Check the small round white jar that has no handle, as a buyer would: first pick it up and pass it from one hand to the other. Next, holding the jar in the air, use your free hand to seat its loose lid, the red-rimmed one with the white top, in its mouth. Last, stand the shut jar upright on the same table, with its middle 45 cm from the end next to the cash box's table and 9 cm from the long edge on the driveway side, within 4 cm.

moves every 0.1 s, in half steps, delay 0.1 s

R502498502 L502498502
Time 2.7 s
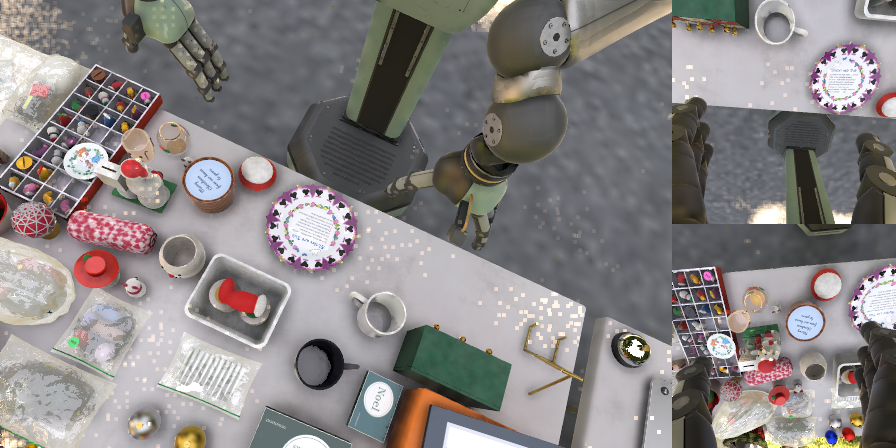C568 R459644366500600499592500460126t500425645i523574647m500574647r477574647e459569442 L562642311500600500408499539126t500576645i523426647m500426647r477426647e621565362

hold
R497500504498500500500
R493502505496502499500
R486502508494504499500
R480504510491506496500
R475506512489506496500
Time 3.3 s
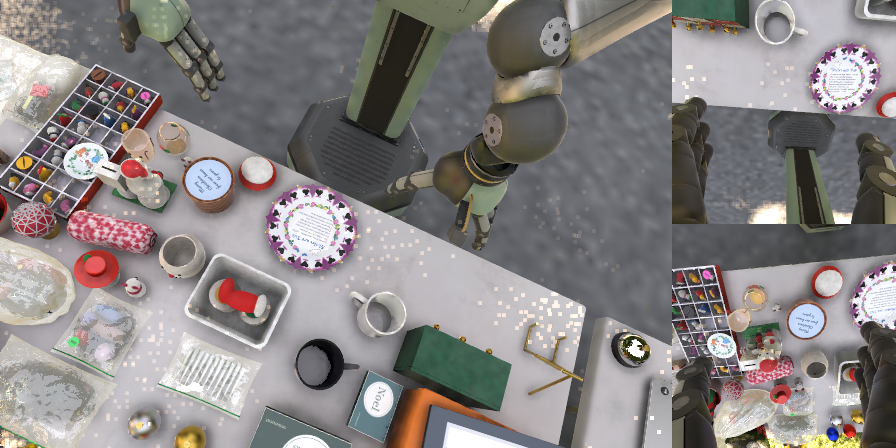C568 R457645367500600497591498459126t500425645i523574647m500574647r477574647e457571445 L562642311500600501408499539126t500576645i523426647m500426647r477426647e620565362

R471510513485506495500
R471512513483508493500
R469514514481510492500
R469514514479512492500
R473516513478512490500
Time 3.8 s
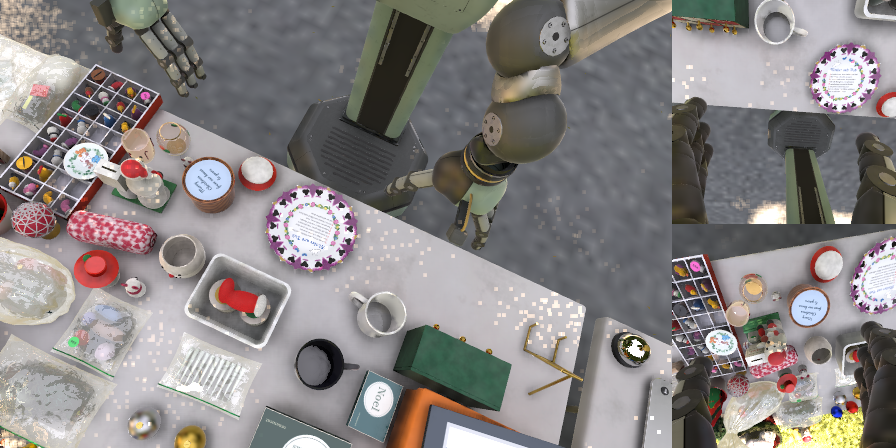C568 R448648370506598481587485453126t500425645i523574647m500574647r477574647e445581462 L562642311500600501408499539126t500576645i523426647m500426647r477426647e620565362

R475516512474514489500
R480516510472516488500
R484516509472516486500
R486514508472516486500
R491510504470518484500 L504500501
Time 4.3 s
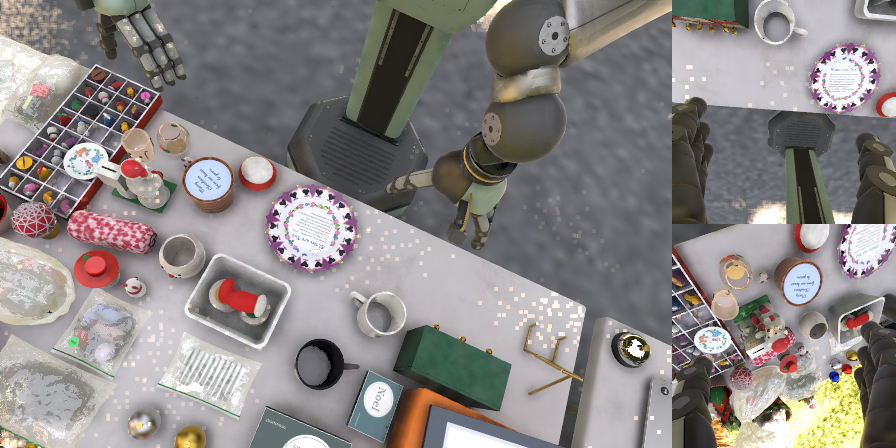C568 R441653372512590458578465448126t500425645i523574647m500574647r477574647e437595477 L562642311500600501408500539126t500576645i523426647m500426647r477426647e620565362

R496508501470518484500
R500504502470518484500
R502500500470518484500
R504498499470516484500
R504496499475516483500
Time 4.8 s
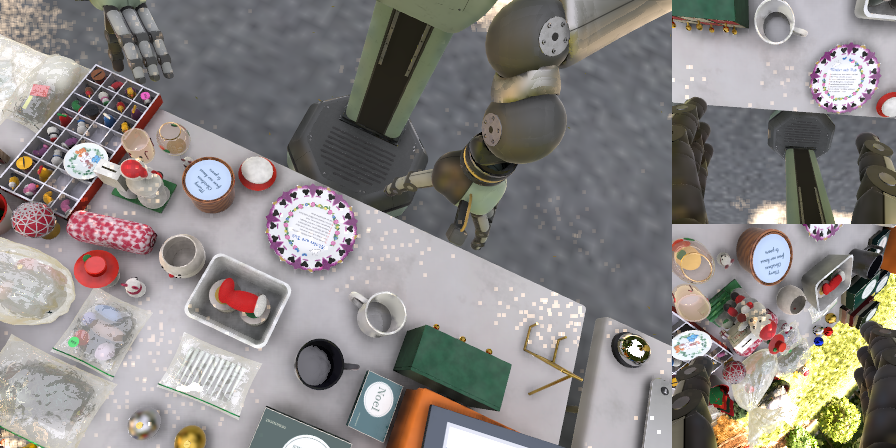C568 R439655372515573433561440448126t500425645i523574647m500574647r477574647e435619494 L562642311500600501408500539126t500576645i523426647m500426647r477426647e620565362

R506494499477514483500
R508492500478512486500
R506490499480512488500
R506490499484510489500e511550514
R506492501487508491500
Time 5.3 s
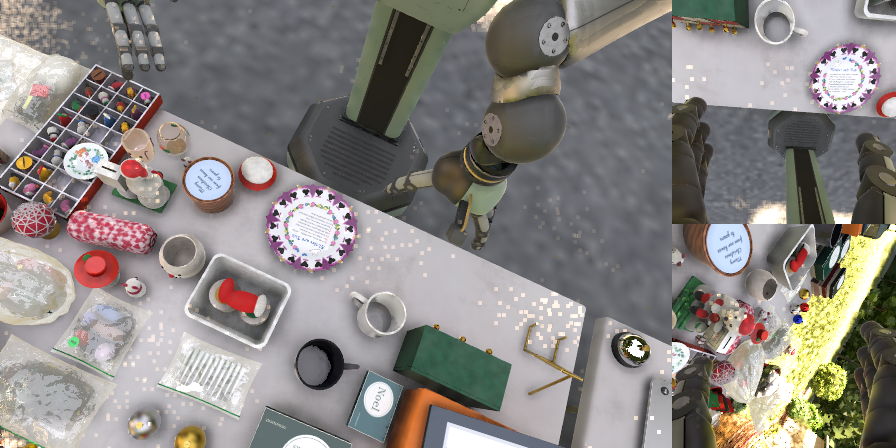C568 R439653371513553416544421457126t500425645i523574647m500574647r477574647e438640503 L562642311500600501408500539126t500576645i523426647m500426647r477426647e620566362

R504492501489506494500
R504494501494504497500
R504496501498502498500
hold
hold
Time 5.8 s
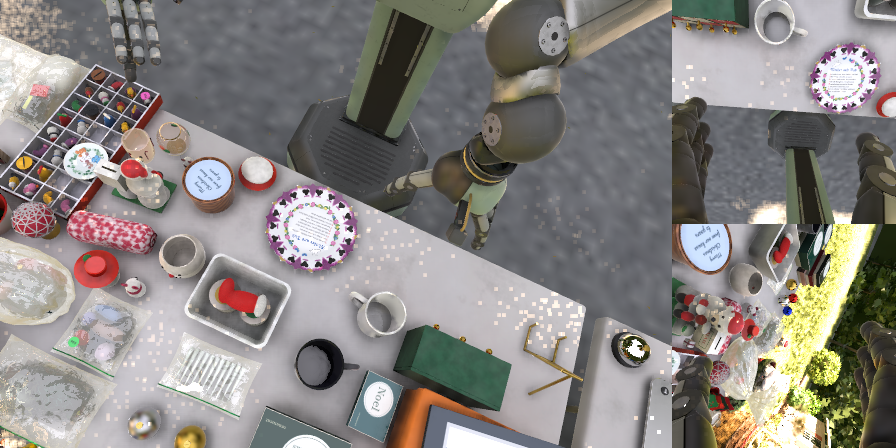C568 R440652371512547413538416460126t500425645i523574647m500574647r477574647e440644504 L562642311500600501408500539126t500576645i523426647m500426647r477426647e620566362

hold
hold
R504496503
R505496505
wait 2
R504500501 L504498501500498500500
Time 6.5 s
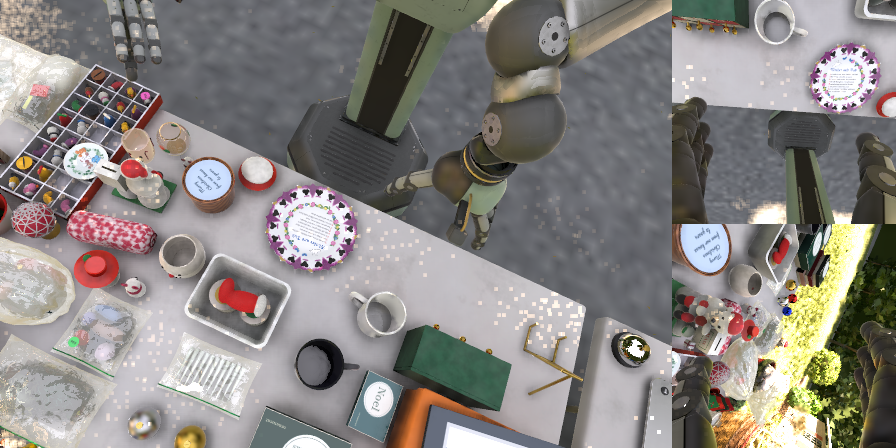C568 R440652372512547413538416460126t500425645i523574647m500574647r477574647e440645504 L562642311500600501408500539126t500576645i523426647m500426647r477426647e620566362

R509504498496502499500t500503500i500496500m500496500r500496500 L504500501500486500500t500496500i500504500m500504500r500504500
R515512495493506497500t500507500i500493500m500493500r500493500 L502500502500470500500t500493500i500507500m500507500r500507500
R525524488489512494500t500510500i500491500m500491500r500491500 L502498502500454500500t500490500i500510500m500510500r500510500e496500499
R534536482485516491500t500510500i500490500m500490500r500490500 L504498501500438500500t500492502i500503501m500503501r500503501
R541546477482518488500t500505501i500499500m500499500r500499500 L504498501500426500500t500502500i500499500m500499500r500499500e496500501
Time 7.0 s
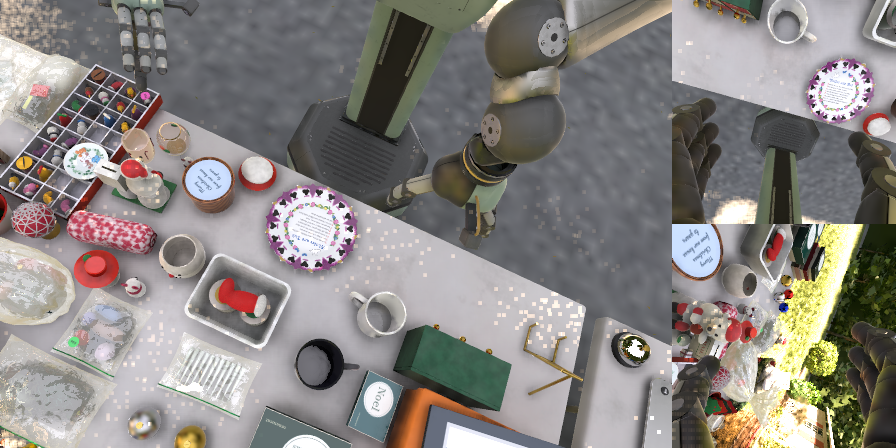C568 R443656369508541409533413463114t500433646i523565647m500565647r477565647e442649506 L562642311500600501401500512115t500567645i523435647m500435647r477435647e620566362

R544550472480522486500t500512502i500494501m500494501r500494501 L504500501500420500500t500501499i500502499m500502499r500502499e495500503
R541546469487522485500t500497499i500499499m500499499r500499499 L502498502498418500500t500499499i500503499m500503499r500503499e495498503
R535540466495522485500t500499498i500497499m500497499r500497499 L502500502498416500500t500496499
R523528466503518486500t500500498 L504500501500426500500t500486502i500506501m500506501r500506501e496500499
R512520468510514488500t500511501i500494501m500494501r500494501e469478447 L504500499500436500500t500500499i500501500m500501500r500501500
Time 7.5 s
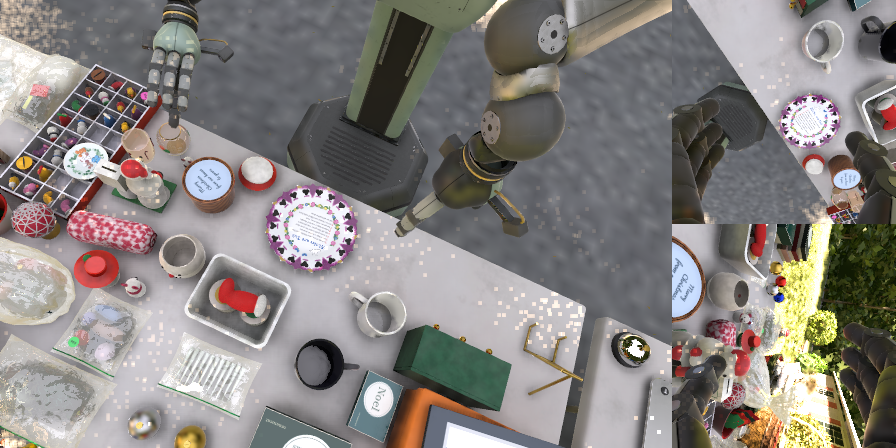C568 R453670359493532406512406467104t500437645i523559647m500559646r477559646e443657502 L562642311500600500424500435108t500563646i523438647m500438647r477438647e620566362

R506516471515514487500t500500499i500499500m500499500r500499500e477496441 L502498502500442500500t500502499i500499500m500499500r500499500e496504497
R506514471515514487500t500503500i500498500m500498500r500498500e485522430 L502498502500442502500e496500501
R506514467517512487500t500497499i500502499m500502499r500502499e493540419 L504498501500442500500
R507514465519512487500i500502500m500502500r500502500e500546404 L504498503500436500500e494500501
R506514458521514486500 L502500500500428500500
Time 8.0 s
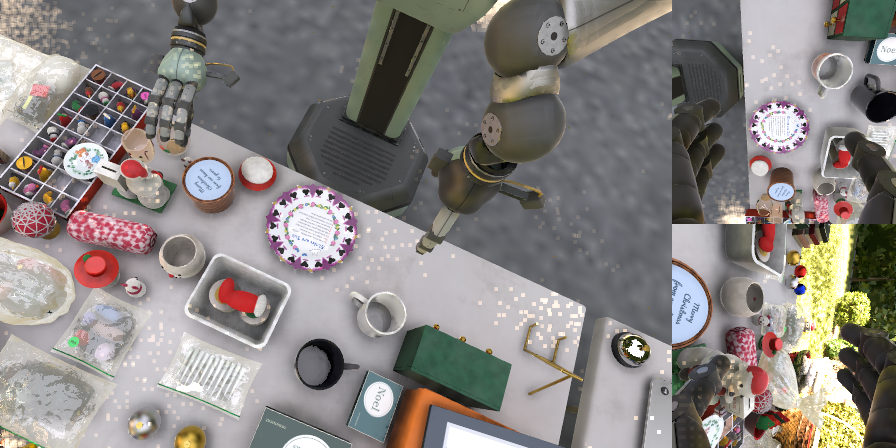C568 R453675350486547413495412453100t500440645i523558647m500558647r477558647e439662482 L562642311500600501472501404110t500565645i523437647m500437647r477437647e620566362

R507516452524518482500 L504500501500420500500e496502499
R507516451524518482500 L504500501500418500500
R507516451524518482500e509488378 L504498503500416500500e496500501
R507518452524518482500e508468385 L504498503500416502500e496498501
R505518452526520483500e513462392 L504496503500414500500e496500501
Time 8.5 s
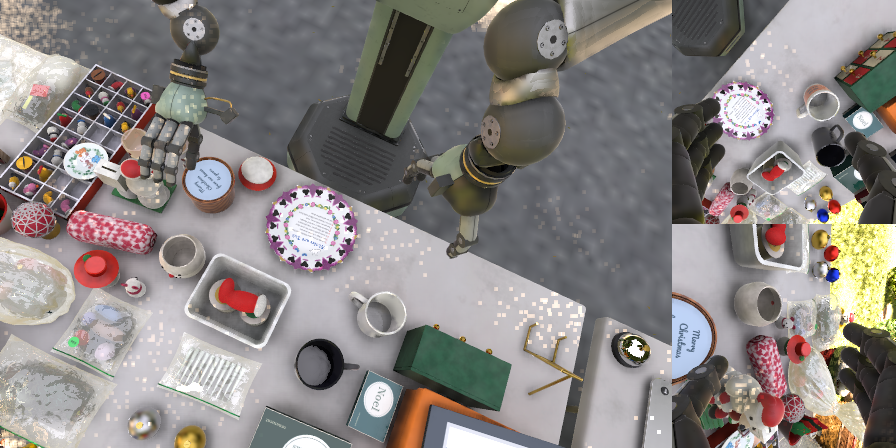C568 R454681338483566426473425440102t500439645i523559647m500559647r477559647e440665455 L562642311500600501541501409110t500565645i523437647m500437647r477437647e620566361

R507518452526518483500e515454401 L504498503500416500500e494504497
R507518452524518482500e513438413 L502500502500416500500e494504497
R505520454524520482500e513430421 L502500502500416500500e497504495
R503518454524520482500e521430423 L504498503500418500500e494502497
R503520452524518482500e532436421 L504498503500416500500e494500501
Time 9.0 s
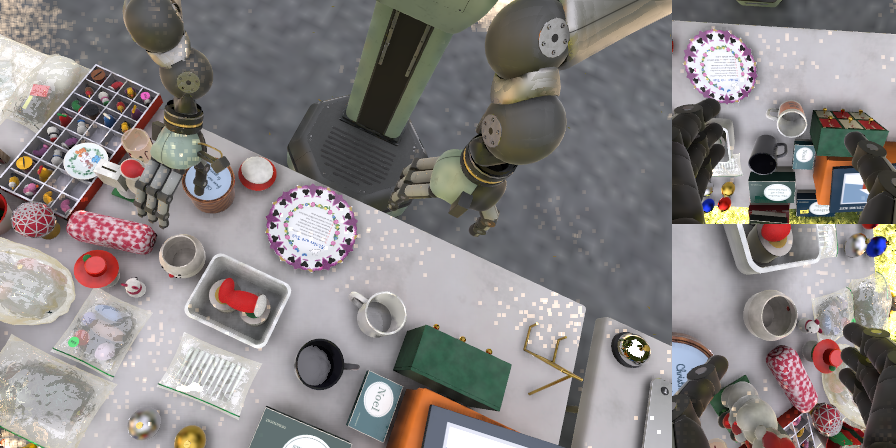C568 R455687325485583447449447432102t500439645i523559647m500559647r477559647e443650430 L562642311500600501594500466110t500565645i523437647m500437647r477437647e620566362

R503520452524518480500e544442419 L502500502500416500500e494504499
R503520452524518480500e557446415 L502500502500416500500e494504497
R503518454521518484500e569448416 L502498500500418500500e497506495
R502518458519516485500e579450417 L504498501500424500500e494504497
R500512467517514487500e583456426 L504498503500436500500e494502501
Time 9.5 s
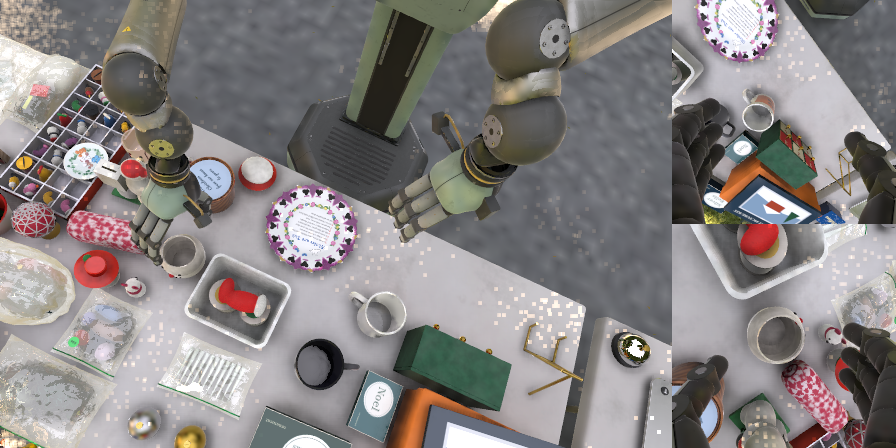C568 R456694312494595468430474433102t500439645i523559647m500559647r477559647e456634408 L562642311500600501591500542110t500565645i523437647m500437647r477437647e621566362

R500506480510510492500 L501498504498450500500
R500502490505506497500 L501498504498468500500
L501500504500486500500
hold
hold
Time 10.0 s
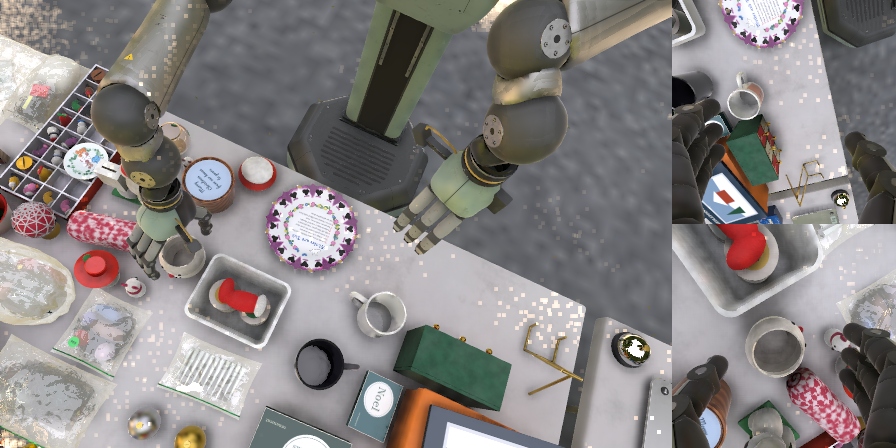C568 R456696308498597476425483436102t500439645i523559647m500559647r477559647e471627396 L563642311500600501572500569110t500565645i523437647m500437647r477437647e621566361

hold
hold
L502498502
L501496504
R503498507
hold
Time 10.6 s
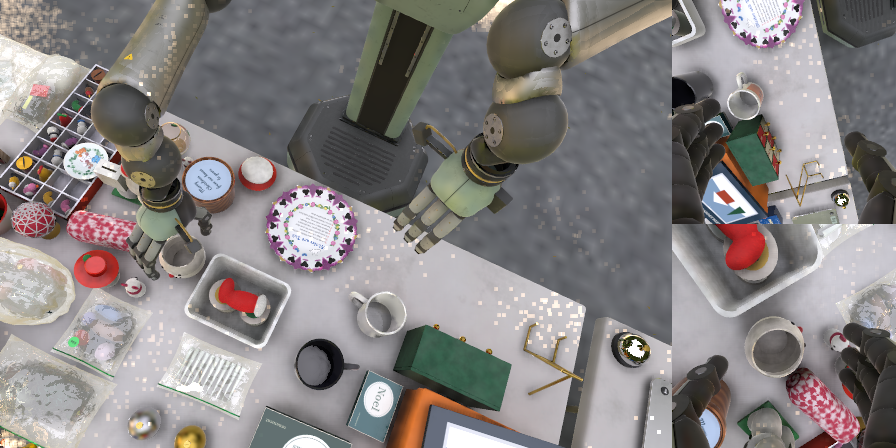C568 R456696308498597476425482436102t500439645i523559647m500559647r477559647e470627396 L563642311500600501572500569110t500565645i523437647m500437647r477437647e621566361

hold
hold
R499498506502500498500
R498502510505500495500
R499510514509498494500e557480466
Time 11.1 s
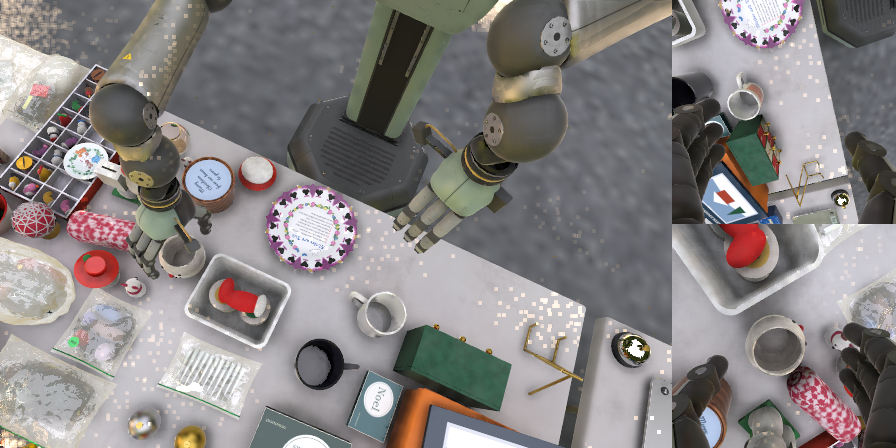C568 R456696308499597477425484436102t500439645i523559647m500559647r477559647e471627396 L562642311500600501572500569110t500565645i523437647m500437647r477437647e621566361

R493502513507498493500e575478461 L504500503
R489482504501500496500e551482477
R496490511503500496500e509488496 Le495502495
R499502518e493498505 L499498504500498500500
Re497504504
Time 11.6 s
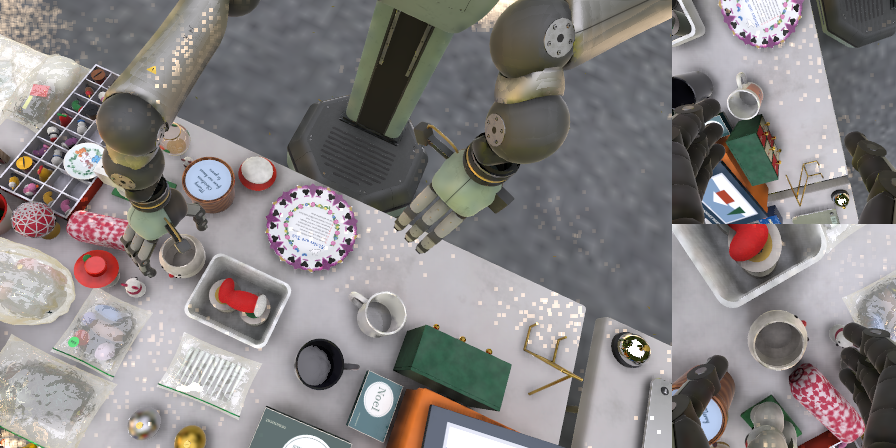C568 R454696310504598481425491435102t500439645i523559647m500559647r477559647e481621391 L563642312500600501572500570110t500565645i523437647m500437647r477437647e621566361

Re504504501 L500498502
Re503504496
Re503504496
Re504502499
R502500509e504504499
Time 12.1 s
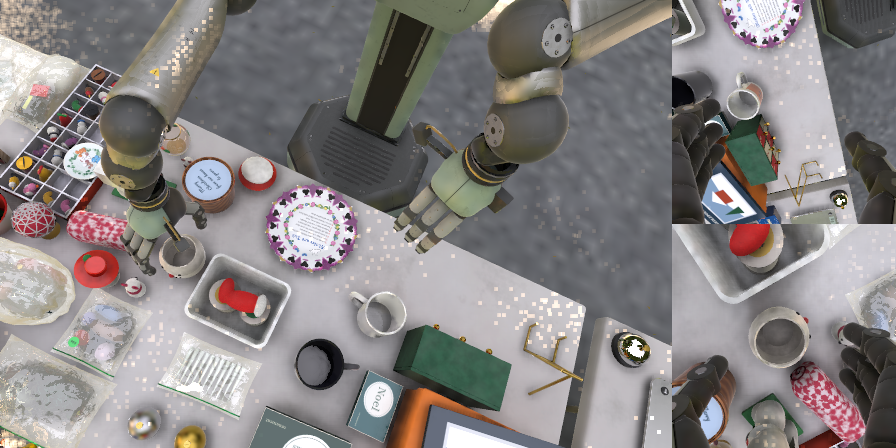C568 R454696310504598481425491435102t500439645i523559647m500559647r477559647e480621391 L563642311500600501572500570110t500565645i523437647m500437647r477437647e621566361

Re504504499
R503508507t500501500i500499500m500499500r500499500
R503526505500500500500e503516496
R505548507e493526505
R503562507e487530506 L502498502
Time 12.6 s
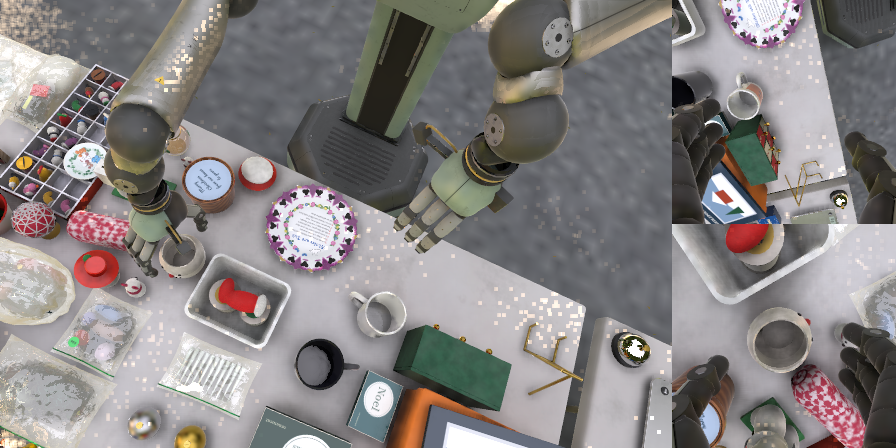C568 R454702310504598481425491435101t500440645i523558647m500558647r477558647e480624391 L563642311500600501572500570110t500565645i523437647m500437647r477437647e621566361

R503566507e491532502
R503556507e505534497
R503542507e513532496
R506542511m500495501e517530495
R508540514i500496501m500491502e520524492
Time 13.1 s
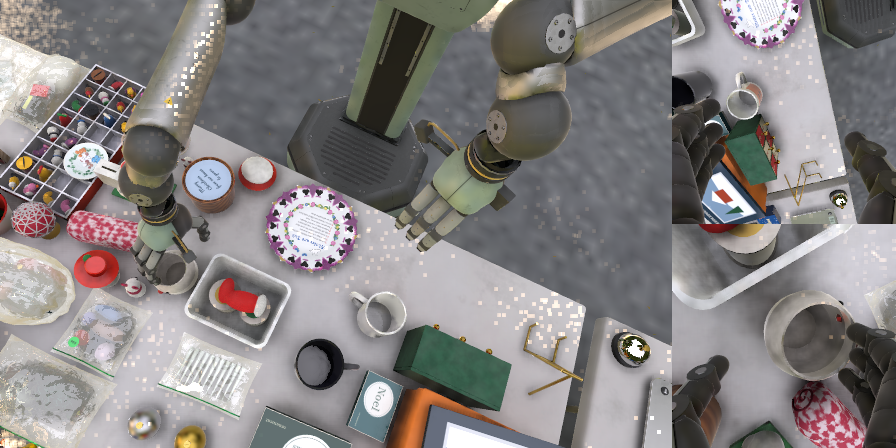C568 R453712308502598478425487435109t500440645i523564645m500567644r477558647e478629392 L563641312500600501572500570110t500565645i523437647m500437647r477437647e621566361

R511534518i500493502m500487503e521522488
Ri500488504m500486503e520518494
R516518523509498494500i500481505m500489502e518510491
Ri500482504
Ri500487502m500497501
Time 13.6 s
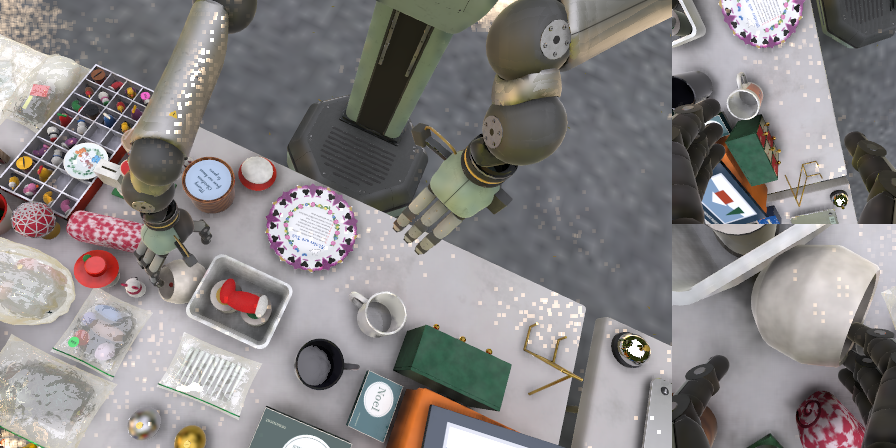C568 R453717309504598481425490435096t500440645i523560646m500554647r477558647e479632392 L562642311500600501572499570110t500565645i523437647m500437647r477437647e621566361

Rm500501500
R504494509i500500501
R503490507i500506499m500501500
R503484507i500507499m500501500
R503470507m500502500
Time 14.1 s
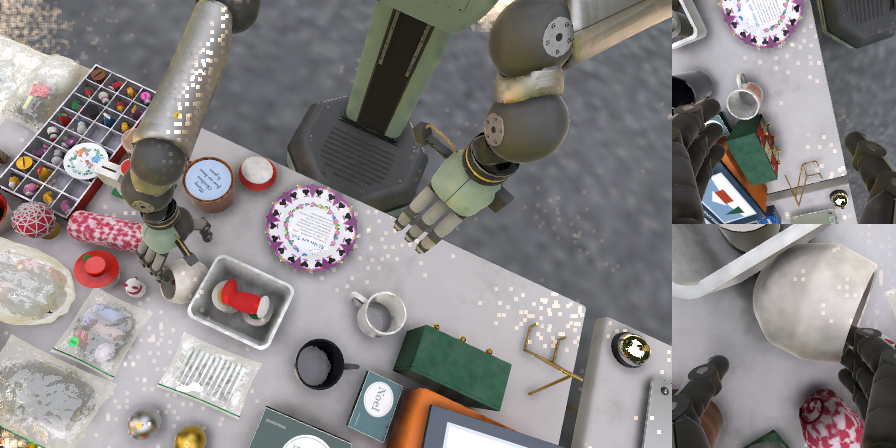C568 R454716310505598482425492435097t500440645i523554648m500555647r477558647e480631391 L563642311500600501572500570110t500565645i523437647m500437647r477437647e621566361

R503452507i500503499m500502499
R502442509
R502440509e491464506
R502450509m500501500e491468502
R502466509
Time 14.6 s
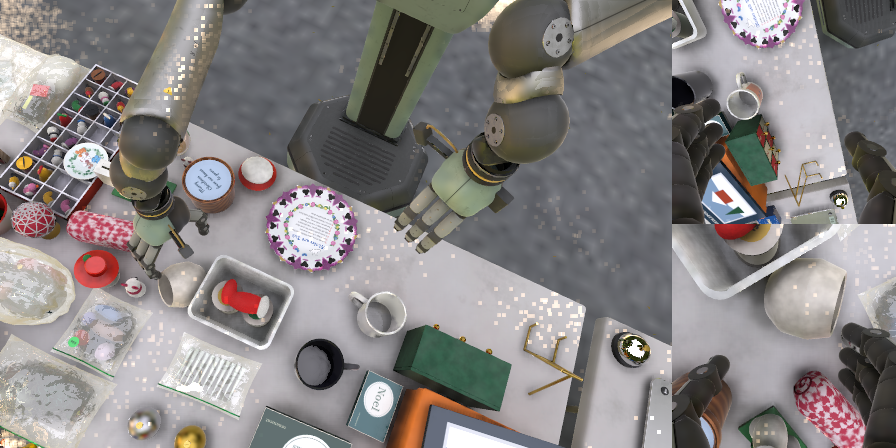C568 R454703309505598481425491434099t500441645i523558646m500557646r477558647e477623393 L563642311500600501572500570110t500565645i523437647m500437647r477437647e621566361

R503480507
hold
hold
hold
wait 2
R502500509
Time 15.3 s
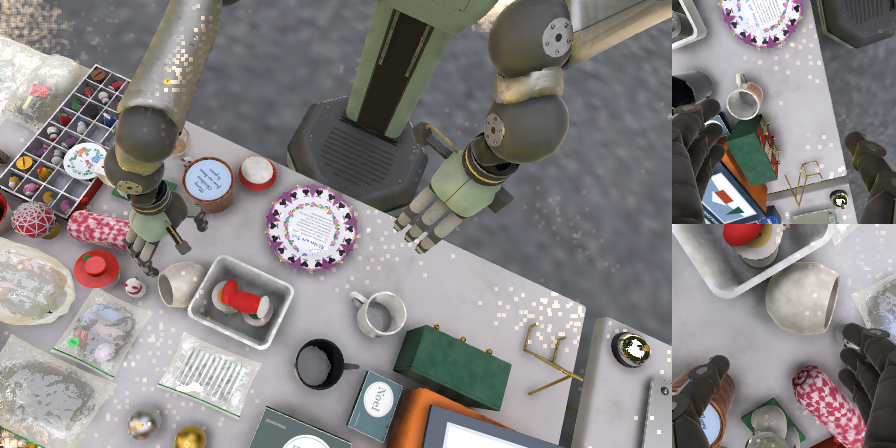C568 R454699310505598481425492434100t500441645i523558646m500558647r477558647e476620393 L563642311500600501572500570110t500565645i523437647m500437647r477437647e621566361

hold
hold
R503498507
hold
Rt500498500i500502500m500501500r500501500
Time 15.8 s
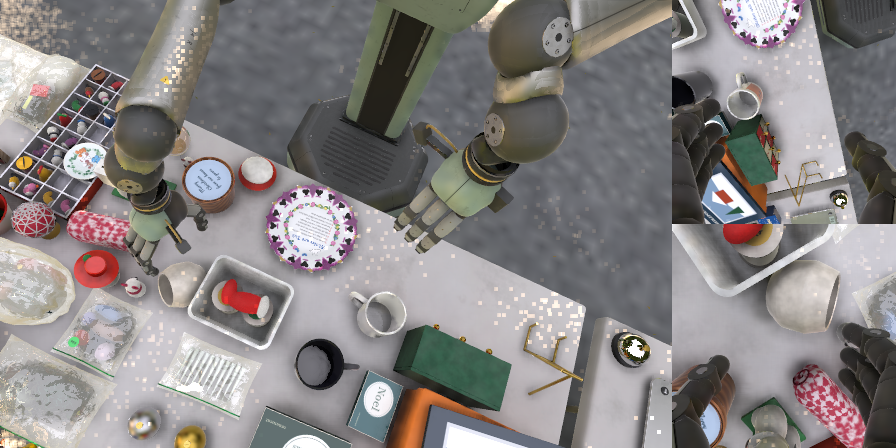C568 R454699310505598482425492435100t500441645i523558646m500558647r477558647e475620394 L563642311500600501572500570110t500565645i523437647m500437647r477437647e621566361

R504498503492500500500m500502500r500502500
R504494499482500501500t500498500
R501488496471502501500
R503484493465502499500
R504484491468502498500
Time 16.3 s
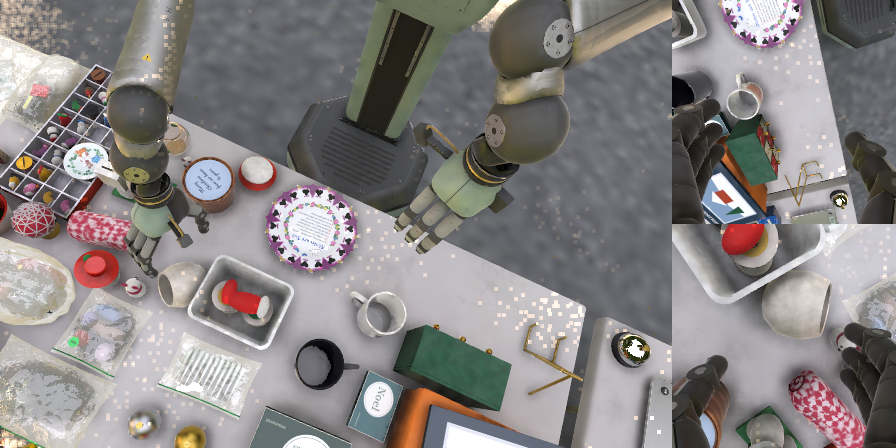C568 R454698309504595470425483436103t500439645i523560646m500560647r477560647e461620404 L563642311500600501572500570110t500565645i523437647m500437647r477437647e621566361

R505488493478498500500
R505494497486482508500
R504496501492462519500
R502498502496438532500
R502498502496422542500e507476495
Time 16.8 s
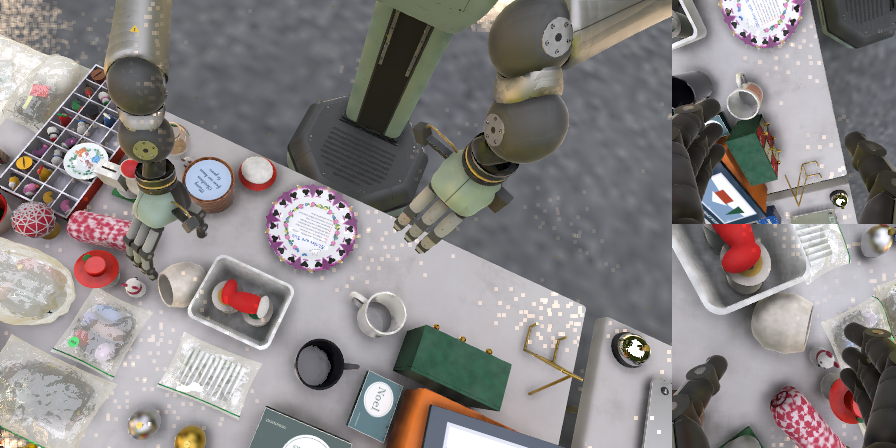C568 R454696307504588453436466431104t500439645i523560646m500560647r477560647e451622414 L563642311500600501572500570110t500565645i523437647m500437647r477437647e621566361

R502500502495414546500
R501498504495414546500
R499498504497412546500e512474492
R499498504497412546500
R502498502495412546500
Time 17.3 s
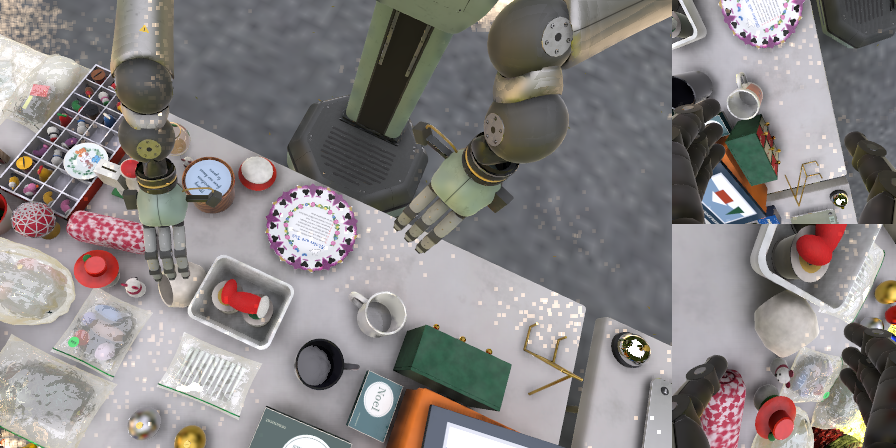C568 R454696307504588453520453414104t500439645i523560646m500560647r477560647e452615414 L563642312500600501572500570110t500565645i523437647m500437647r477437647e621566361

R502500502496414544500e514476490
R500498502495412546500
R500496502495414546500e507492495
R502498502495414546500e503506494
R502498502495412546500e503506494
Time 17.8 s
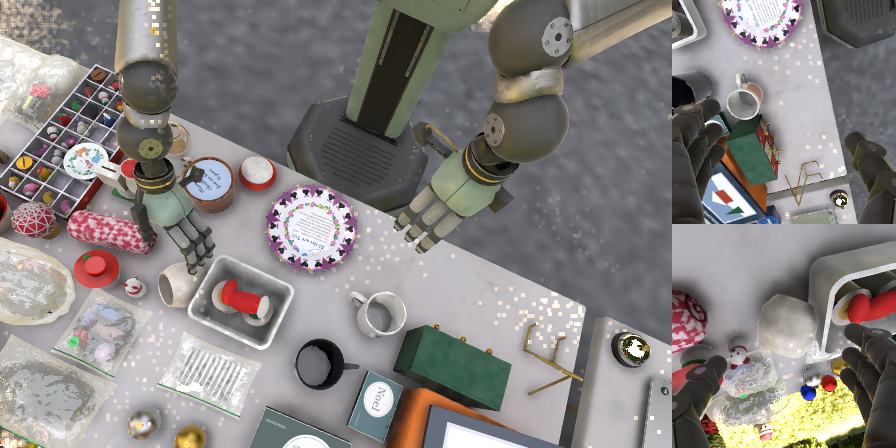C568 R454696306504588453591477466104t500439645i523560646m500560647r477560647e454609413 L563642311500600501572500570110t500565645i523437647m500437647r477437647e621566361

R502498502495412546500e503506494
R502498502495414546500
R502500502495414546500e505502493
R502496500495412546500e503508494
R500498502495412546500e503508493
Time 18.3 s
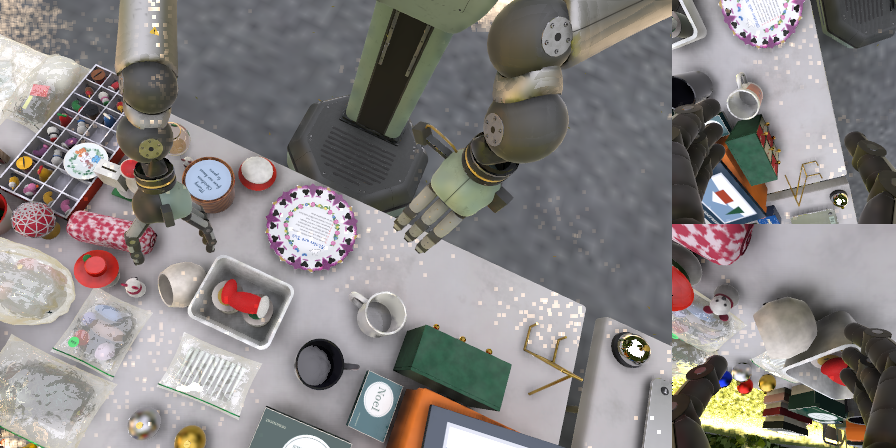C568 R454696306504588453587520546104t500439645i523560646m500560647r477560647e454608413 L563642311500600501572500570110t500565645i523437647m500437647r477437647e621566361

R502498502496414544500e505502493
R502498502495414546500e505502493
R502496502495416546500e503506494
R502498502495430536500
R502500502497450526500
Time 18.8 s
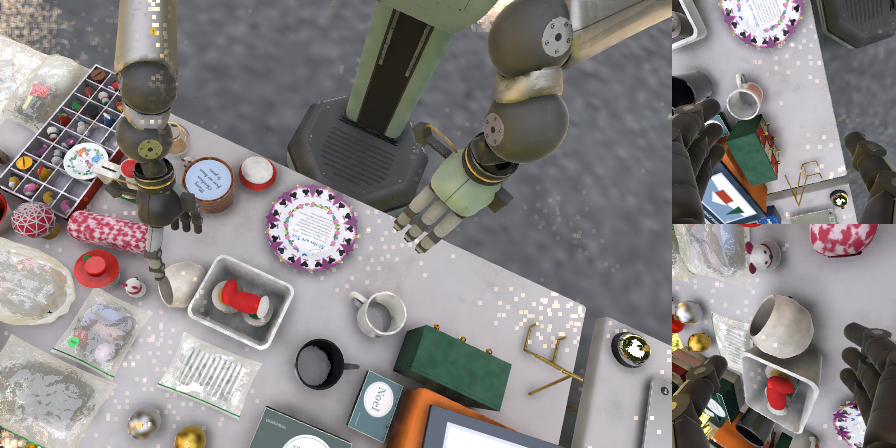C568 R454696306504588453504547588104t500439645i523560646m500560647r477560647e454608413 L563642311500600501572500570110t500565645i523437647m500437647r477437647e621566361

R502498500499474514500e505506493
hold
R499498504500500500500
hold
R502500500500500500500t500499500i500501500m500501500r500501500
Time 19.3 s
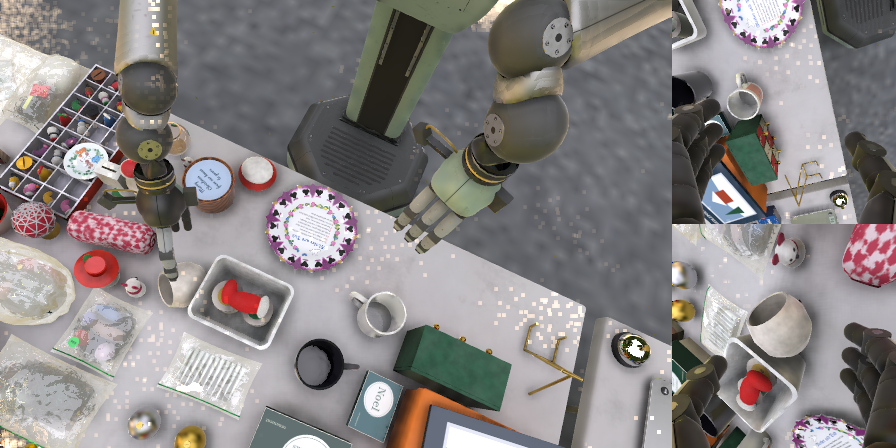C568 R454696307504588454485547587104t500439645i523560646m500560647r477560647e454609413 L563642311500600501572500570110t500565645i523437647m500437647r477437647e621566361

R501508494t500497500i500503500m500503500r500503500
R501520486502500498500
R501532476507500497500
R500540467507500497500
R504542470505500497500
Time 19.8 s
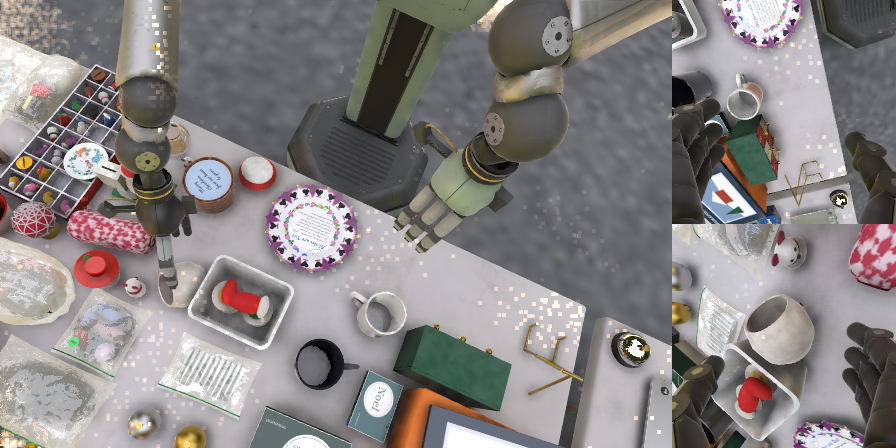C568 R454700303506590456485545588109t500436645i523562647m500562647r477562647e458612408 L563642312500600501572500570110t500565645i523437647m500437647r477437647e621566361

R504540478
R503536482
R503532486
R504526489
R504522491
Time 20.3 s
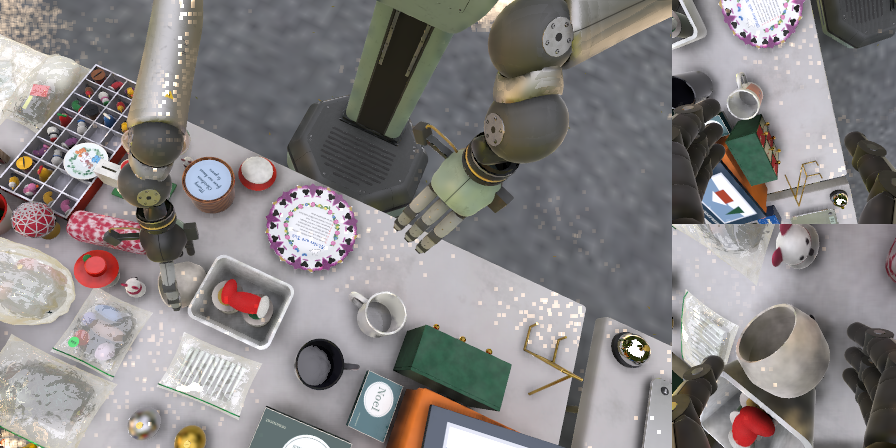C568 R454712297507590458486543589109t500436645i523562647m500562647r477563647e467622399 L563642311500600501572500570110t500565645i523437647m500437647r477437647e621566361

R503516494
R502508498
R502502500
hold
hold
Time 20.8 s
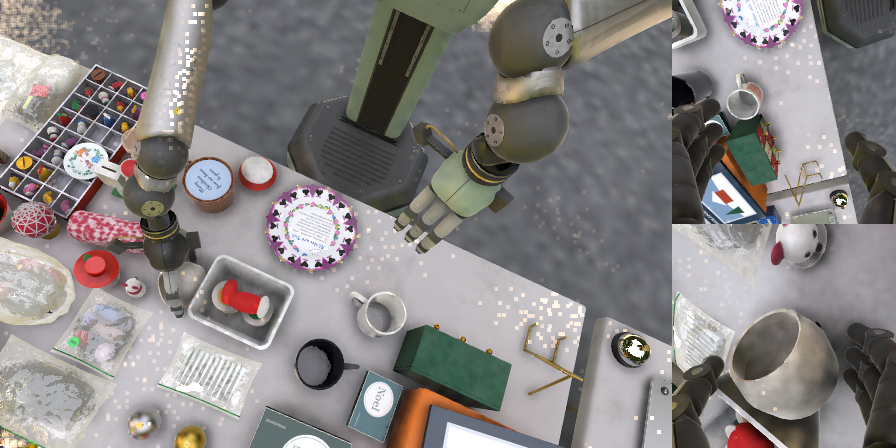C568 R454716294507590458486543589109t500436645i523562647m500562647r477563647e470627397 L563642311500600501572500570110t500565645i523437647m500437647r477437647e621566361

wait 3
R500498502
hold
R502498502
hold
hold
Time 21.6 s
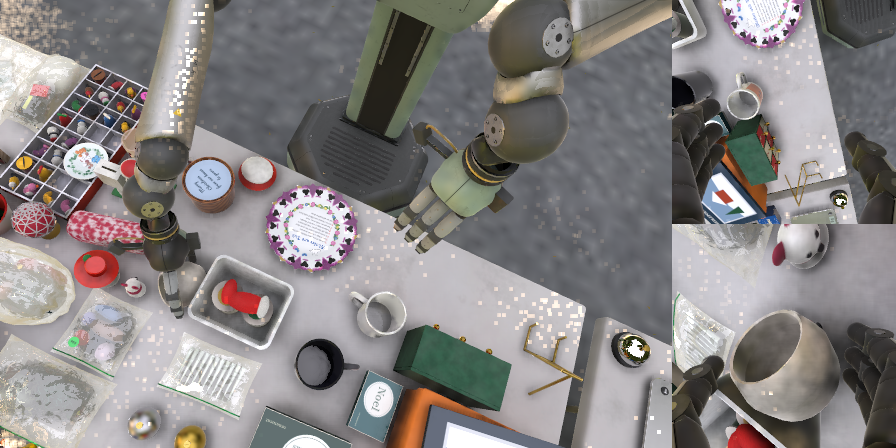C568 R454716294507590458486543589109t500436645i523562647m500562647r477563647e470627396 L563642311500600501572500570110t500565645i523437647m500437647r477437647e621566361

R503498507t500504500i500498500m500499500r500499500
R502500509t500507500i500495500m500495500r500496500
Rt500510500i500491500m500492500r500492500
Rt500510500i500490500m500490500r500490500
Rt500508500i500489500m500489500r500489500
Rt500506500i500489500m500489500r500489500
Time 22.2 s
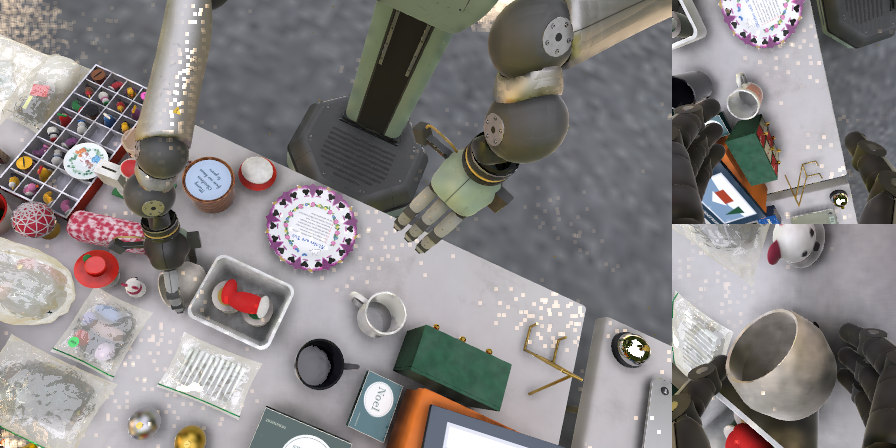C568 R455716295507590458486543589093t500445645i523554646m500555647r477555647e469627397 L563642311500600501572500570110t500565645i523437647m500437647r477437647e621566361

Rt500498500i500489500m500501500r500489500
Rt500501501i500498500m500497500r500498500
Rt500517500i500494500m500490500r500493500
Rt500533497i500488499m500483499r500487499
Rt500535496i500486499m500482499r500484499
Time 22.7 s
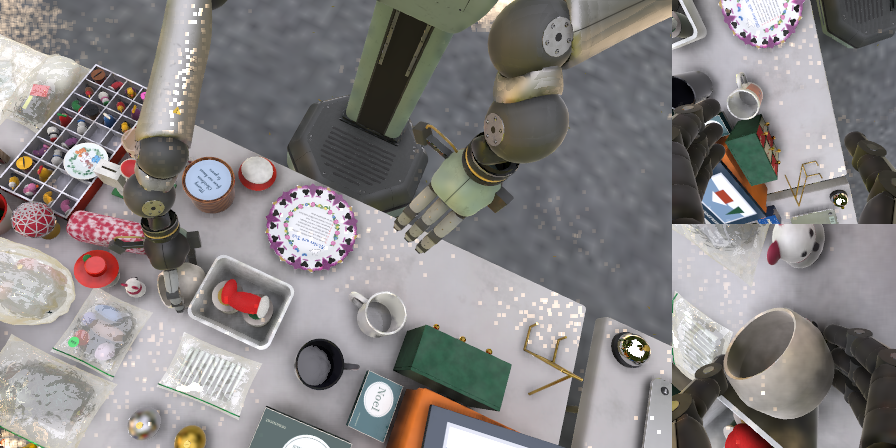C568 R455716295507590458486543589085t500447645i523543647m500549647r477548647e469627397 L563642311500600501572500570110t500565645i523437647m500437647r477437647e621566361

Rt500536494i500483498m500475498r500477498
Rt500538492m500474497r500476497
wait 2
R499496506 L495502503501498504500
R496490509 L487508504504496509500
R493478513 L479518504508494514500
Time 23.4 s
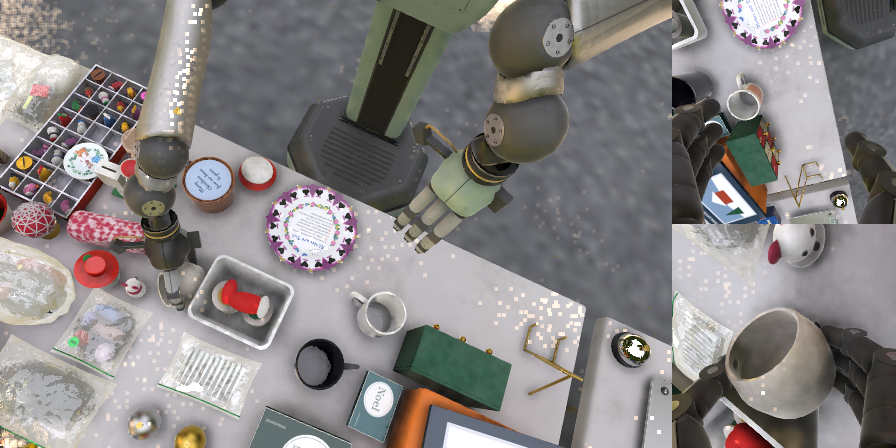C568 R454716295507590458486543589082t500449645i523539646m500549646r477547647e469626397 L562642312498600501571500570110t500565645i523437647m500437647r477437647e622566360

R491466517 L469524504510492520500
R489448524 L462526505512490525500
R492438529e471468525 L460528505511490527500
R497436528498498502500e472466527 L460530507513488527500
R503448527495496505500 L458530506513488527500
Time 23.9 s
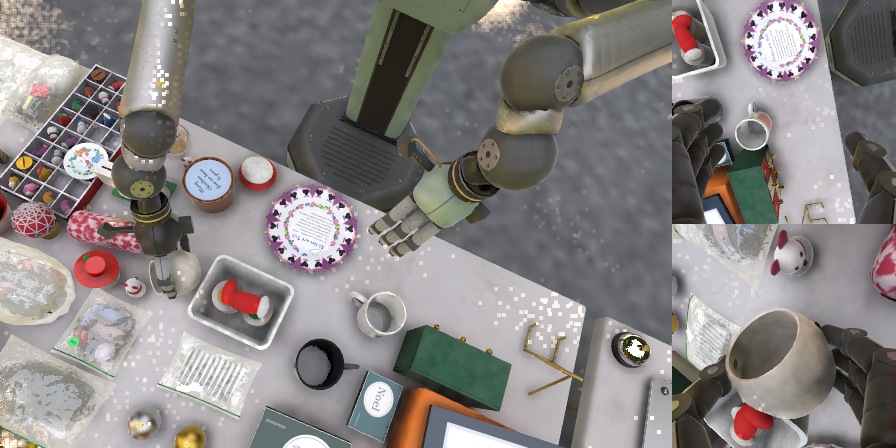C568 R452706300507590457486543589082t500449645i523539647m500549646r477547647e462619403 L552649312480597510565506576110t500565645i523437647m500437647r477437647e629575353

R511462527490490510500 L458530504513488529500
R522474525485486515500 L458528504513488529500
R526482525480484519500 L460530507511488527500
R528484524478482518500 L458530506513488527500
R528488524478482518500 L458530506513490529500
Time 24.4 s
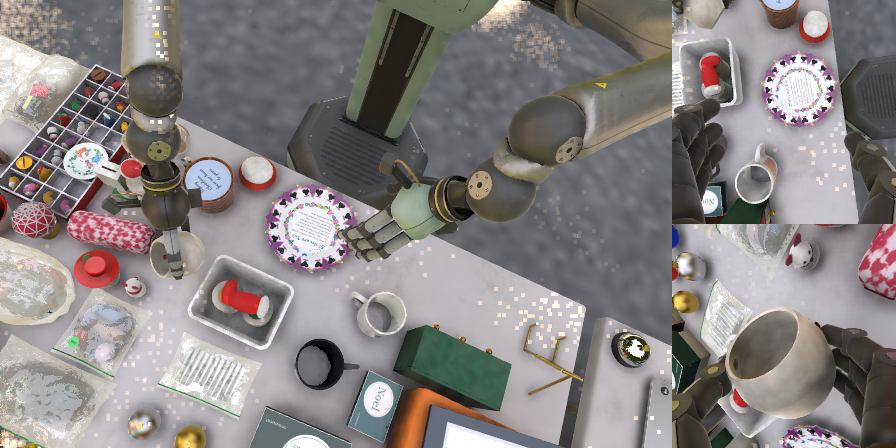C568 R456697306501585448472550582082t500449645i523539647m500549646r477547647e452610415 L540657313455587518554510584110t500565645i523437647m500437647r477437647e638591344

R530490524478482520500 L458532506513488529500
R530488522478482520500e475510534 L458532506513488527500e515560485
R529486520478482518500e476518532 L458530504513488527500
R528488522478482518500e478518530 L458530506511488527500
R528486524478482520500e480516529 L458532506511488527500
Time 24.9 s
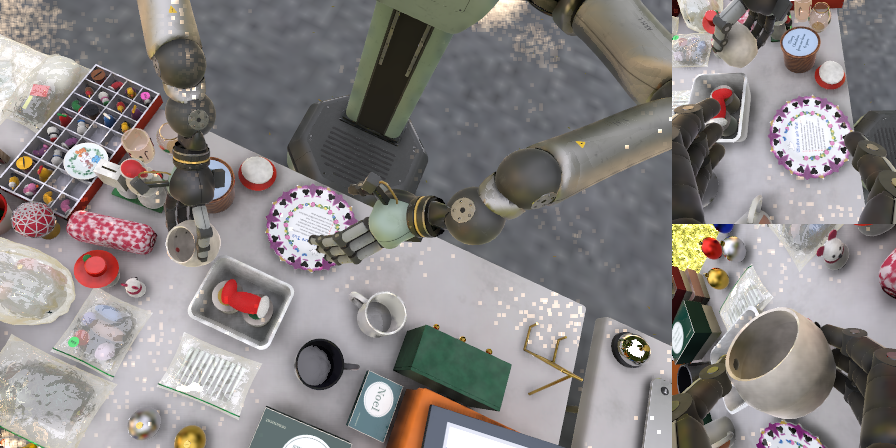C568 R464694311495571429446558561082t500450645i523539647m500549646r477547647e443612428 L526666314430568522540511591110t500565645i523437647m500437647r477437647e644612339

R528488524478482520500 L458530506513488529500
R528488522478482518500e483524527 L458532506513488529500
R528488522478482518500e482532529 L458532506513488527500
R528488522478480520500e482536531 L456532508513488527500
R528488522478480520500e485536528 L456530508513488529500
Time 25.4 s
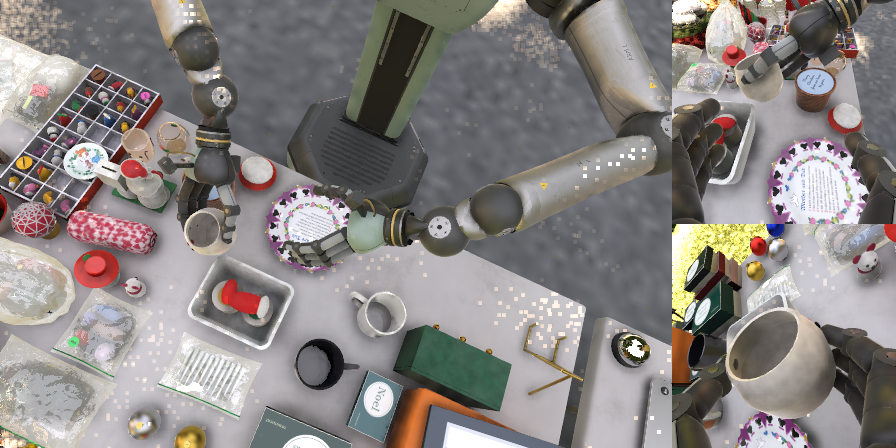C568 R470691316495556417428556542082t500450645i523539647m500549646r477547647e438616436 L515674315415549521528508596110t500565645i523437647m500437647r477437647e645627338

R529486520476482518500e487538526 L458532508513488529500
R527488519478484518500e490538522 L460530507511488527500
R523488519481484517500e493524517 L464526505510490522500
R517490516483488513500 L475518505509492516500
R512494510488492508500 L485512505506494511500
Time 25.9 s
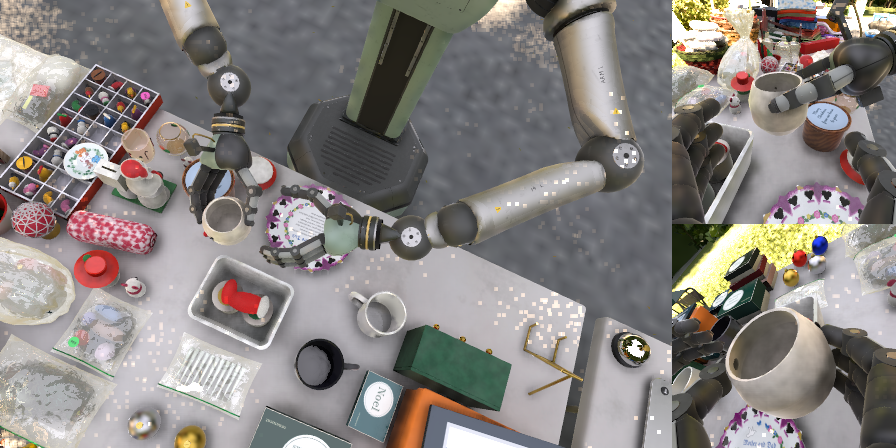C568 R477688321501538408414547518082t500450645i523539647m500549646r477547647e435624443 L503682317404525516517502599110t500565645i523437647m500437647r477437647e641645339

R507494505 L493504503
R504496503498498502500
L502498500500500502500
hold
L502498502
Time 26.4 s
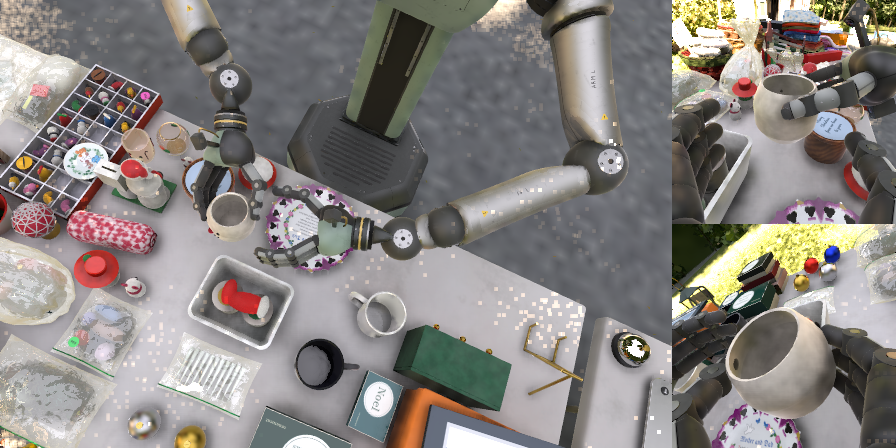C568 R479687322503534406411544513082t500450645i523539647m500549646r477547647e435626444 L501684317403519514515500599110t500565645i523437647m500437647r477437647e640649340

hold
hold
R504496501
hold
R504498501
hold
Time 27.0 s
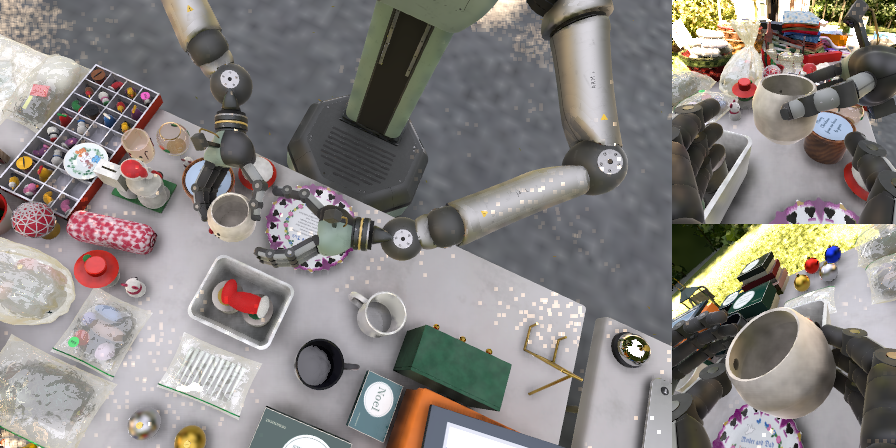C568 R479687322503534406411544513082t500450645i523539647m500549646r477547647e435626444 L501683317403519514515500599110t500565645i523437647m500437647r477437647e640649340

hold
hold
L487504506
L468510508
L451516511500500498500e451524501
L445516512e444530504
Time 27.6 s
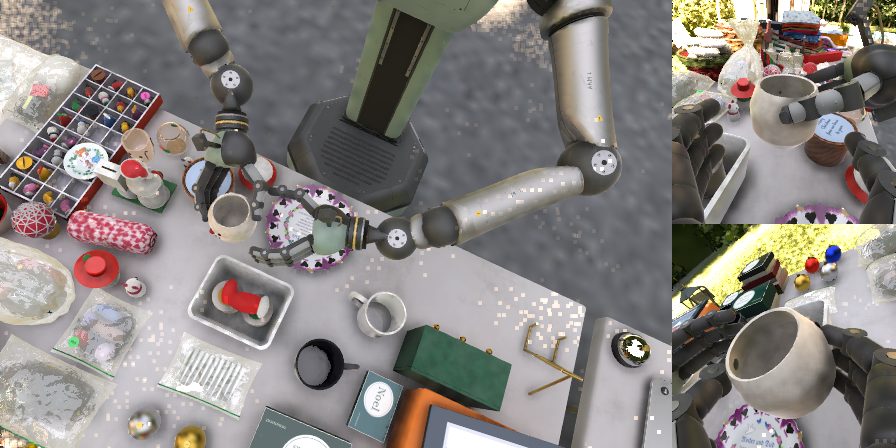C568 R479687322503534406411544513082t500450645i523539647m500549646r477547647e435626444 L497685318403519514515500599110t500565645i523437647m500437647r477437647e636651339

L451512513e449518502
L461504511498500500500
L470500507
L481500504
R502496500 L491498504
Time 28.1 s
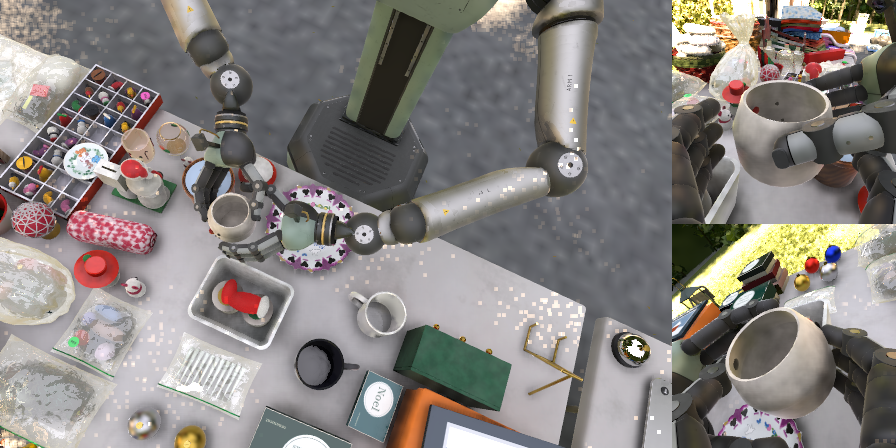C568 R479687322503534406411544513082t500450645i523539647m500549646r477547647e435626444 L485688320403520515515500599110t500565645i523437647m500437647r477437647e625655340

L500498502
hold
hold
L500498500t500496500i500503500m500503500r500503500
L498498498t500492500i500507500m500507500r500507500
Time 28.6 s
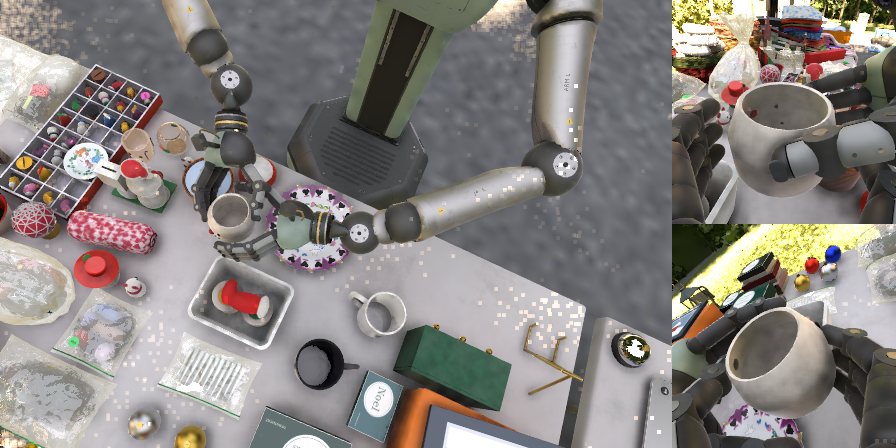C568 R479687321503534406411544513082t500450645i523539647m500549646r477547647e435626444 L483688320403520514515500599110t500565645i523437647m500437647r477437647e623655340

Lt500489500i500510500m500510500r500510500
L502498500t500490500i500511500m500511500r500511500
Lt500493500i500511500m500511500r500511500
Lt500494500i500511500m500511500r500511500
Lt500494500i500511500m500511500r500511500
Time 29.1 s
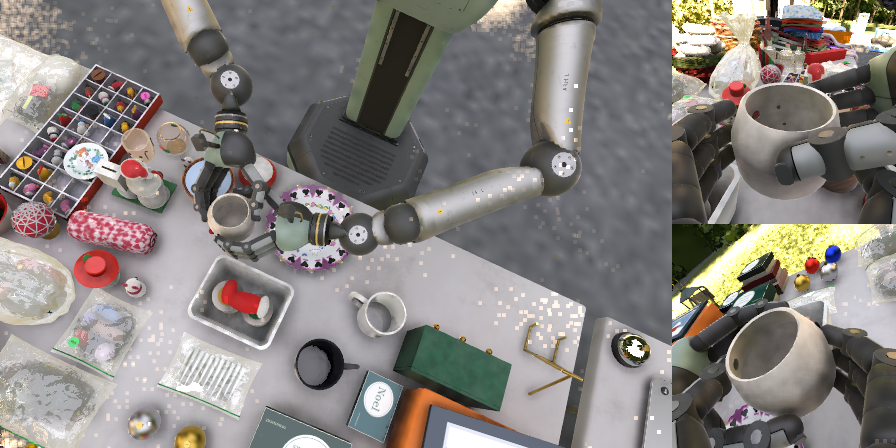C568 R479687321503534406411544513082t500450645i523539647m500549646r477547647e435626444 L483688319403520514515500599084t500553645i523452647m500452647r477452647e623655340

Lt500501500i500511500m500499500r500511500
Lt500491501i500504500m500506500r500504500
Lt500475499i500508499m500513499r500508499
Lt500463495i500514498m500519498r500514498
Lt500466495i500515498r500515498
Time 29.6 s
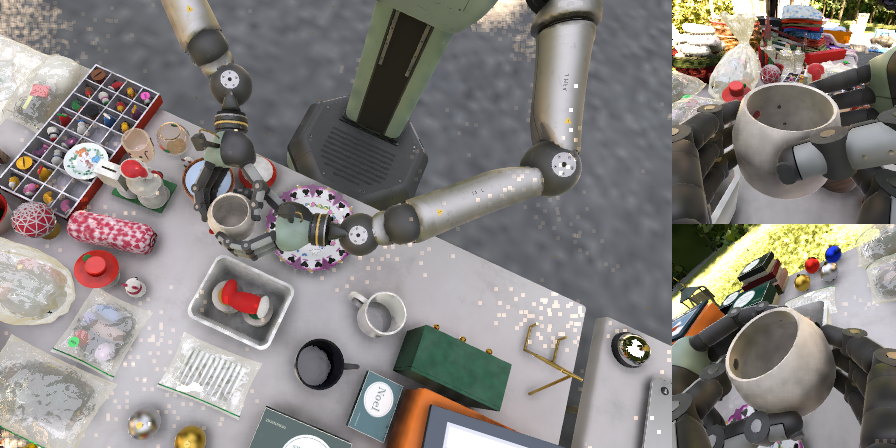C568 R479687321503533406411544512082t500449645i523539647m500549647r477547647e435626444 L483688319403520515515500599077t500550645i523458647m500455647r477459647e623655340

Lt500462493i500521497m500524497r500521497
Lm500525497
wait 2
R502498502t500520499i500491499m500487500r500488500
Rt500499500i500499500m500500501r500500501
Ri500501500m500501500r500501500
hold
Rt500501500i500501500m500500499r500501500
Rt500499500i500501500m500501500
Rt500496500i500505500m500504500r500504500
Rt500493500i500512500m500508500r500508500
Rt500493500i500515500r500509500
Rt500497500m500504500r500504500
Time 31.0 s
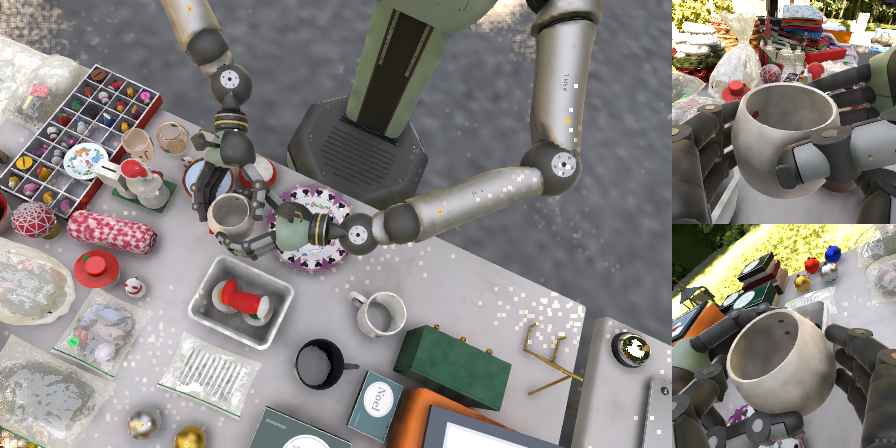C568 R479687321503533406411544513096t500443645i523549647m500556647r477555647e435626444 L483688320403520514515500599077t500550645i523458647m500455647r477459647e623655340

Rm500501500
Rm500499500
hold
hold
Rm500499500
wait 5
R503496505
R502494513
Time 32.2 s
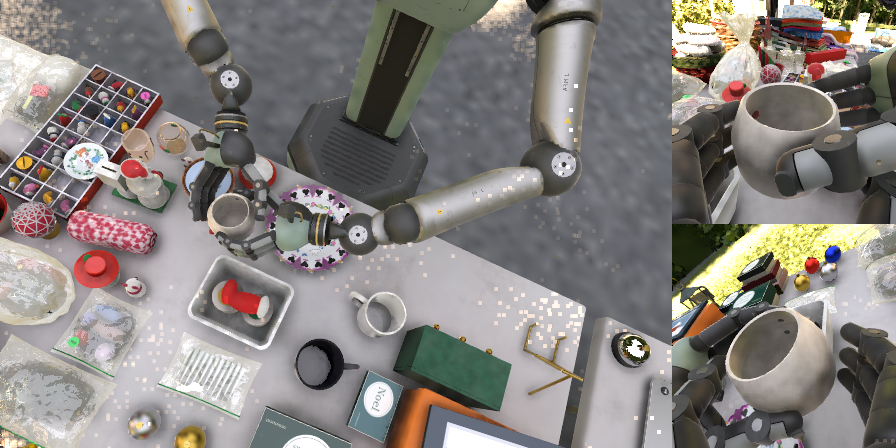C568 R479687321503534406411544513098t500441645i523557647m500557646r477557647e435626444 L483688319403520514515500599077t500550645i523458647m500455647r477459647e623655340

R501488529
R499482547
R500476561502502500500
R499474567504504499500
R503480560511508496500
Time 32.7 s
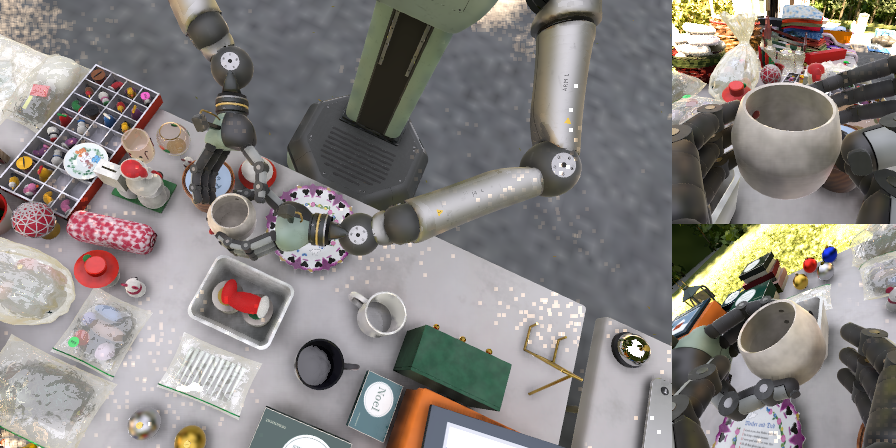C568 R479684331502534406411544514098t500441645i523557647m500557646r477557647e432625454 L483688319403520514515500599077t500550645i523458647m500455647r477459647e623655340

R503486545520512494500
R503492535526516493500e502472502 L506498501500498500500
R505496529528520491500 L512498502500496500500e511512504
R503496527528520491500 L524498505500492500500e527516505
R501496525528520493500 L535498507500488502500e542510504
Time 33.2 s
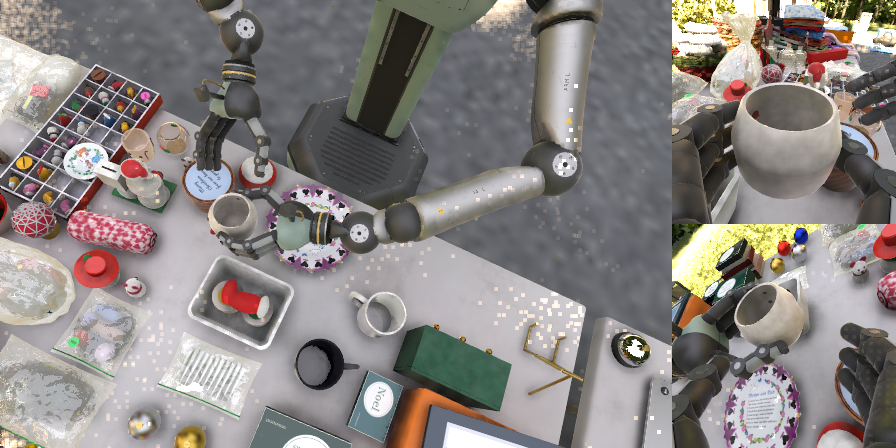C568 R479681344493552415418546535098t500441645i523557647m500557646r477557647e432617458 L484688320403520512512500599077t500550645i523458647m500455647r477459647e626657341

R501496527530522493500 L547500511500482502500e556512507
R501494527530522492500 L559502513500478500500
R501494527530522492500 L564502514500476500500
R499496526530522493500 L566500517500474502500
R499498524530522493500 L565502523500474502500
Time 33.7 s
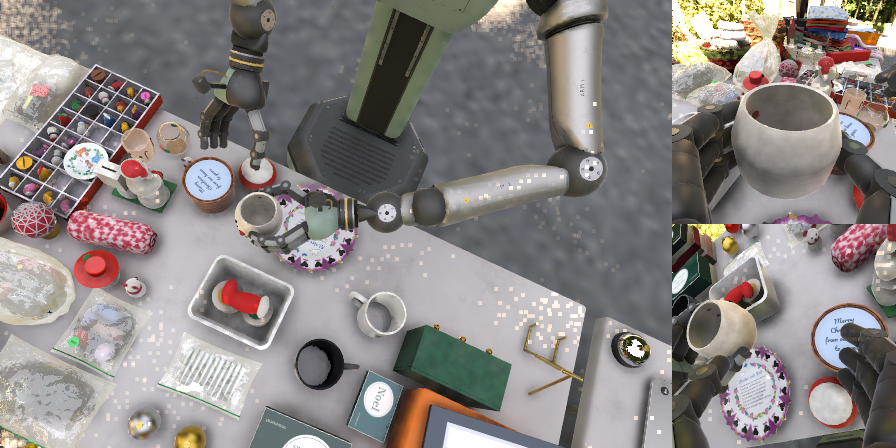C568 R479681351486571431430542558098t500441645i523557647m500557646r477557647e436606447 L497689322402520495495501600077t500550645i523458647m500455647r477459647e641660343

R502500523530522492500 L560504526500474502500
R504502521530522492500e533458455 L555504531500472502500e546516523
R507506516530522492500 L550504536500474500500
R510510510528522491500 L545506541500474500500
R511516508528520491500 L540506544500472502500
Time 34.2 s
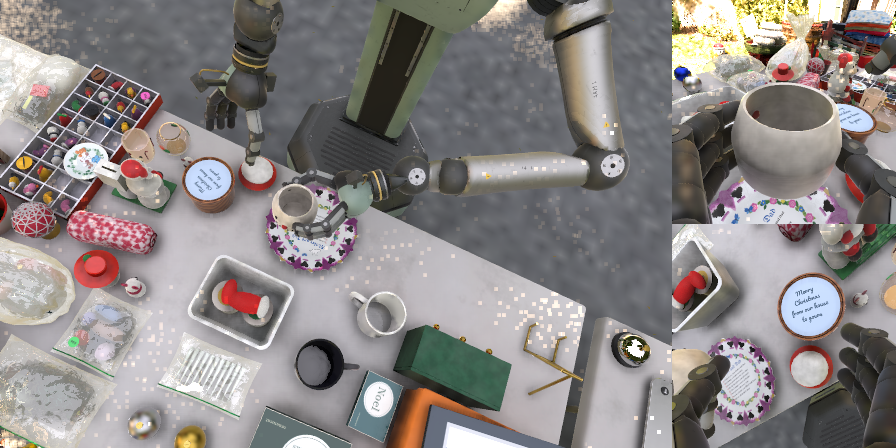C568 R480682357482588457447528580098t500441645i523557647m500557646r477557647e444595436 L513691328406519470470500595077t500550645i523458647m500455647r477459647e656664350

R511516508528520491500e531488453 L540506546500472502500
R513516509528520491500e537480454 L538504546500474500500
R513516509528520491500e541478455 L535504541500478500500
R511516506528520491500e537488456 L528502534498482500500
R511518506526520491500e531502457 L520502524498486500500
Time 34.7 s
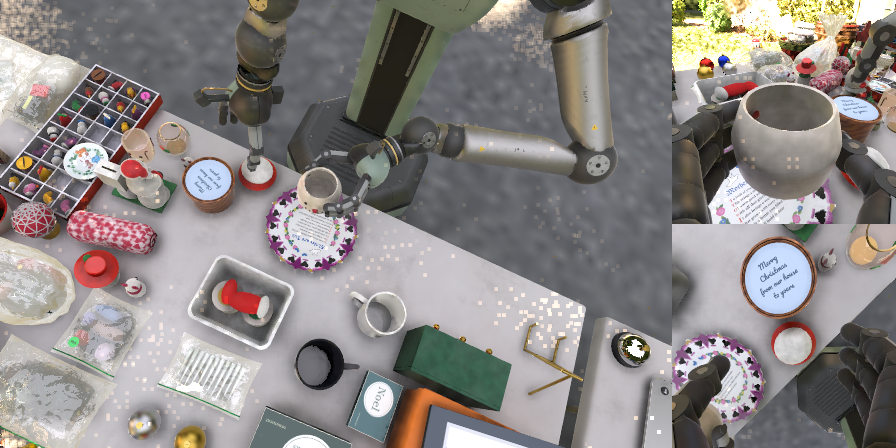C568 R484687360485598488467507594098t500441645i523557647m500557646r477557647e455590422 L525693340417519447446500584077t500550645i523458647m500455647r477459647e660677360

R511522506526520491500e531510457 L513502519500490502500
R511530506526520491500e537508454 L506500511500494502500
R511542506526520491500e533518453
R509546506522516492500
R507540503515510495500
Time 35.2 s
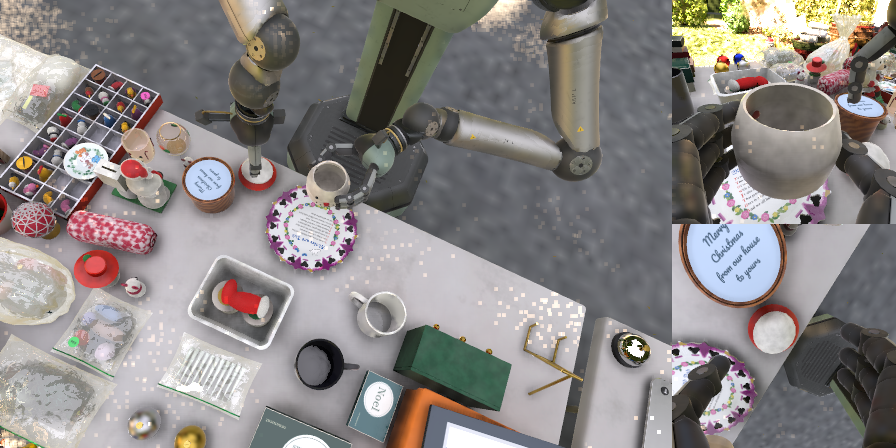C568 R487697361495599515485484598098t500441645i523557647m500557646r477557647e463595410 L528693342421519441440500580077t500550645i523458647m500455647r477459647e658681363

R504524503507506497500
R501508504 L501496504
R502500502500500500500
hold
hold
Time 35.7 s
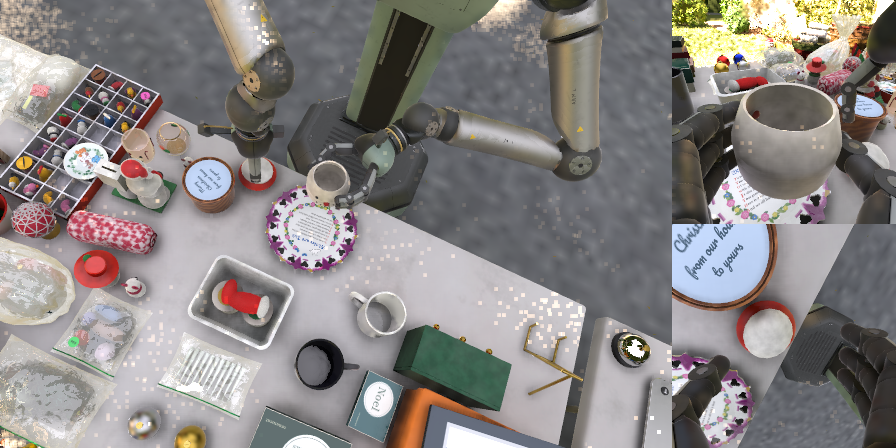C568 R488701362498598521489479597098t500441645i523557647m500557646r477557647e464597408 L528693343421519441440500580077t500550645i523458647m500455647r477459647e658682363

R502512500t500501500m500499500r500501500
R505526497t500505501i500498500m500497500r500499500
R507542493t500501500i500499500m500499500
R507554493t500502500m500499500
R505556497t500499500
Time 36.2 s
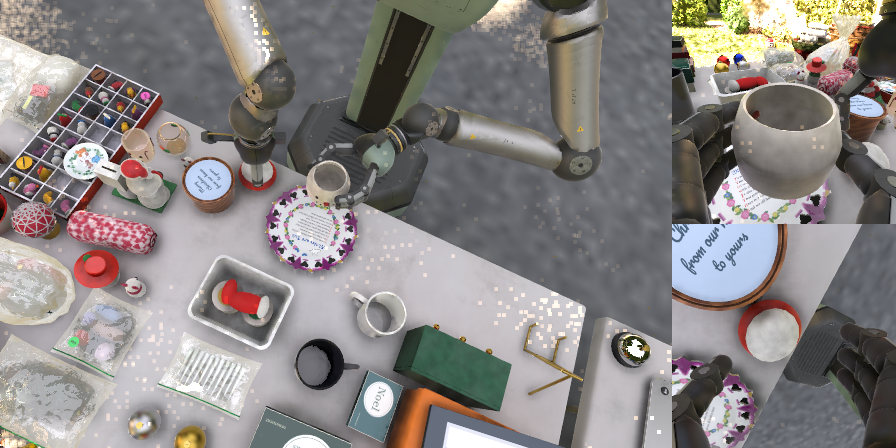C568 R489707360498598521489479597095t500444645i523556647m500556646r477557647e465601406 L528693343421519441440500580077t500550645i523458647m500455647r477459647e658682363

R504552499
R502544502
R502534502
R500522502
R500512502
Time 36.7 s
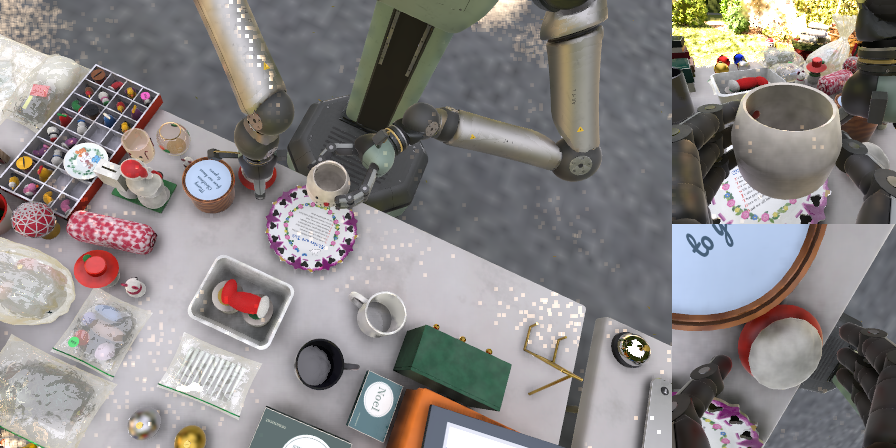C568 R490721360497598521489479597095t500443645i523556647m500556646r477557647e466610402 L528693342421519441440500580077t500550645i523458647m500455647r477459647e658682363

R502506502
hold
Rt500499500
hold
R499502504t500501500i500499500m500498500r500499500
R499504506t500504500i500495500m500494500r500496500
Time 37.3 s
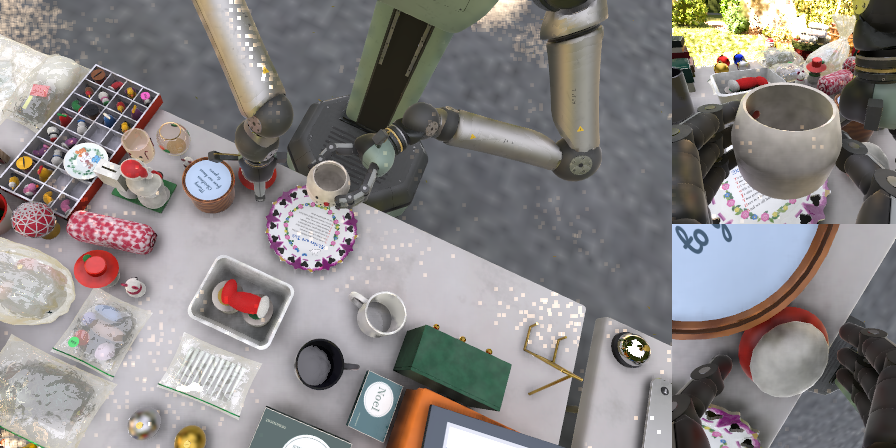C568 R490722360497598520489480597095t500443645i523556647m500556646r477557647e465611402 L528693343421519441440500580077t500550645i523458647m500455647r477459647e658682363

R497506507t500508500i500492500m500491500r500492500
Rt500511500i500489500m500489500r500490500
Rt500511500i500489500m500489500r500489500
Rt500509500i500489500m500489500r500489500
Rt500504501i500489500m500499501r500489500
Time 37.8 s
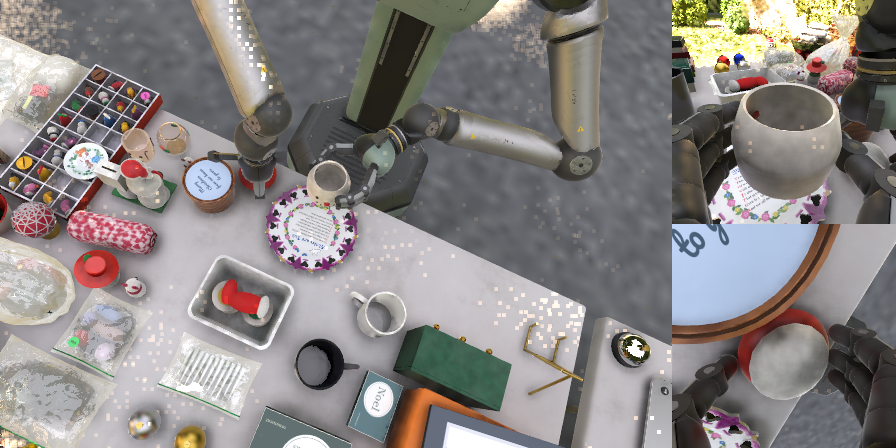C568 R489723360498598520489480597076t500450645i523545647m500544646r477546647e465611402 L528693342421519441440500580077t500550645i523458647m500455647r477459647e658681363

Rt500497500i500495500r500494500
Rt500511500i500496499m500493499
Rt500525497i500490498m500485498r500492498
Rt500536493i500484497m500480497r500486497
Rt500534494
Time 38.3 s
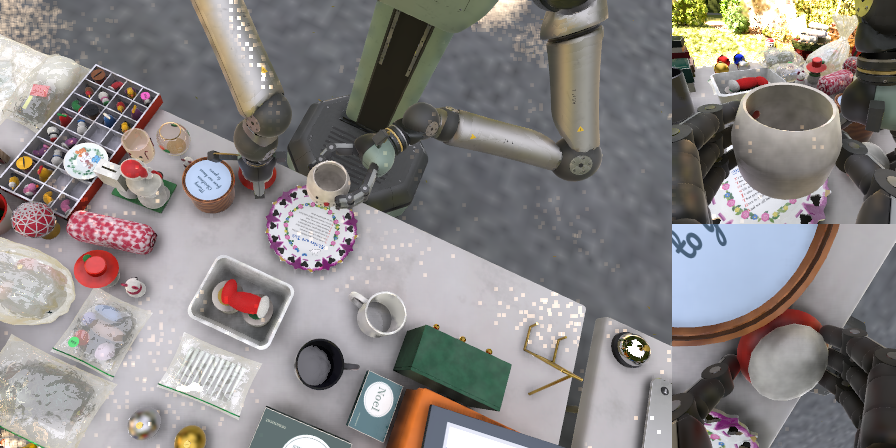C568 R489723360498598520489480597072t500452644i523539646m500542647r477537646e465611402 L528693342421519441440500580077t500550645i523458647m500455647r477459647e658682363

Rt500537492i500479497m500475496r500481497
R499498506
R499492506
R499476504t500537492m500476496
R502458502
R504438503e504460509
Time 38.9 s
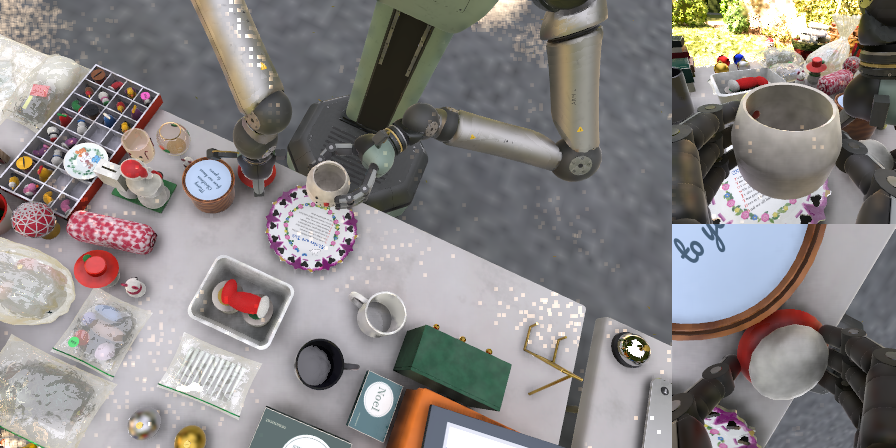C568 R489719361497598521489479597071t500453644i523538647m500542647r477537647e464608403 L528693342421519441440500580077t500550645i523458647m500455647r477459647e658682363

R504422501e506448513
R506410499
R511406498500502500500
R515406495500504500500
R522408492500504500500e535436507
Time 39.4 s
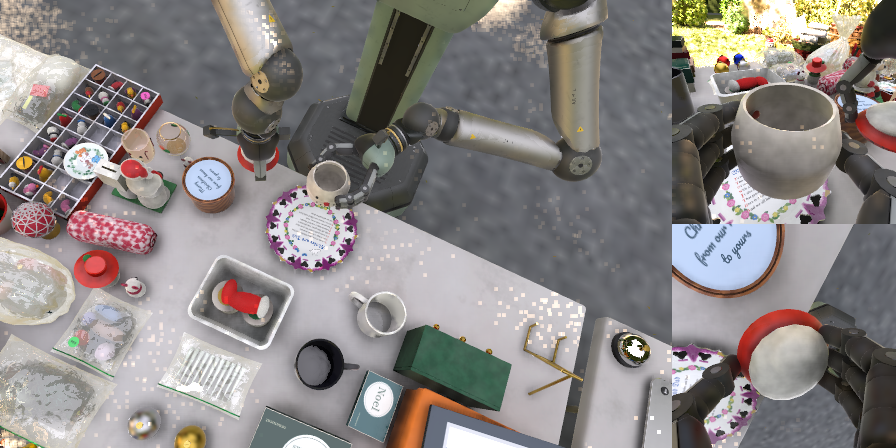C568 R491697360498598520490480597071t500453644i523538647m500542647r477537647e465597407 L528693342421519441440500580077t500550645i523458647m500455647r477459647e658682363

R529410487502506500500e549434501
R534414484502508500500e555440498
R541426479500510500500e556452494
R545442476500510500500e555470488
R554462472500508500500e563480480
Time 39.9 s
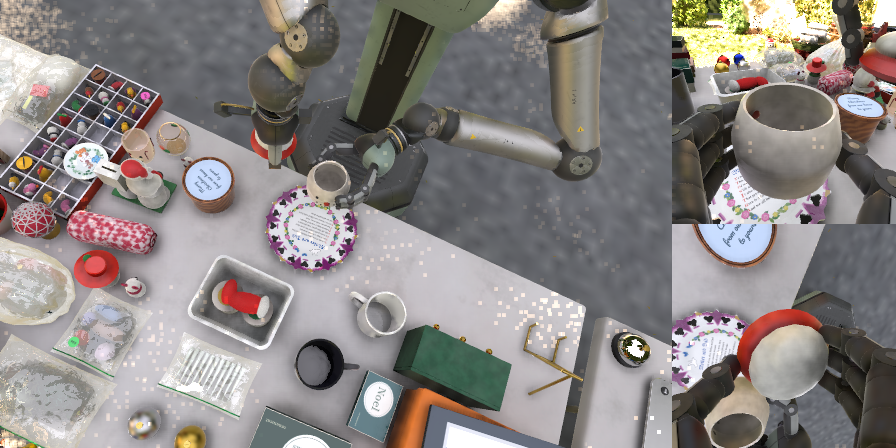C568 R500675355499598520496480598071t500453644i523538647m500542647r477537647e477580409 L528693343421519441440500580077t500550645i523458647m500455647r477459647e658682363

R559478469500508500500e564490474
R566490466500508500500e561504467
R568498466500506500500
R563502469500506500500
R552500475498506500500
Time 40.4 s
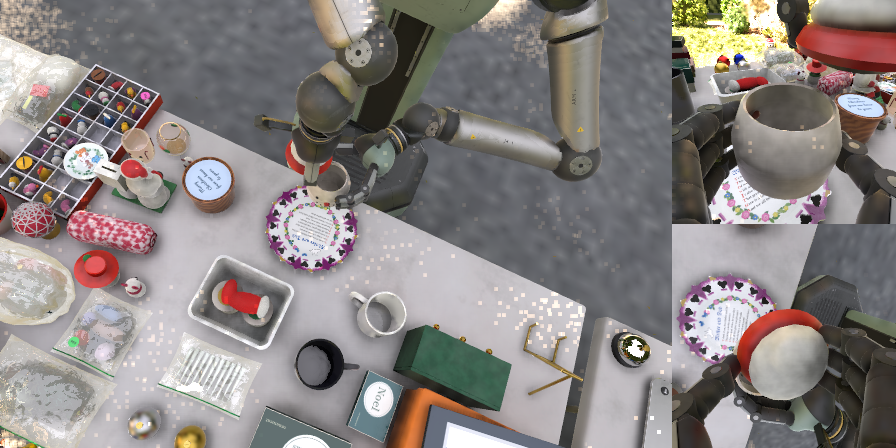C568 R518671345501598521503479598071t500453644i523538647m500542647r477537647e493578402 L528693342421519441440500580077t500550645i523458647m500455647r477459647e658682363

R534498484
R520498492
R509500498
hold
hold
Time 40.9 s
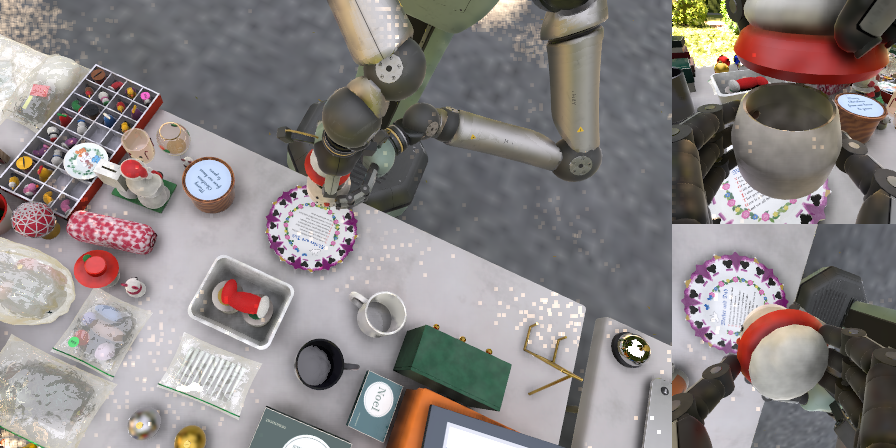C568 R525671341501598521505479598071t500453644i523538647m500542647r477537647e501581398 L528693342421519441440500580077t500550645i523458647m500455647r477459647e658682363

hold
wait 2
R497496504
R495498505500502500500
hold
hold
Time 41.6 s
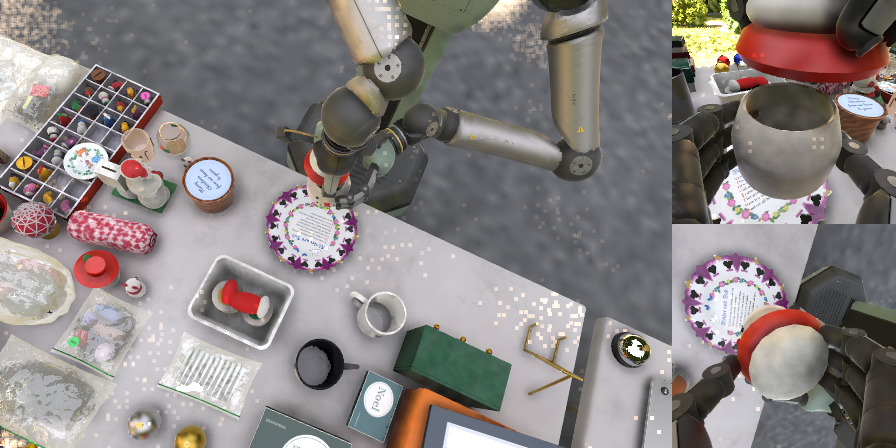C568 R524671341501598521506479598071t500453644i523538647m500542647r477537647e500581398 L528693342421519441440500580077t500550645i523458647m500455647r477459647e658682363

hold
R502500502
R504504501
R508508500500500498500
R509512498501500496500
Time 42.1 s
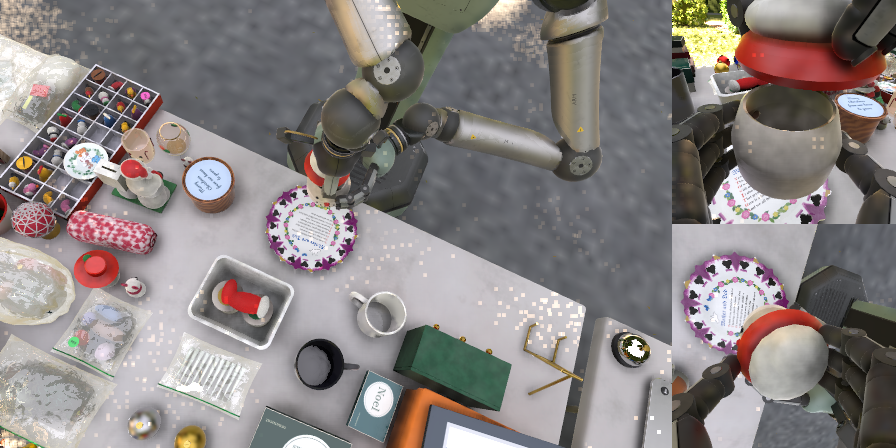C568 R525672341502598521506479598071t500453644i523538647m500542647r477537647e500581397 L528693342421519441440500580077t500550645i523458647m500455647r477459647e658682363

R508510500
R506506501500500498500
hold
R500500502
hold
hold
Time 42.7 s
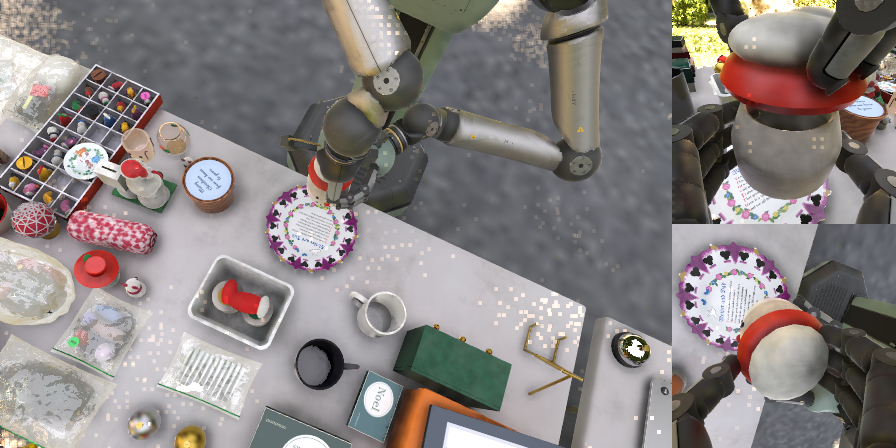C568 R527675340504598521505478597071t500453644i523538647m500542647r477537647e501584396 L528693342421519441440500580077t500550645i523458647m500455647r477459647e658682363

R499500504500500498500
R499502504501500496500
R497504504499500496500
R497506504499500496500
R499506504
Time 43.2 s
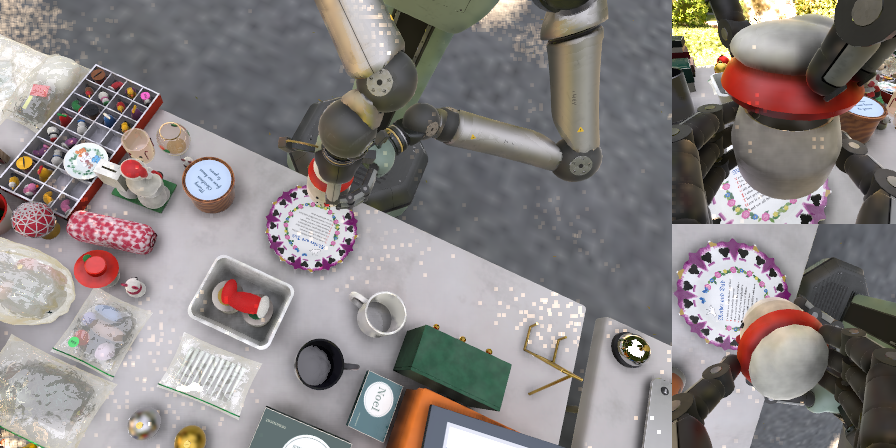C568 R527676340506598521505478598071t500453644i523538647m500542647r477537647e499584396 L528693342421519441440500580077t500550645i523458647m500455647r477459647e658682363

R501506504
R501508504
R499510504
R497508504
R497506504
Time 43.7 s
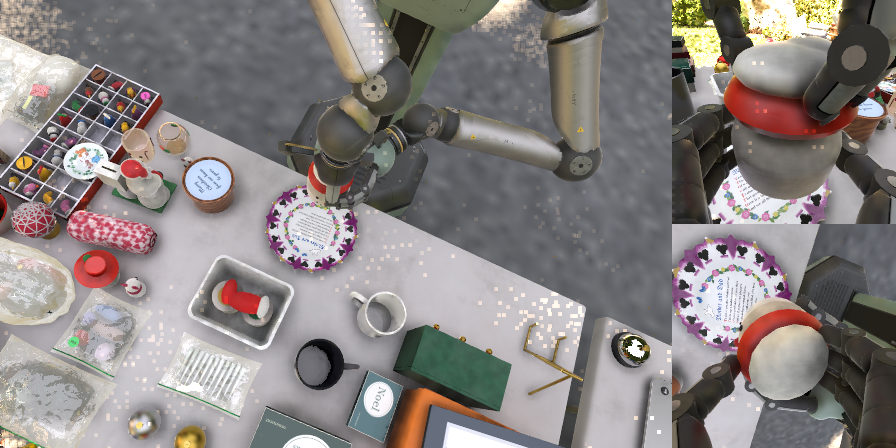C568 R527679340507597521505478597071t500453644i523538647m500542647r477537647e498586395 L528693342421519441440500580077t500550645i523458647m500455647r477459647e658682363

R499504504
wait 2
Rt500529496i500485498m500482498r500487498
Rt500510500i500495500m500494500r500495500
Rt500499500i500501500m500501500r500501500
hold
Rt500499500r500501500
Ri500501500m500501500r500502500
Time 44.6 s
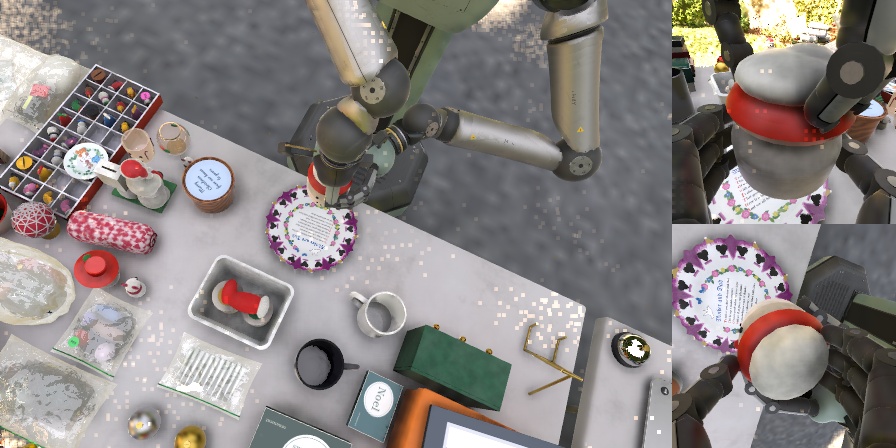C568 R527679340507597521505478598076t500451644i523540647m500544647r477538647e498587395 L528693342421519441440500580077t500550645i523458647m500455647r477459647e658682363

Rt500498500i500503500m500502500r500504500
Rt500494500i500509500m500507500r500509500
Rt500490500i500513500m500509500r500514500
Rt500493501m500508500r500512500
Rt500497501
Rt500501501
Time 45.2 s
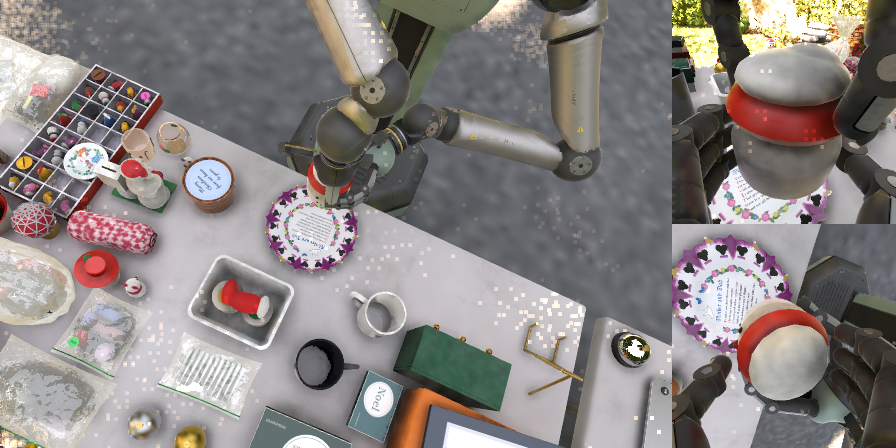C568 R527680340507597521505478598093t500442645i523553647m500553647r477552647e497587395 L528693342421519441440500580077t500550645i523458647m500455647r477459647e658682363

Rt500502500
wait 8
R500490502
R500480502
R497466506
R492454509 L502498502
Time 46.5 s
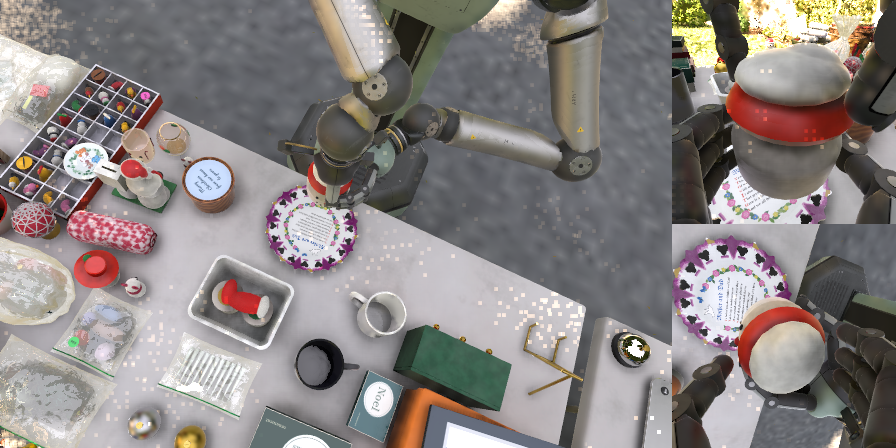C568 R527677340507597521505478597092t500444645i523554647m500554647r477553647e498586395 L528693342421519441440500580077t500550645i523458647m500455647r477459647e658682363

R478454518 L511500498500498500500
R461458531 L522504490
R446466547 L541510479498496500500
R435472555 L559516469498492500500e550468504
R432476556 L574520463500492500500
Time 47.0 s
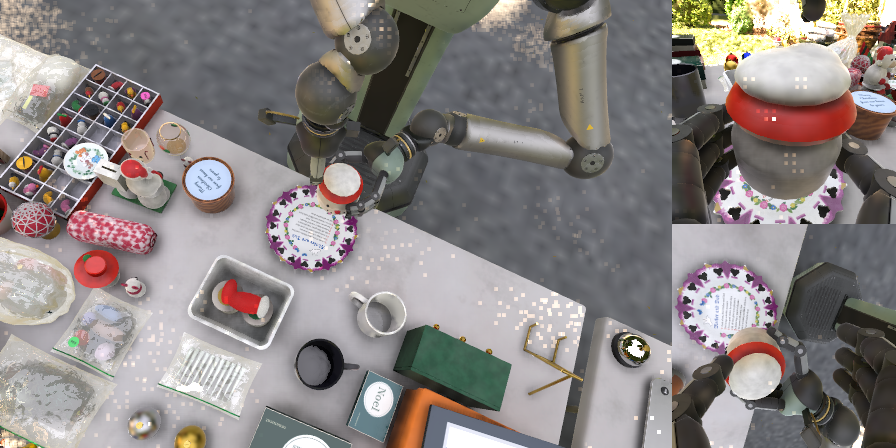C568 R515665349507598521504479598092t500444645i523554647m500554647r477553647e488576406 L537696337423519439438501578077t500550645i523458647m500455647r477459647e666678364

R437478553 L581522459500490500500
R456484540 L584524457498490500500
R471490525 L584526455498490500500
R486496511 L584524455500490500500
L582524457500490502500e540460514
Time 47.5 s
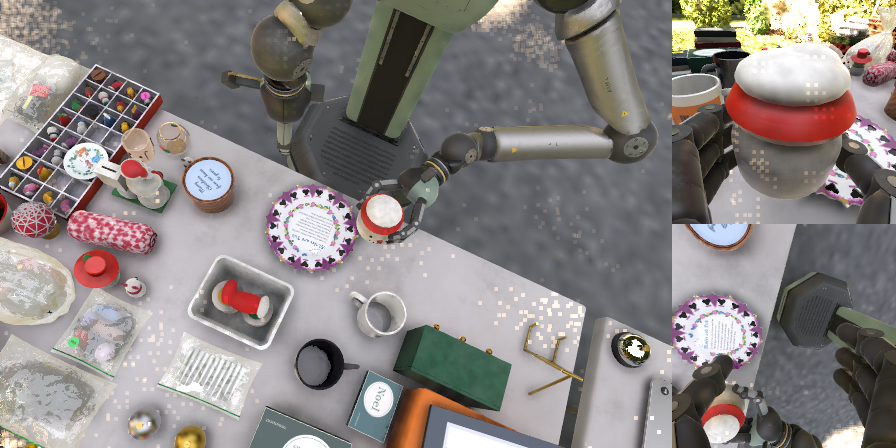C568 R505662358507598521504479598092t500444645i523554647m500554647r477553647e478573414 L558703326428518433432501573077t500550645i523458647m500455647r477459647e680669368

L570528465498492502500
R499498504 L557532470498494500500
L536538484
L518540491
L506538499500498500500
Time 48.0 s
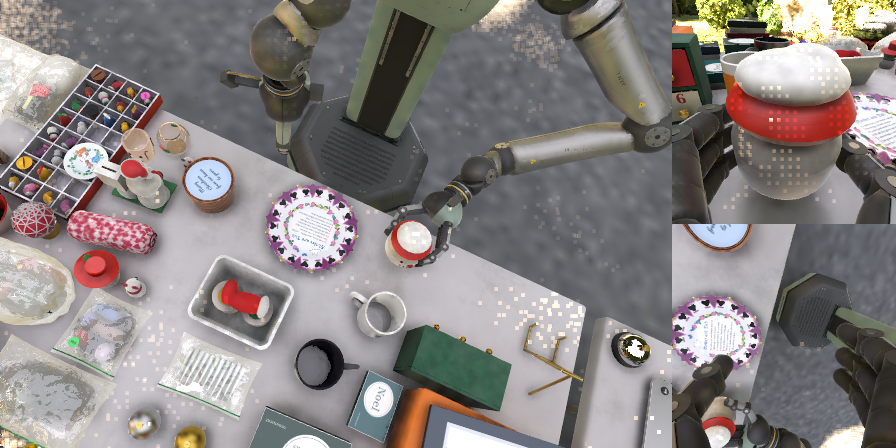C568 R505662358507597521504478598092t500444645i523554647m500554647r477553647e478573414 L573713317432517429428501570077t500550645i523458647m500455647r477459647e688662372

L502530502
L499522504
L499514504
L500506502
L500504502
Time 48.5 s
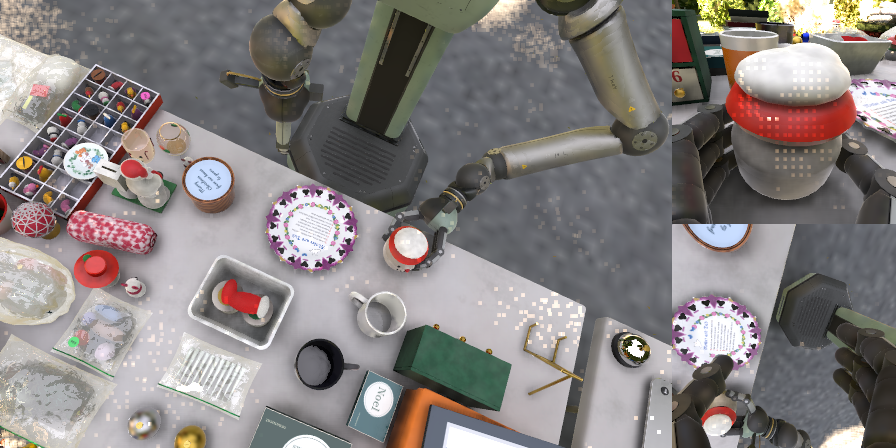C568 R505662358507597521504478598092t500444645i523554647m500554647r477553647e478573414 L574720317432517429428501569077t500550645i523458647m500455647r477459647e685667372

hold
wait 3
L498500502t500481498i500511499m500512499r500510499
L498498502t500499500i500500501m500500501r500500501
L500496502t500501500i500499500m500499500r500499500
hold
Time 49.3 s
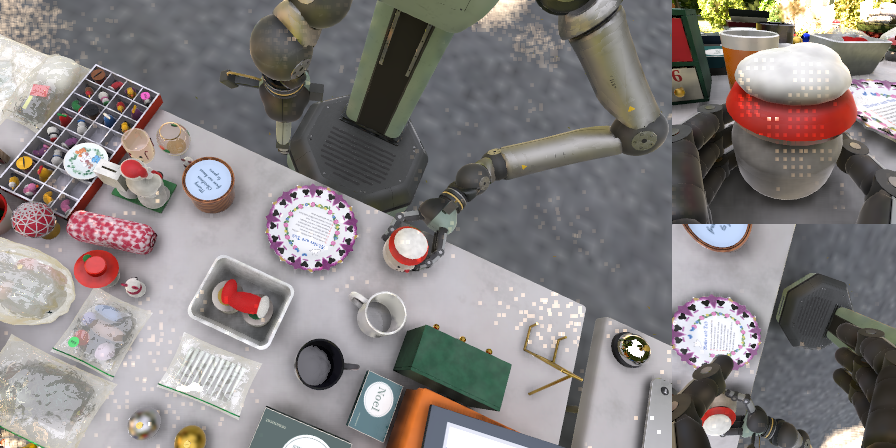C568 R505662358507597521504478598092t500444645i523554647m500554647r477553647e478573414 L574720317432517429427501569079t500551645i523458647m500455647r477458647e685667372

Li500499500m500499500r500500499
Lt500500501i500499500m500499500r500499500
Lt500504500i500495500m500495500r500495500
Lt500507500i500490500m500492500r500487500
Lt500510500i500487500m500490500r500485500
L499498504i500488500m500491500r500488500
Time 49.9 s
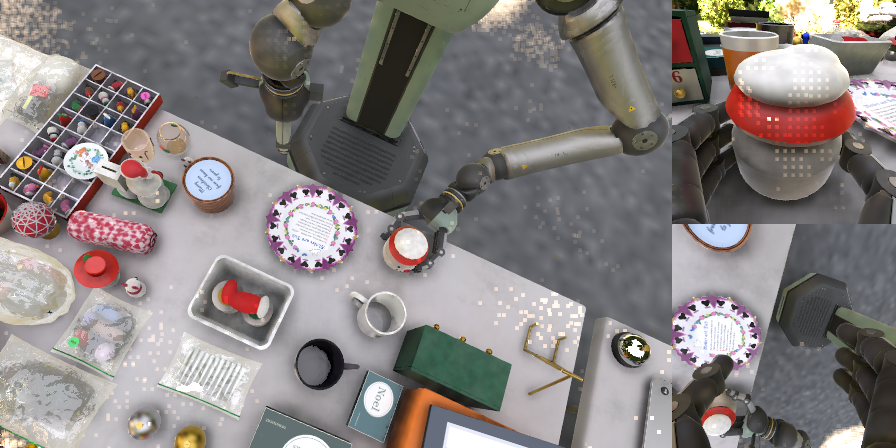C568 R505662358507597521504478598092t500444645i523554647m500554647r477553647e478573414 L574720317432517429428501569092t500557645i523449647m500447647r477448647e685667372

L506498509t500504499i500493499
L515498519
L528496534t500499500
L538492546
L544480549e530470516
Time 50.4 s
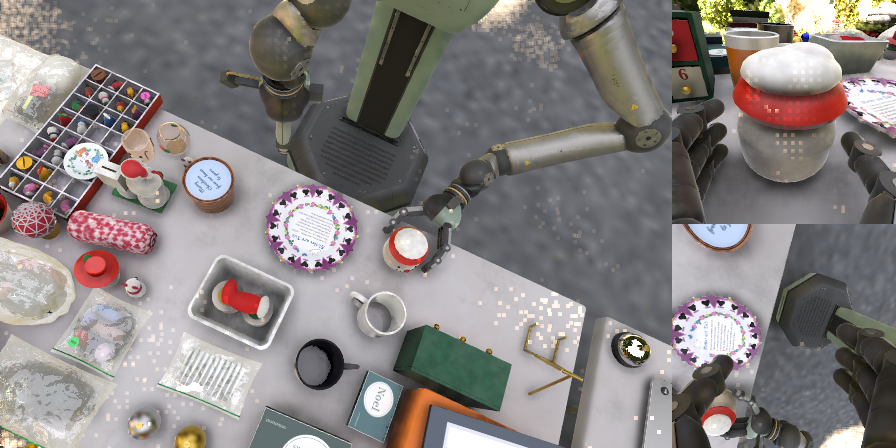C568 R505662358507597521504478598092t500444645i523554647m500554647r477553647e478573414 L577719321432518429428501569104t500561645i523440646m500440647r477440647e688665374

L543470551e532462516
L542454547
L538446544t500501500
L526456534
L516468521
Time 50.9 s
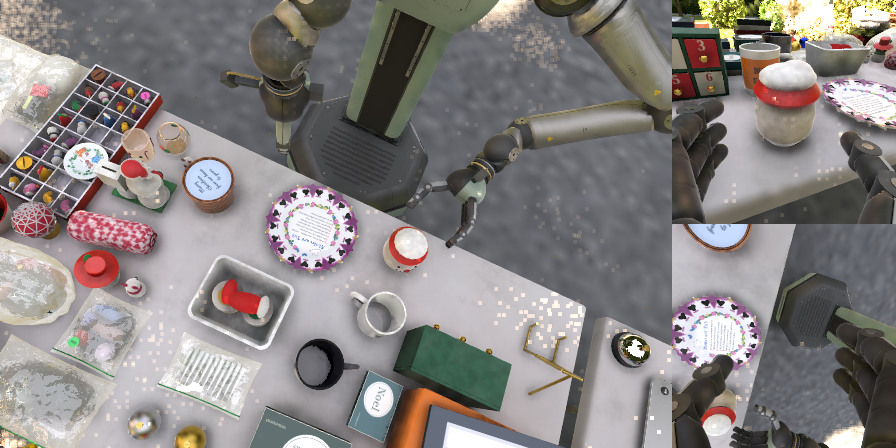C568 R505662358507597521504478598092t500444645i523554647m500554647r477553647e478573414 L589710334432518428427501569103t500561645i523440646m500440647r477440647e697654380

L508484512
L501494504
hold
hold
hold
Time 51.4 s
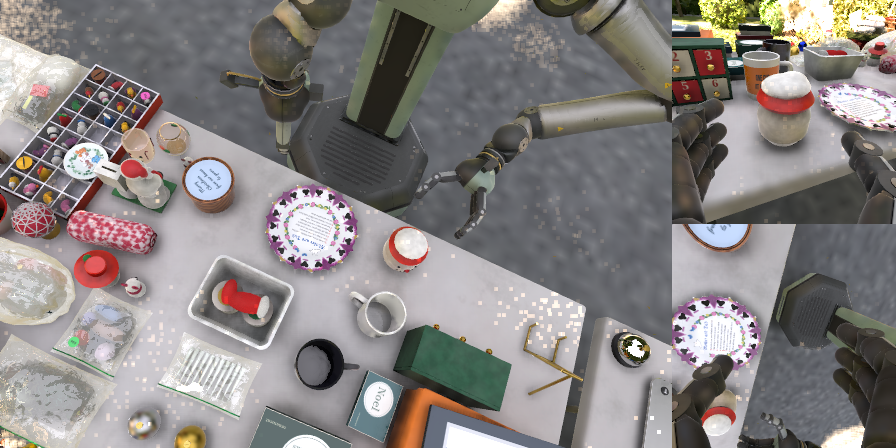C568 R505662358507597521504478598092t500444645i523554647m500554647r477553647e478573414 L591706336432517428428501569104t500562645i523440646m500440647r477440647e700650382

hold
hold
L497498504
hold
hold
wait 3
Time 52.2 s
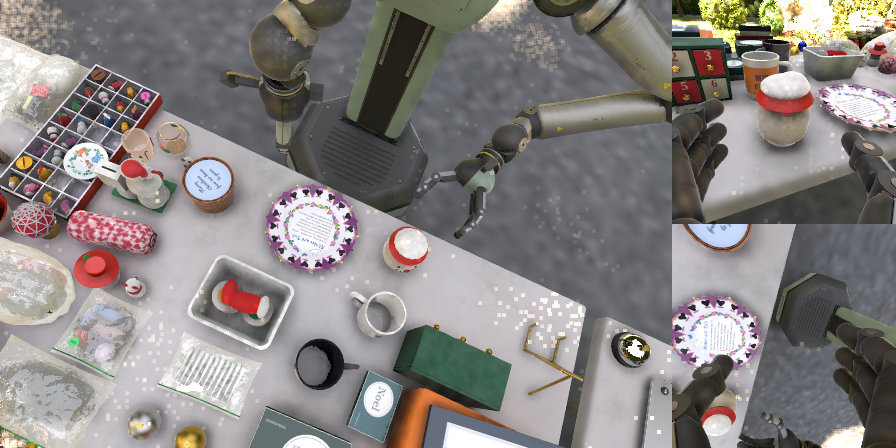C568 R505662358507597521504478598092t500444645i523554647m500554647r477553647e478573414 L591706336432517428428501569104t500562645i523440646m500440647r477440647e700650382

hold
hold
hold
hold
hold
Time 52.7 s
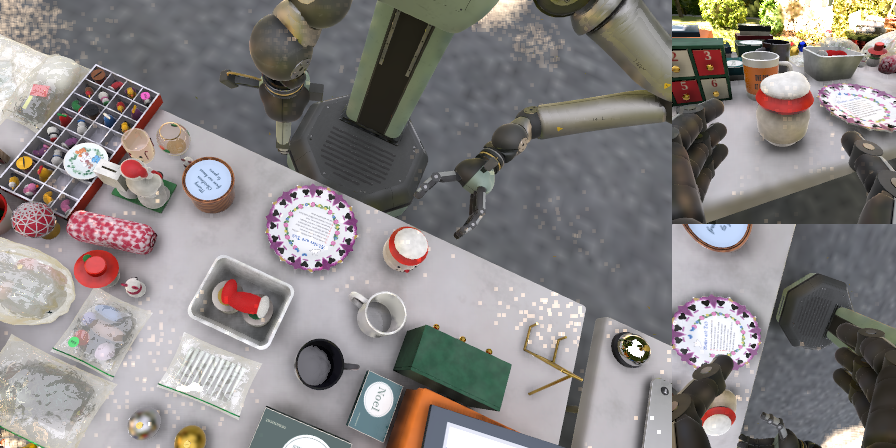C568 R505662358507597521504478598092t500444645i523554647m500554647r477553647e478573414 L591706336432517428428501569104t500562645i523440646m500440647r477440647e700650382

done
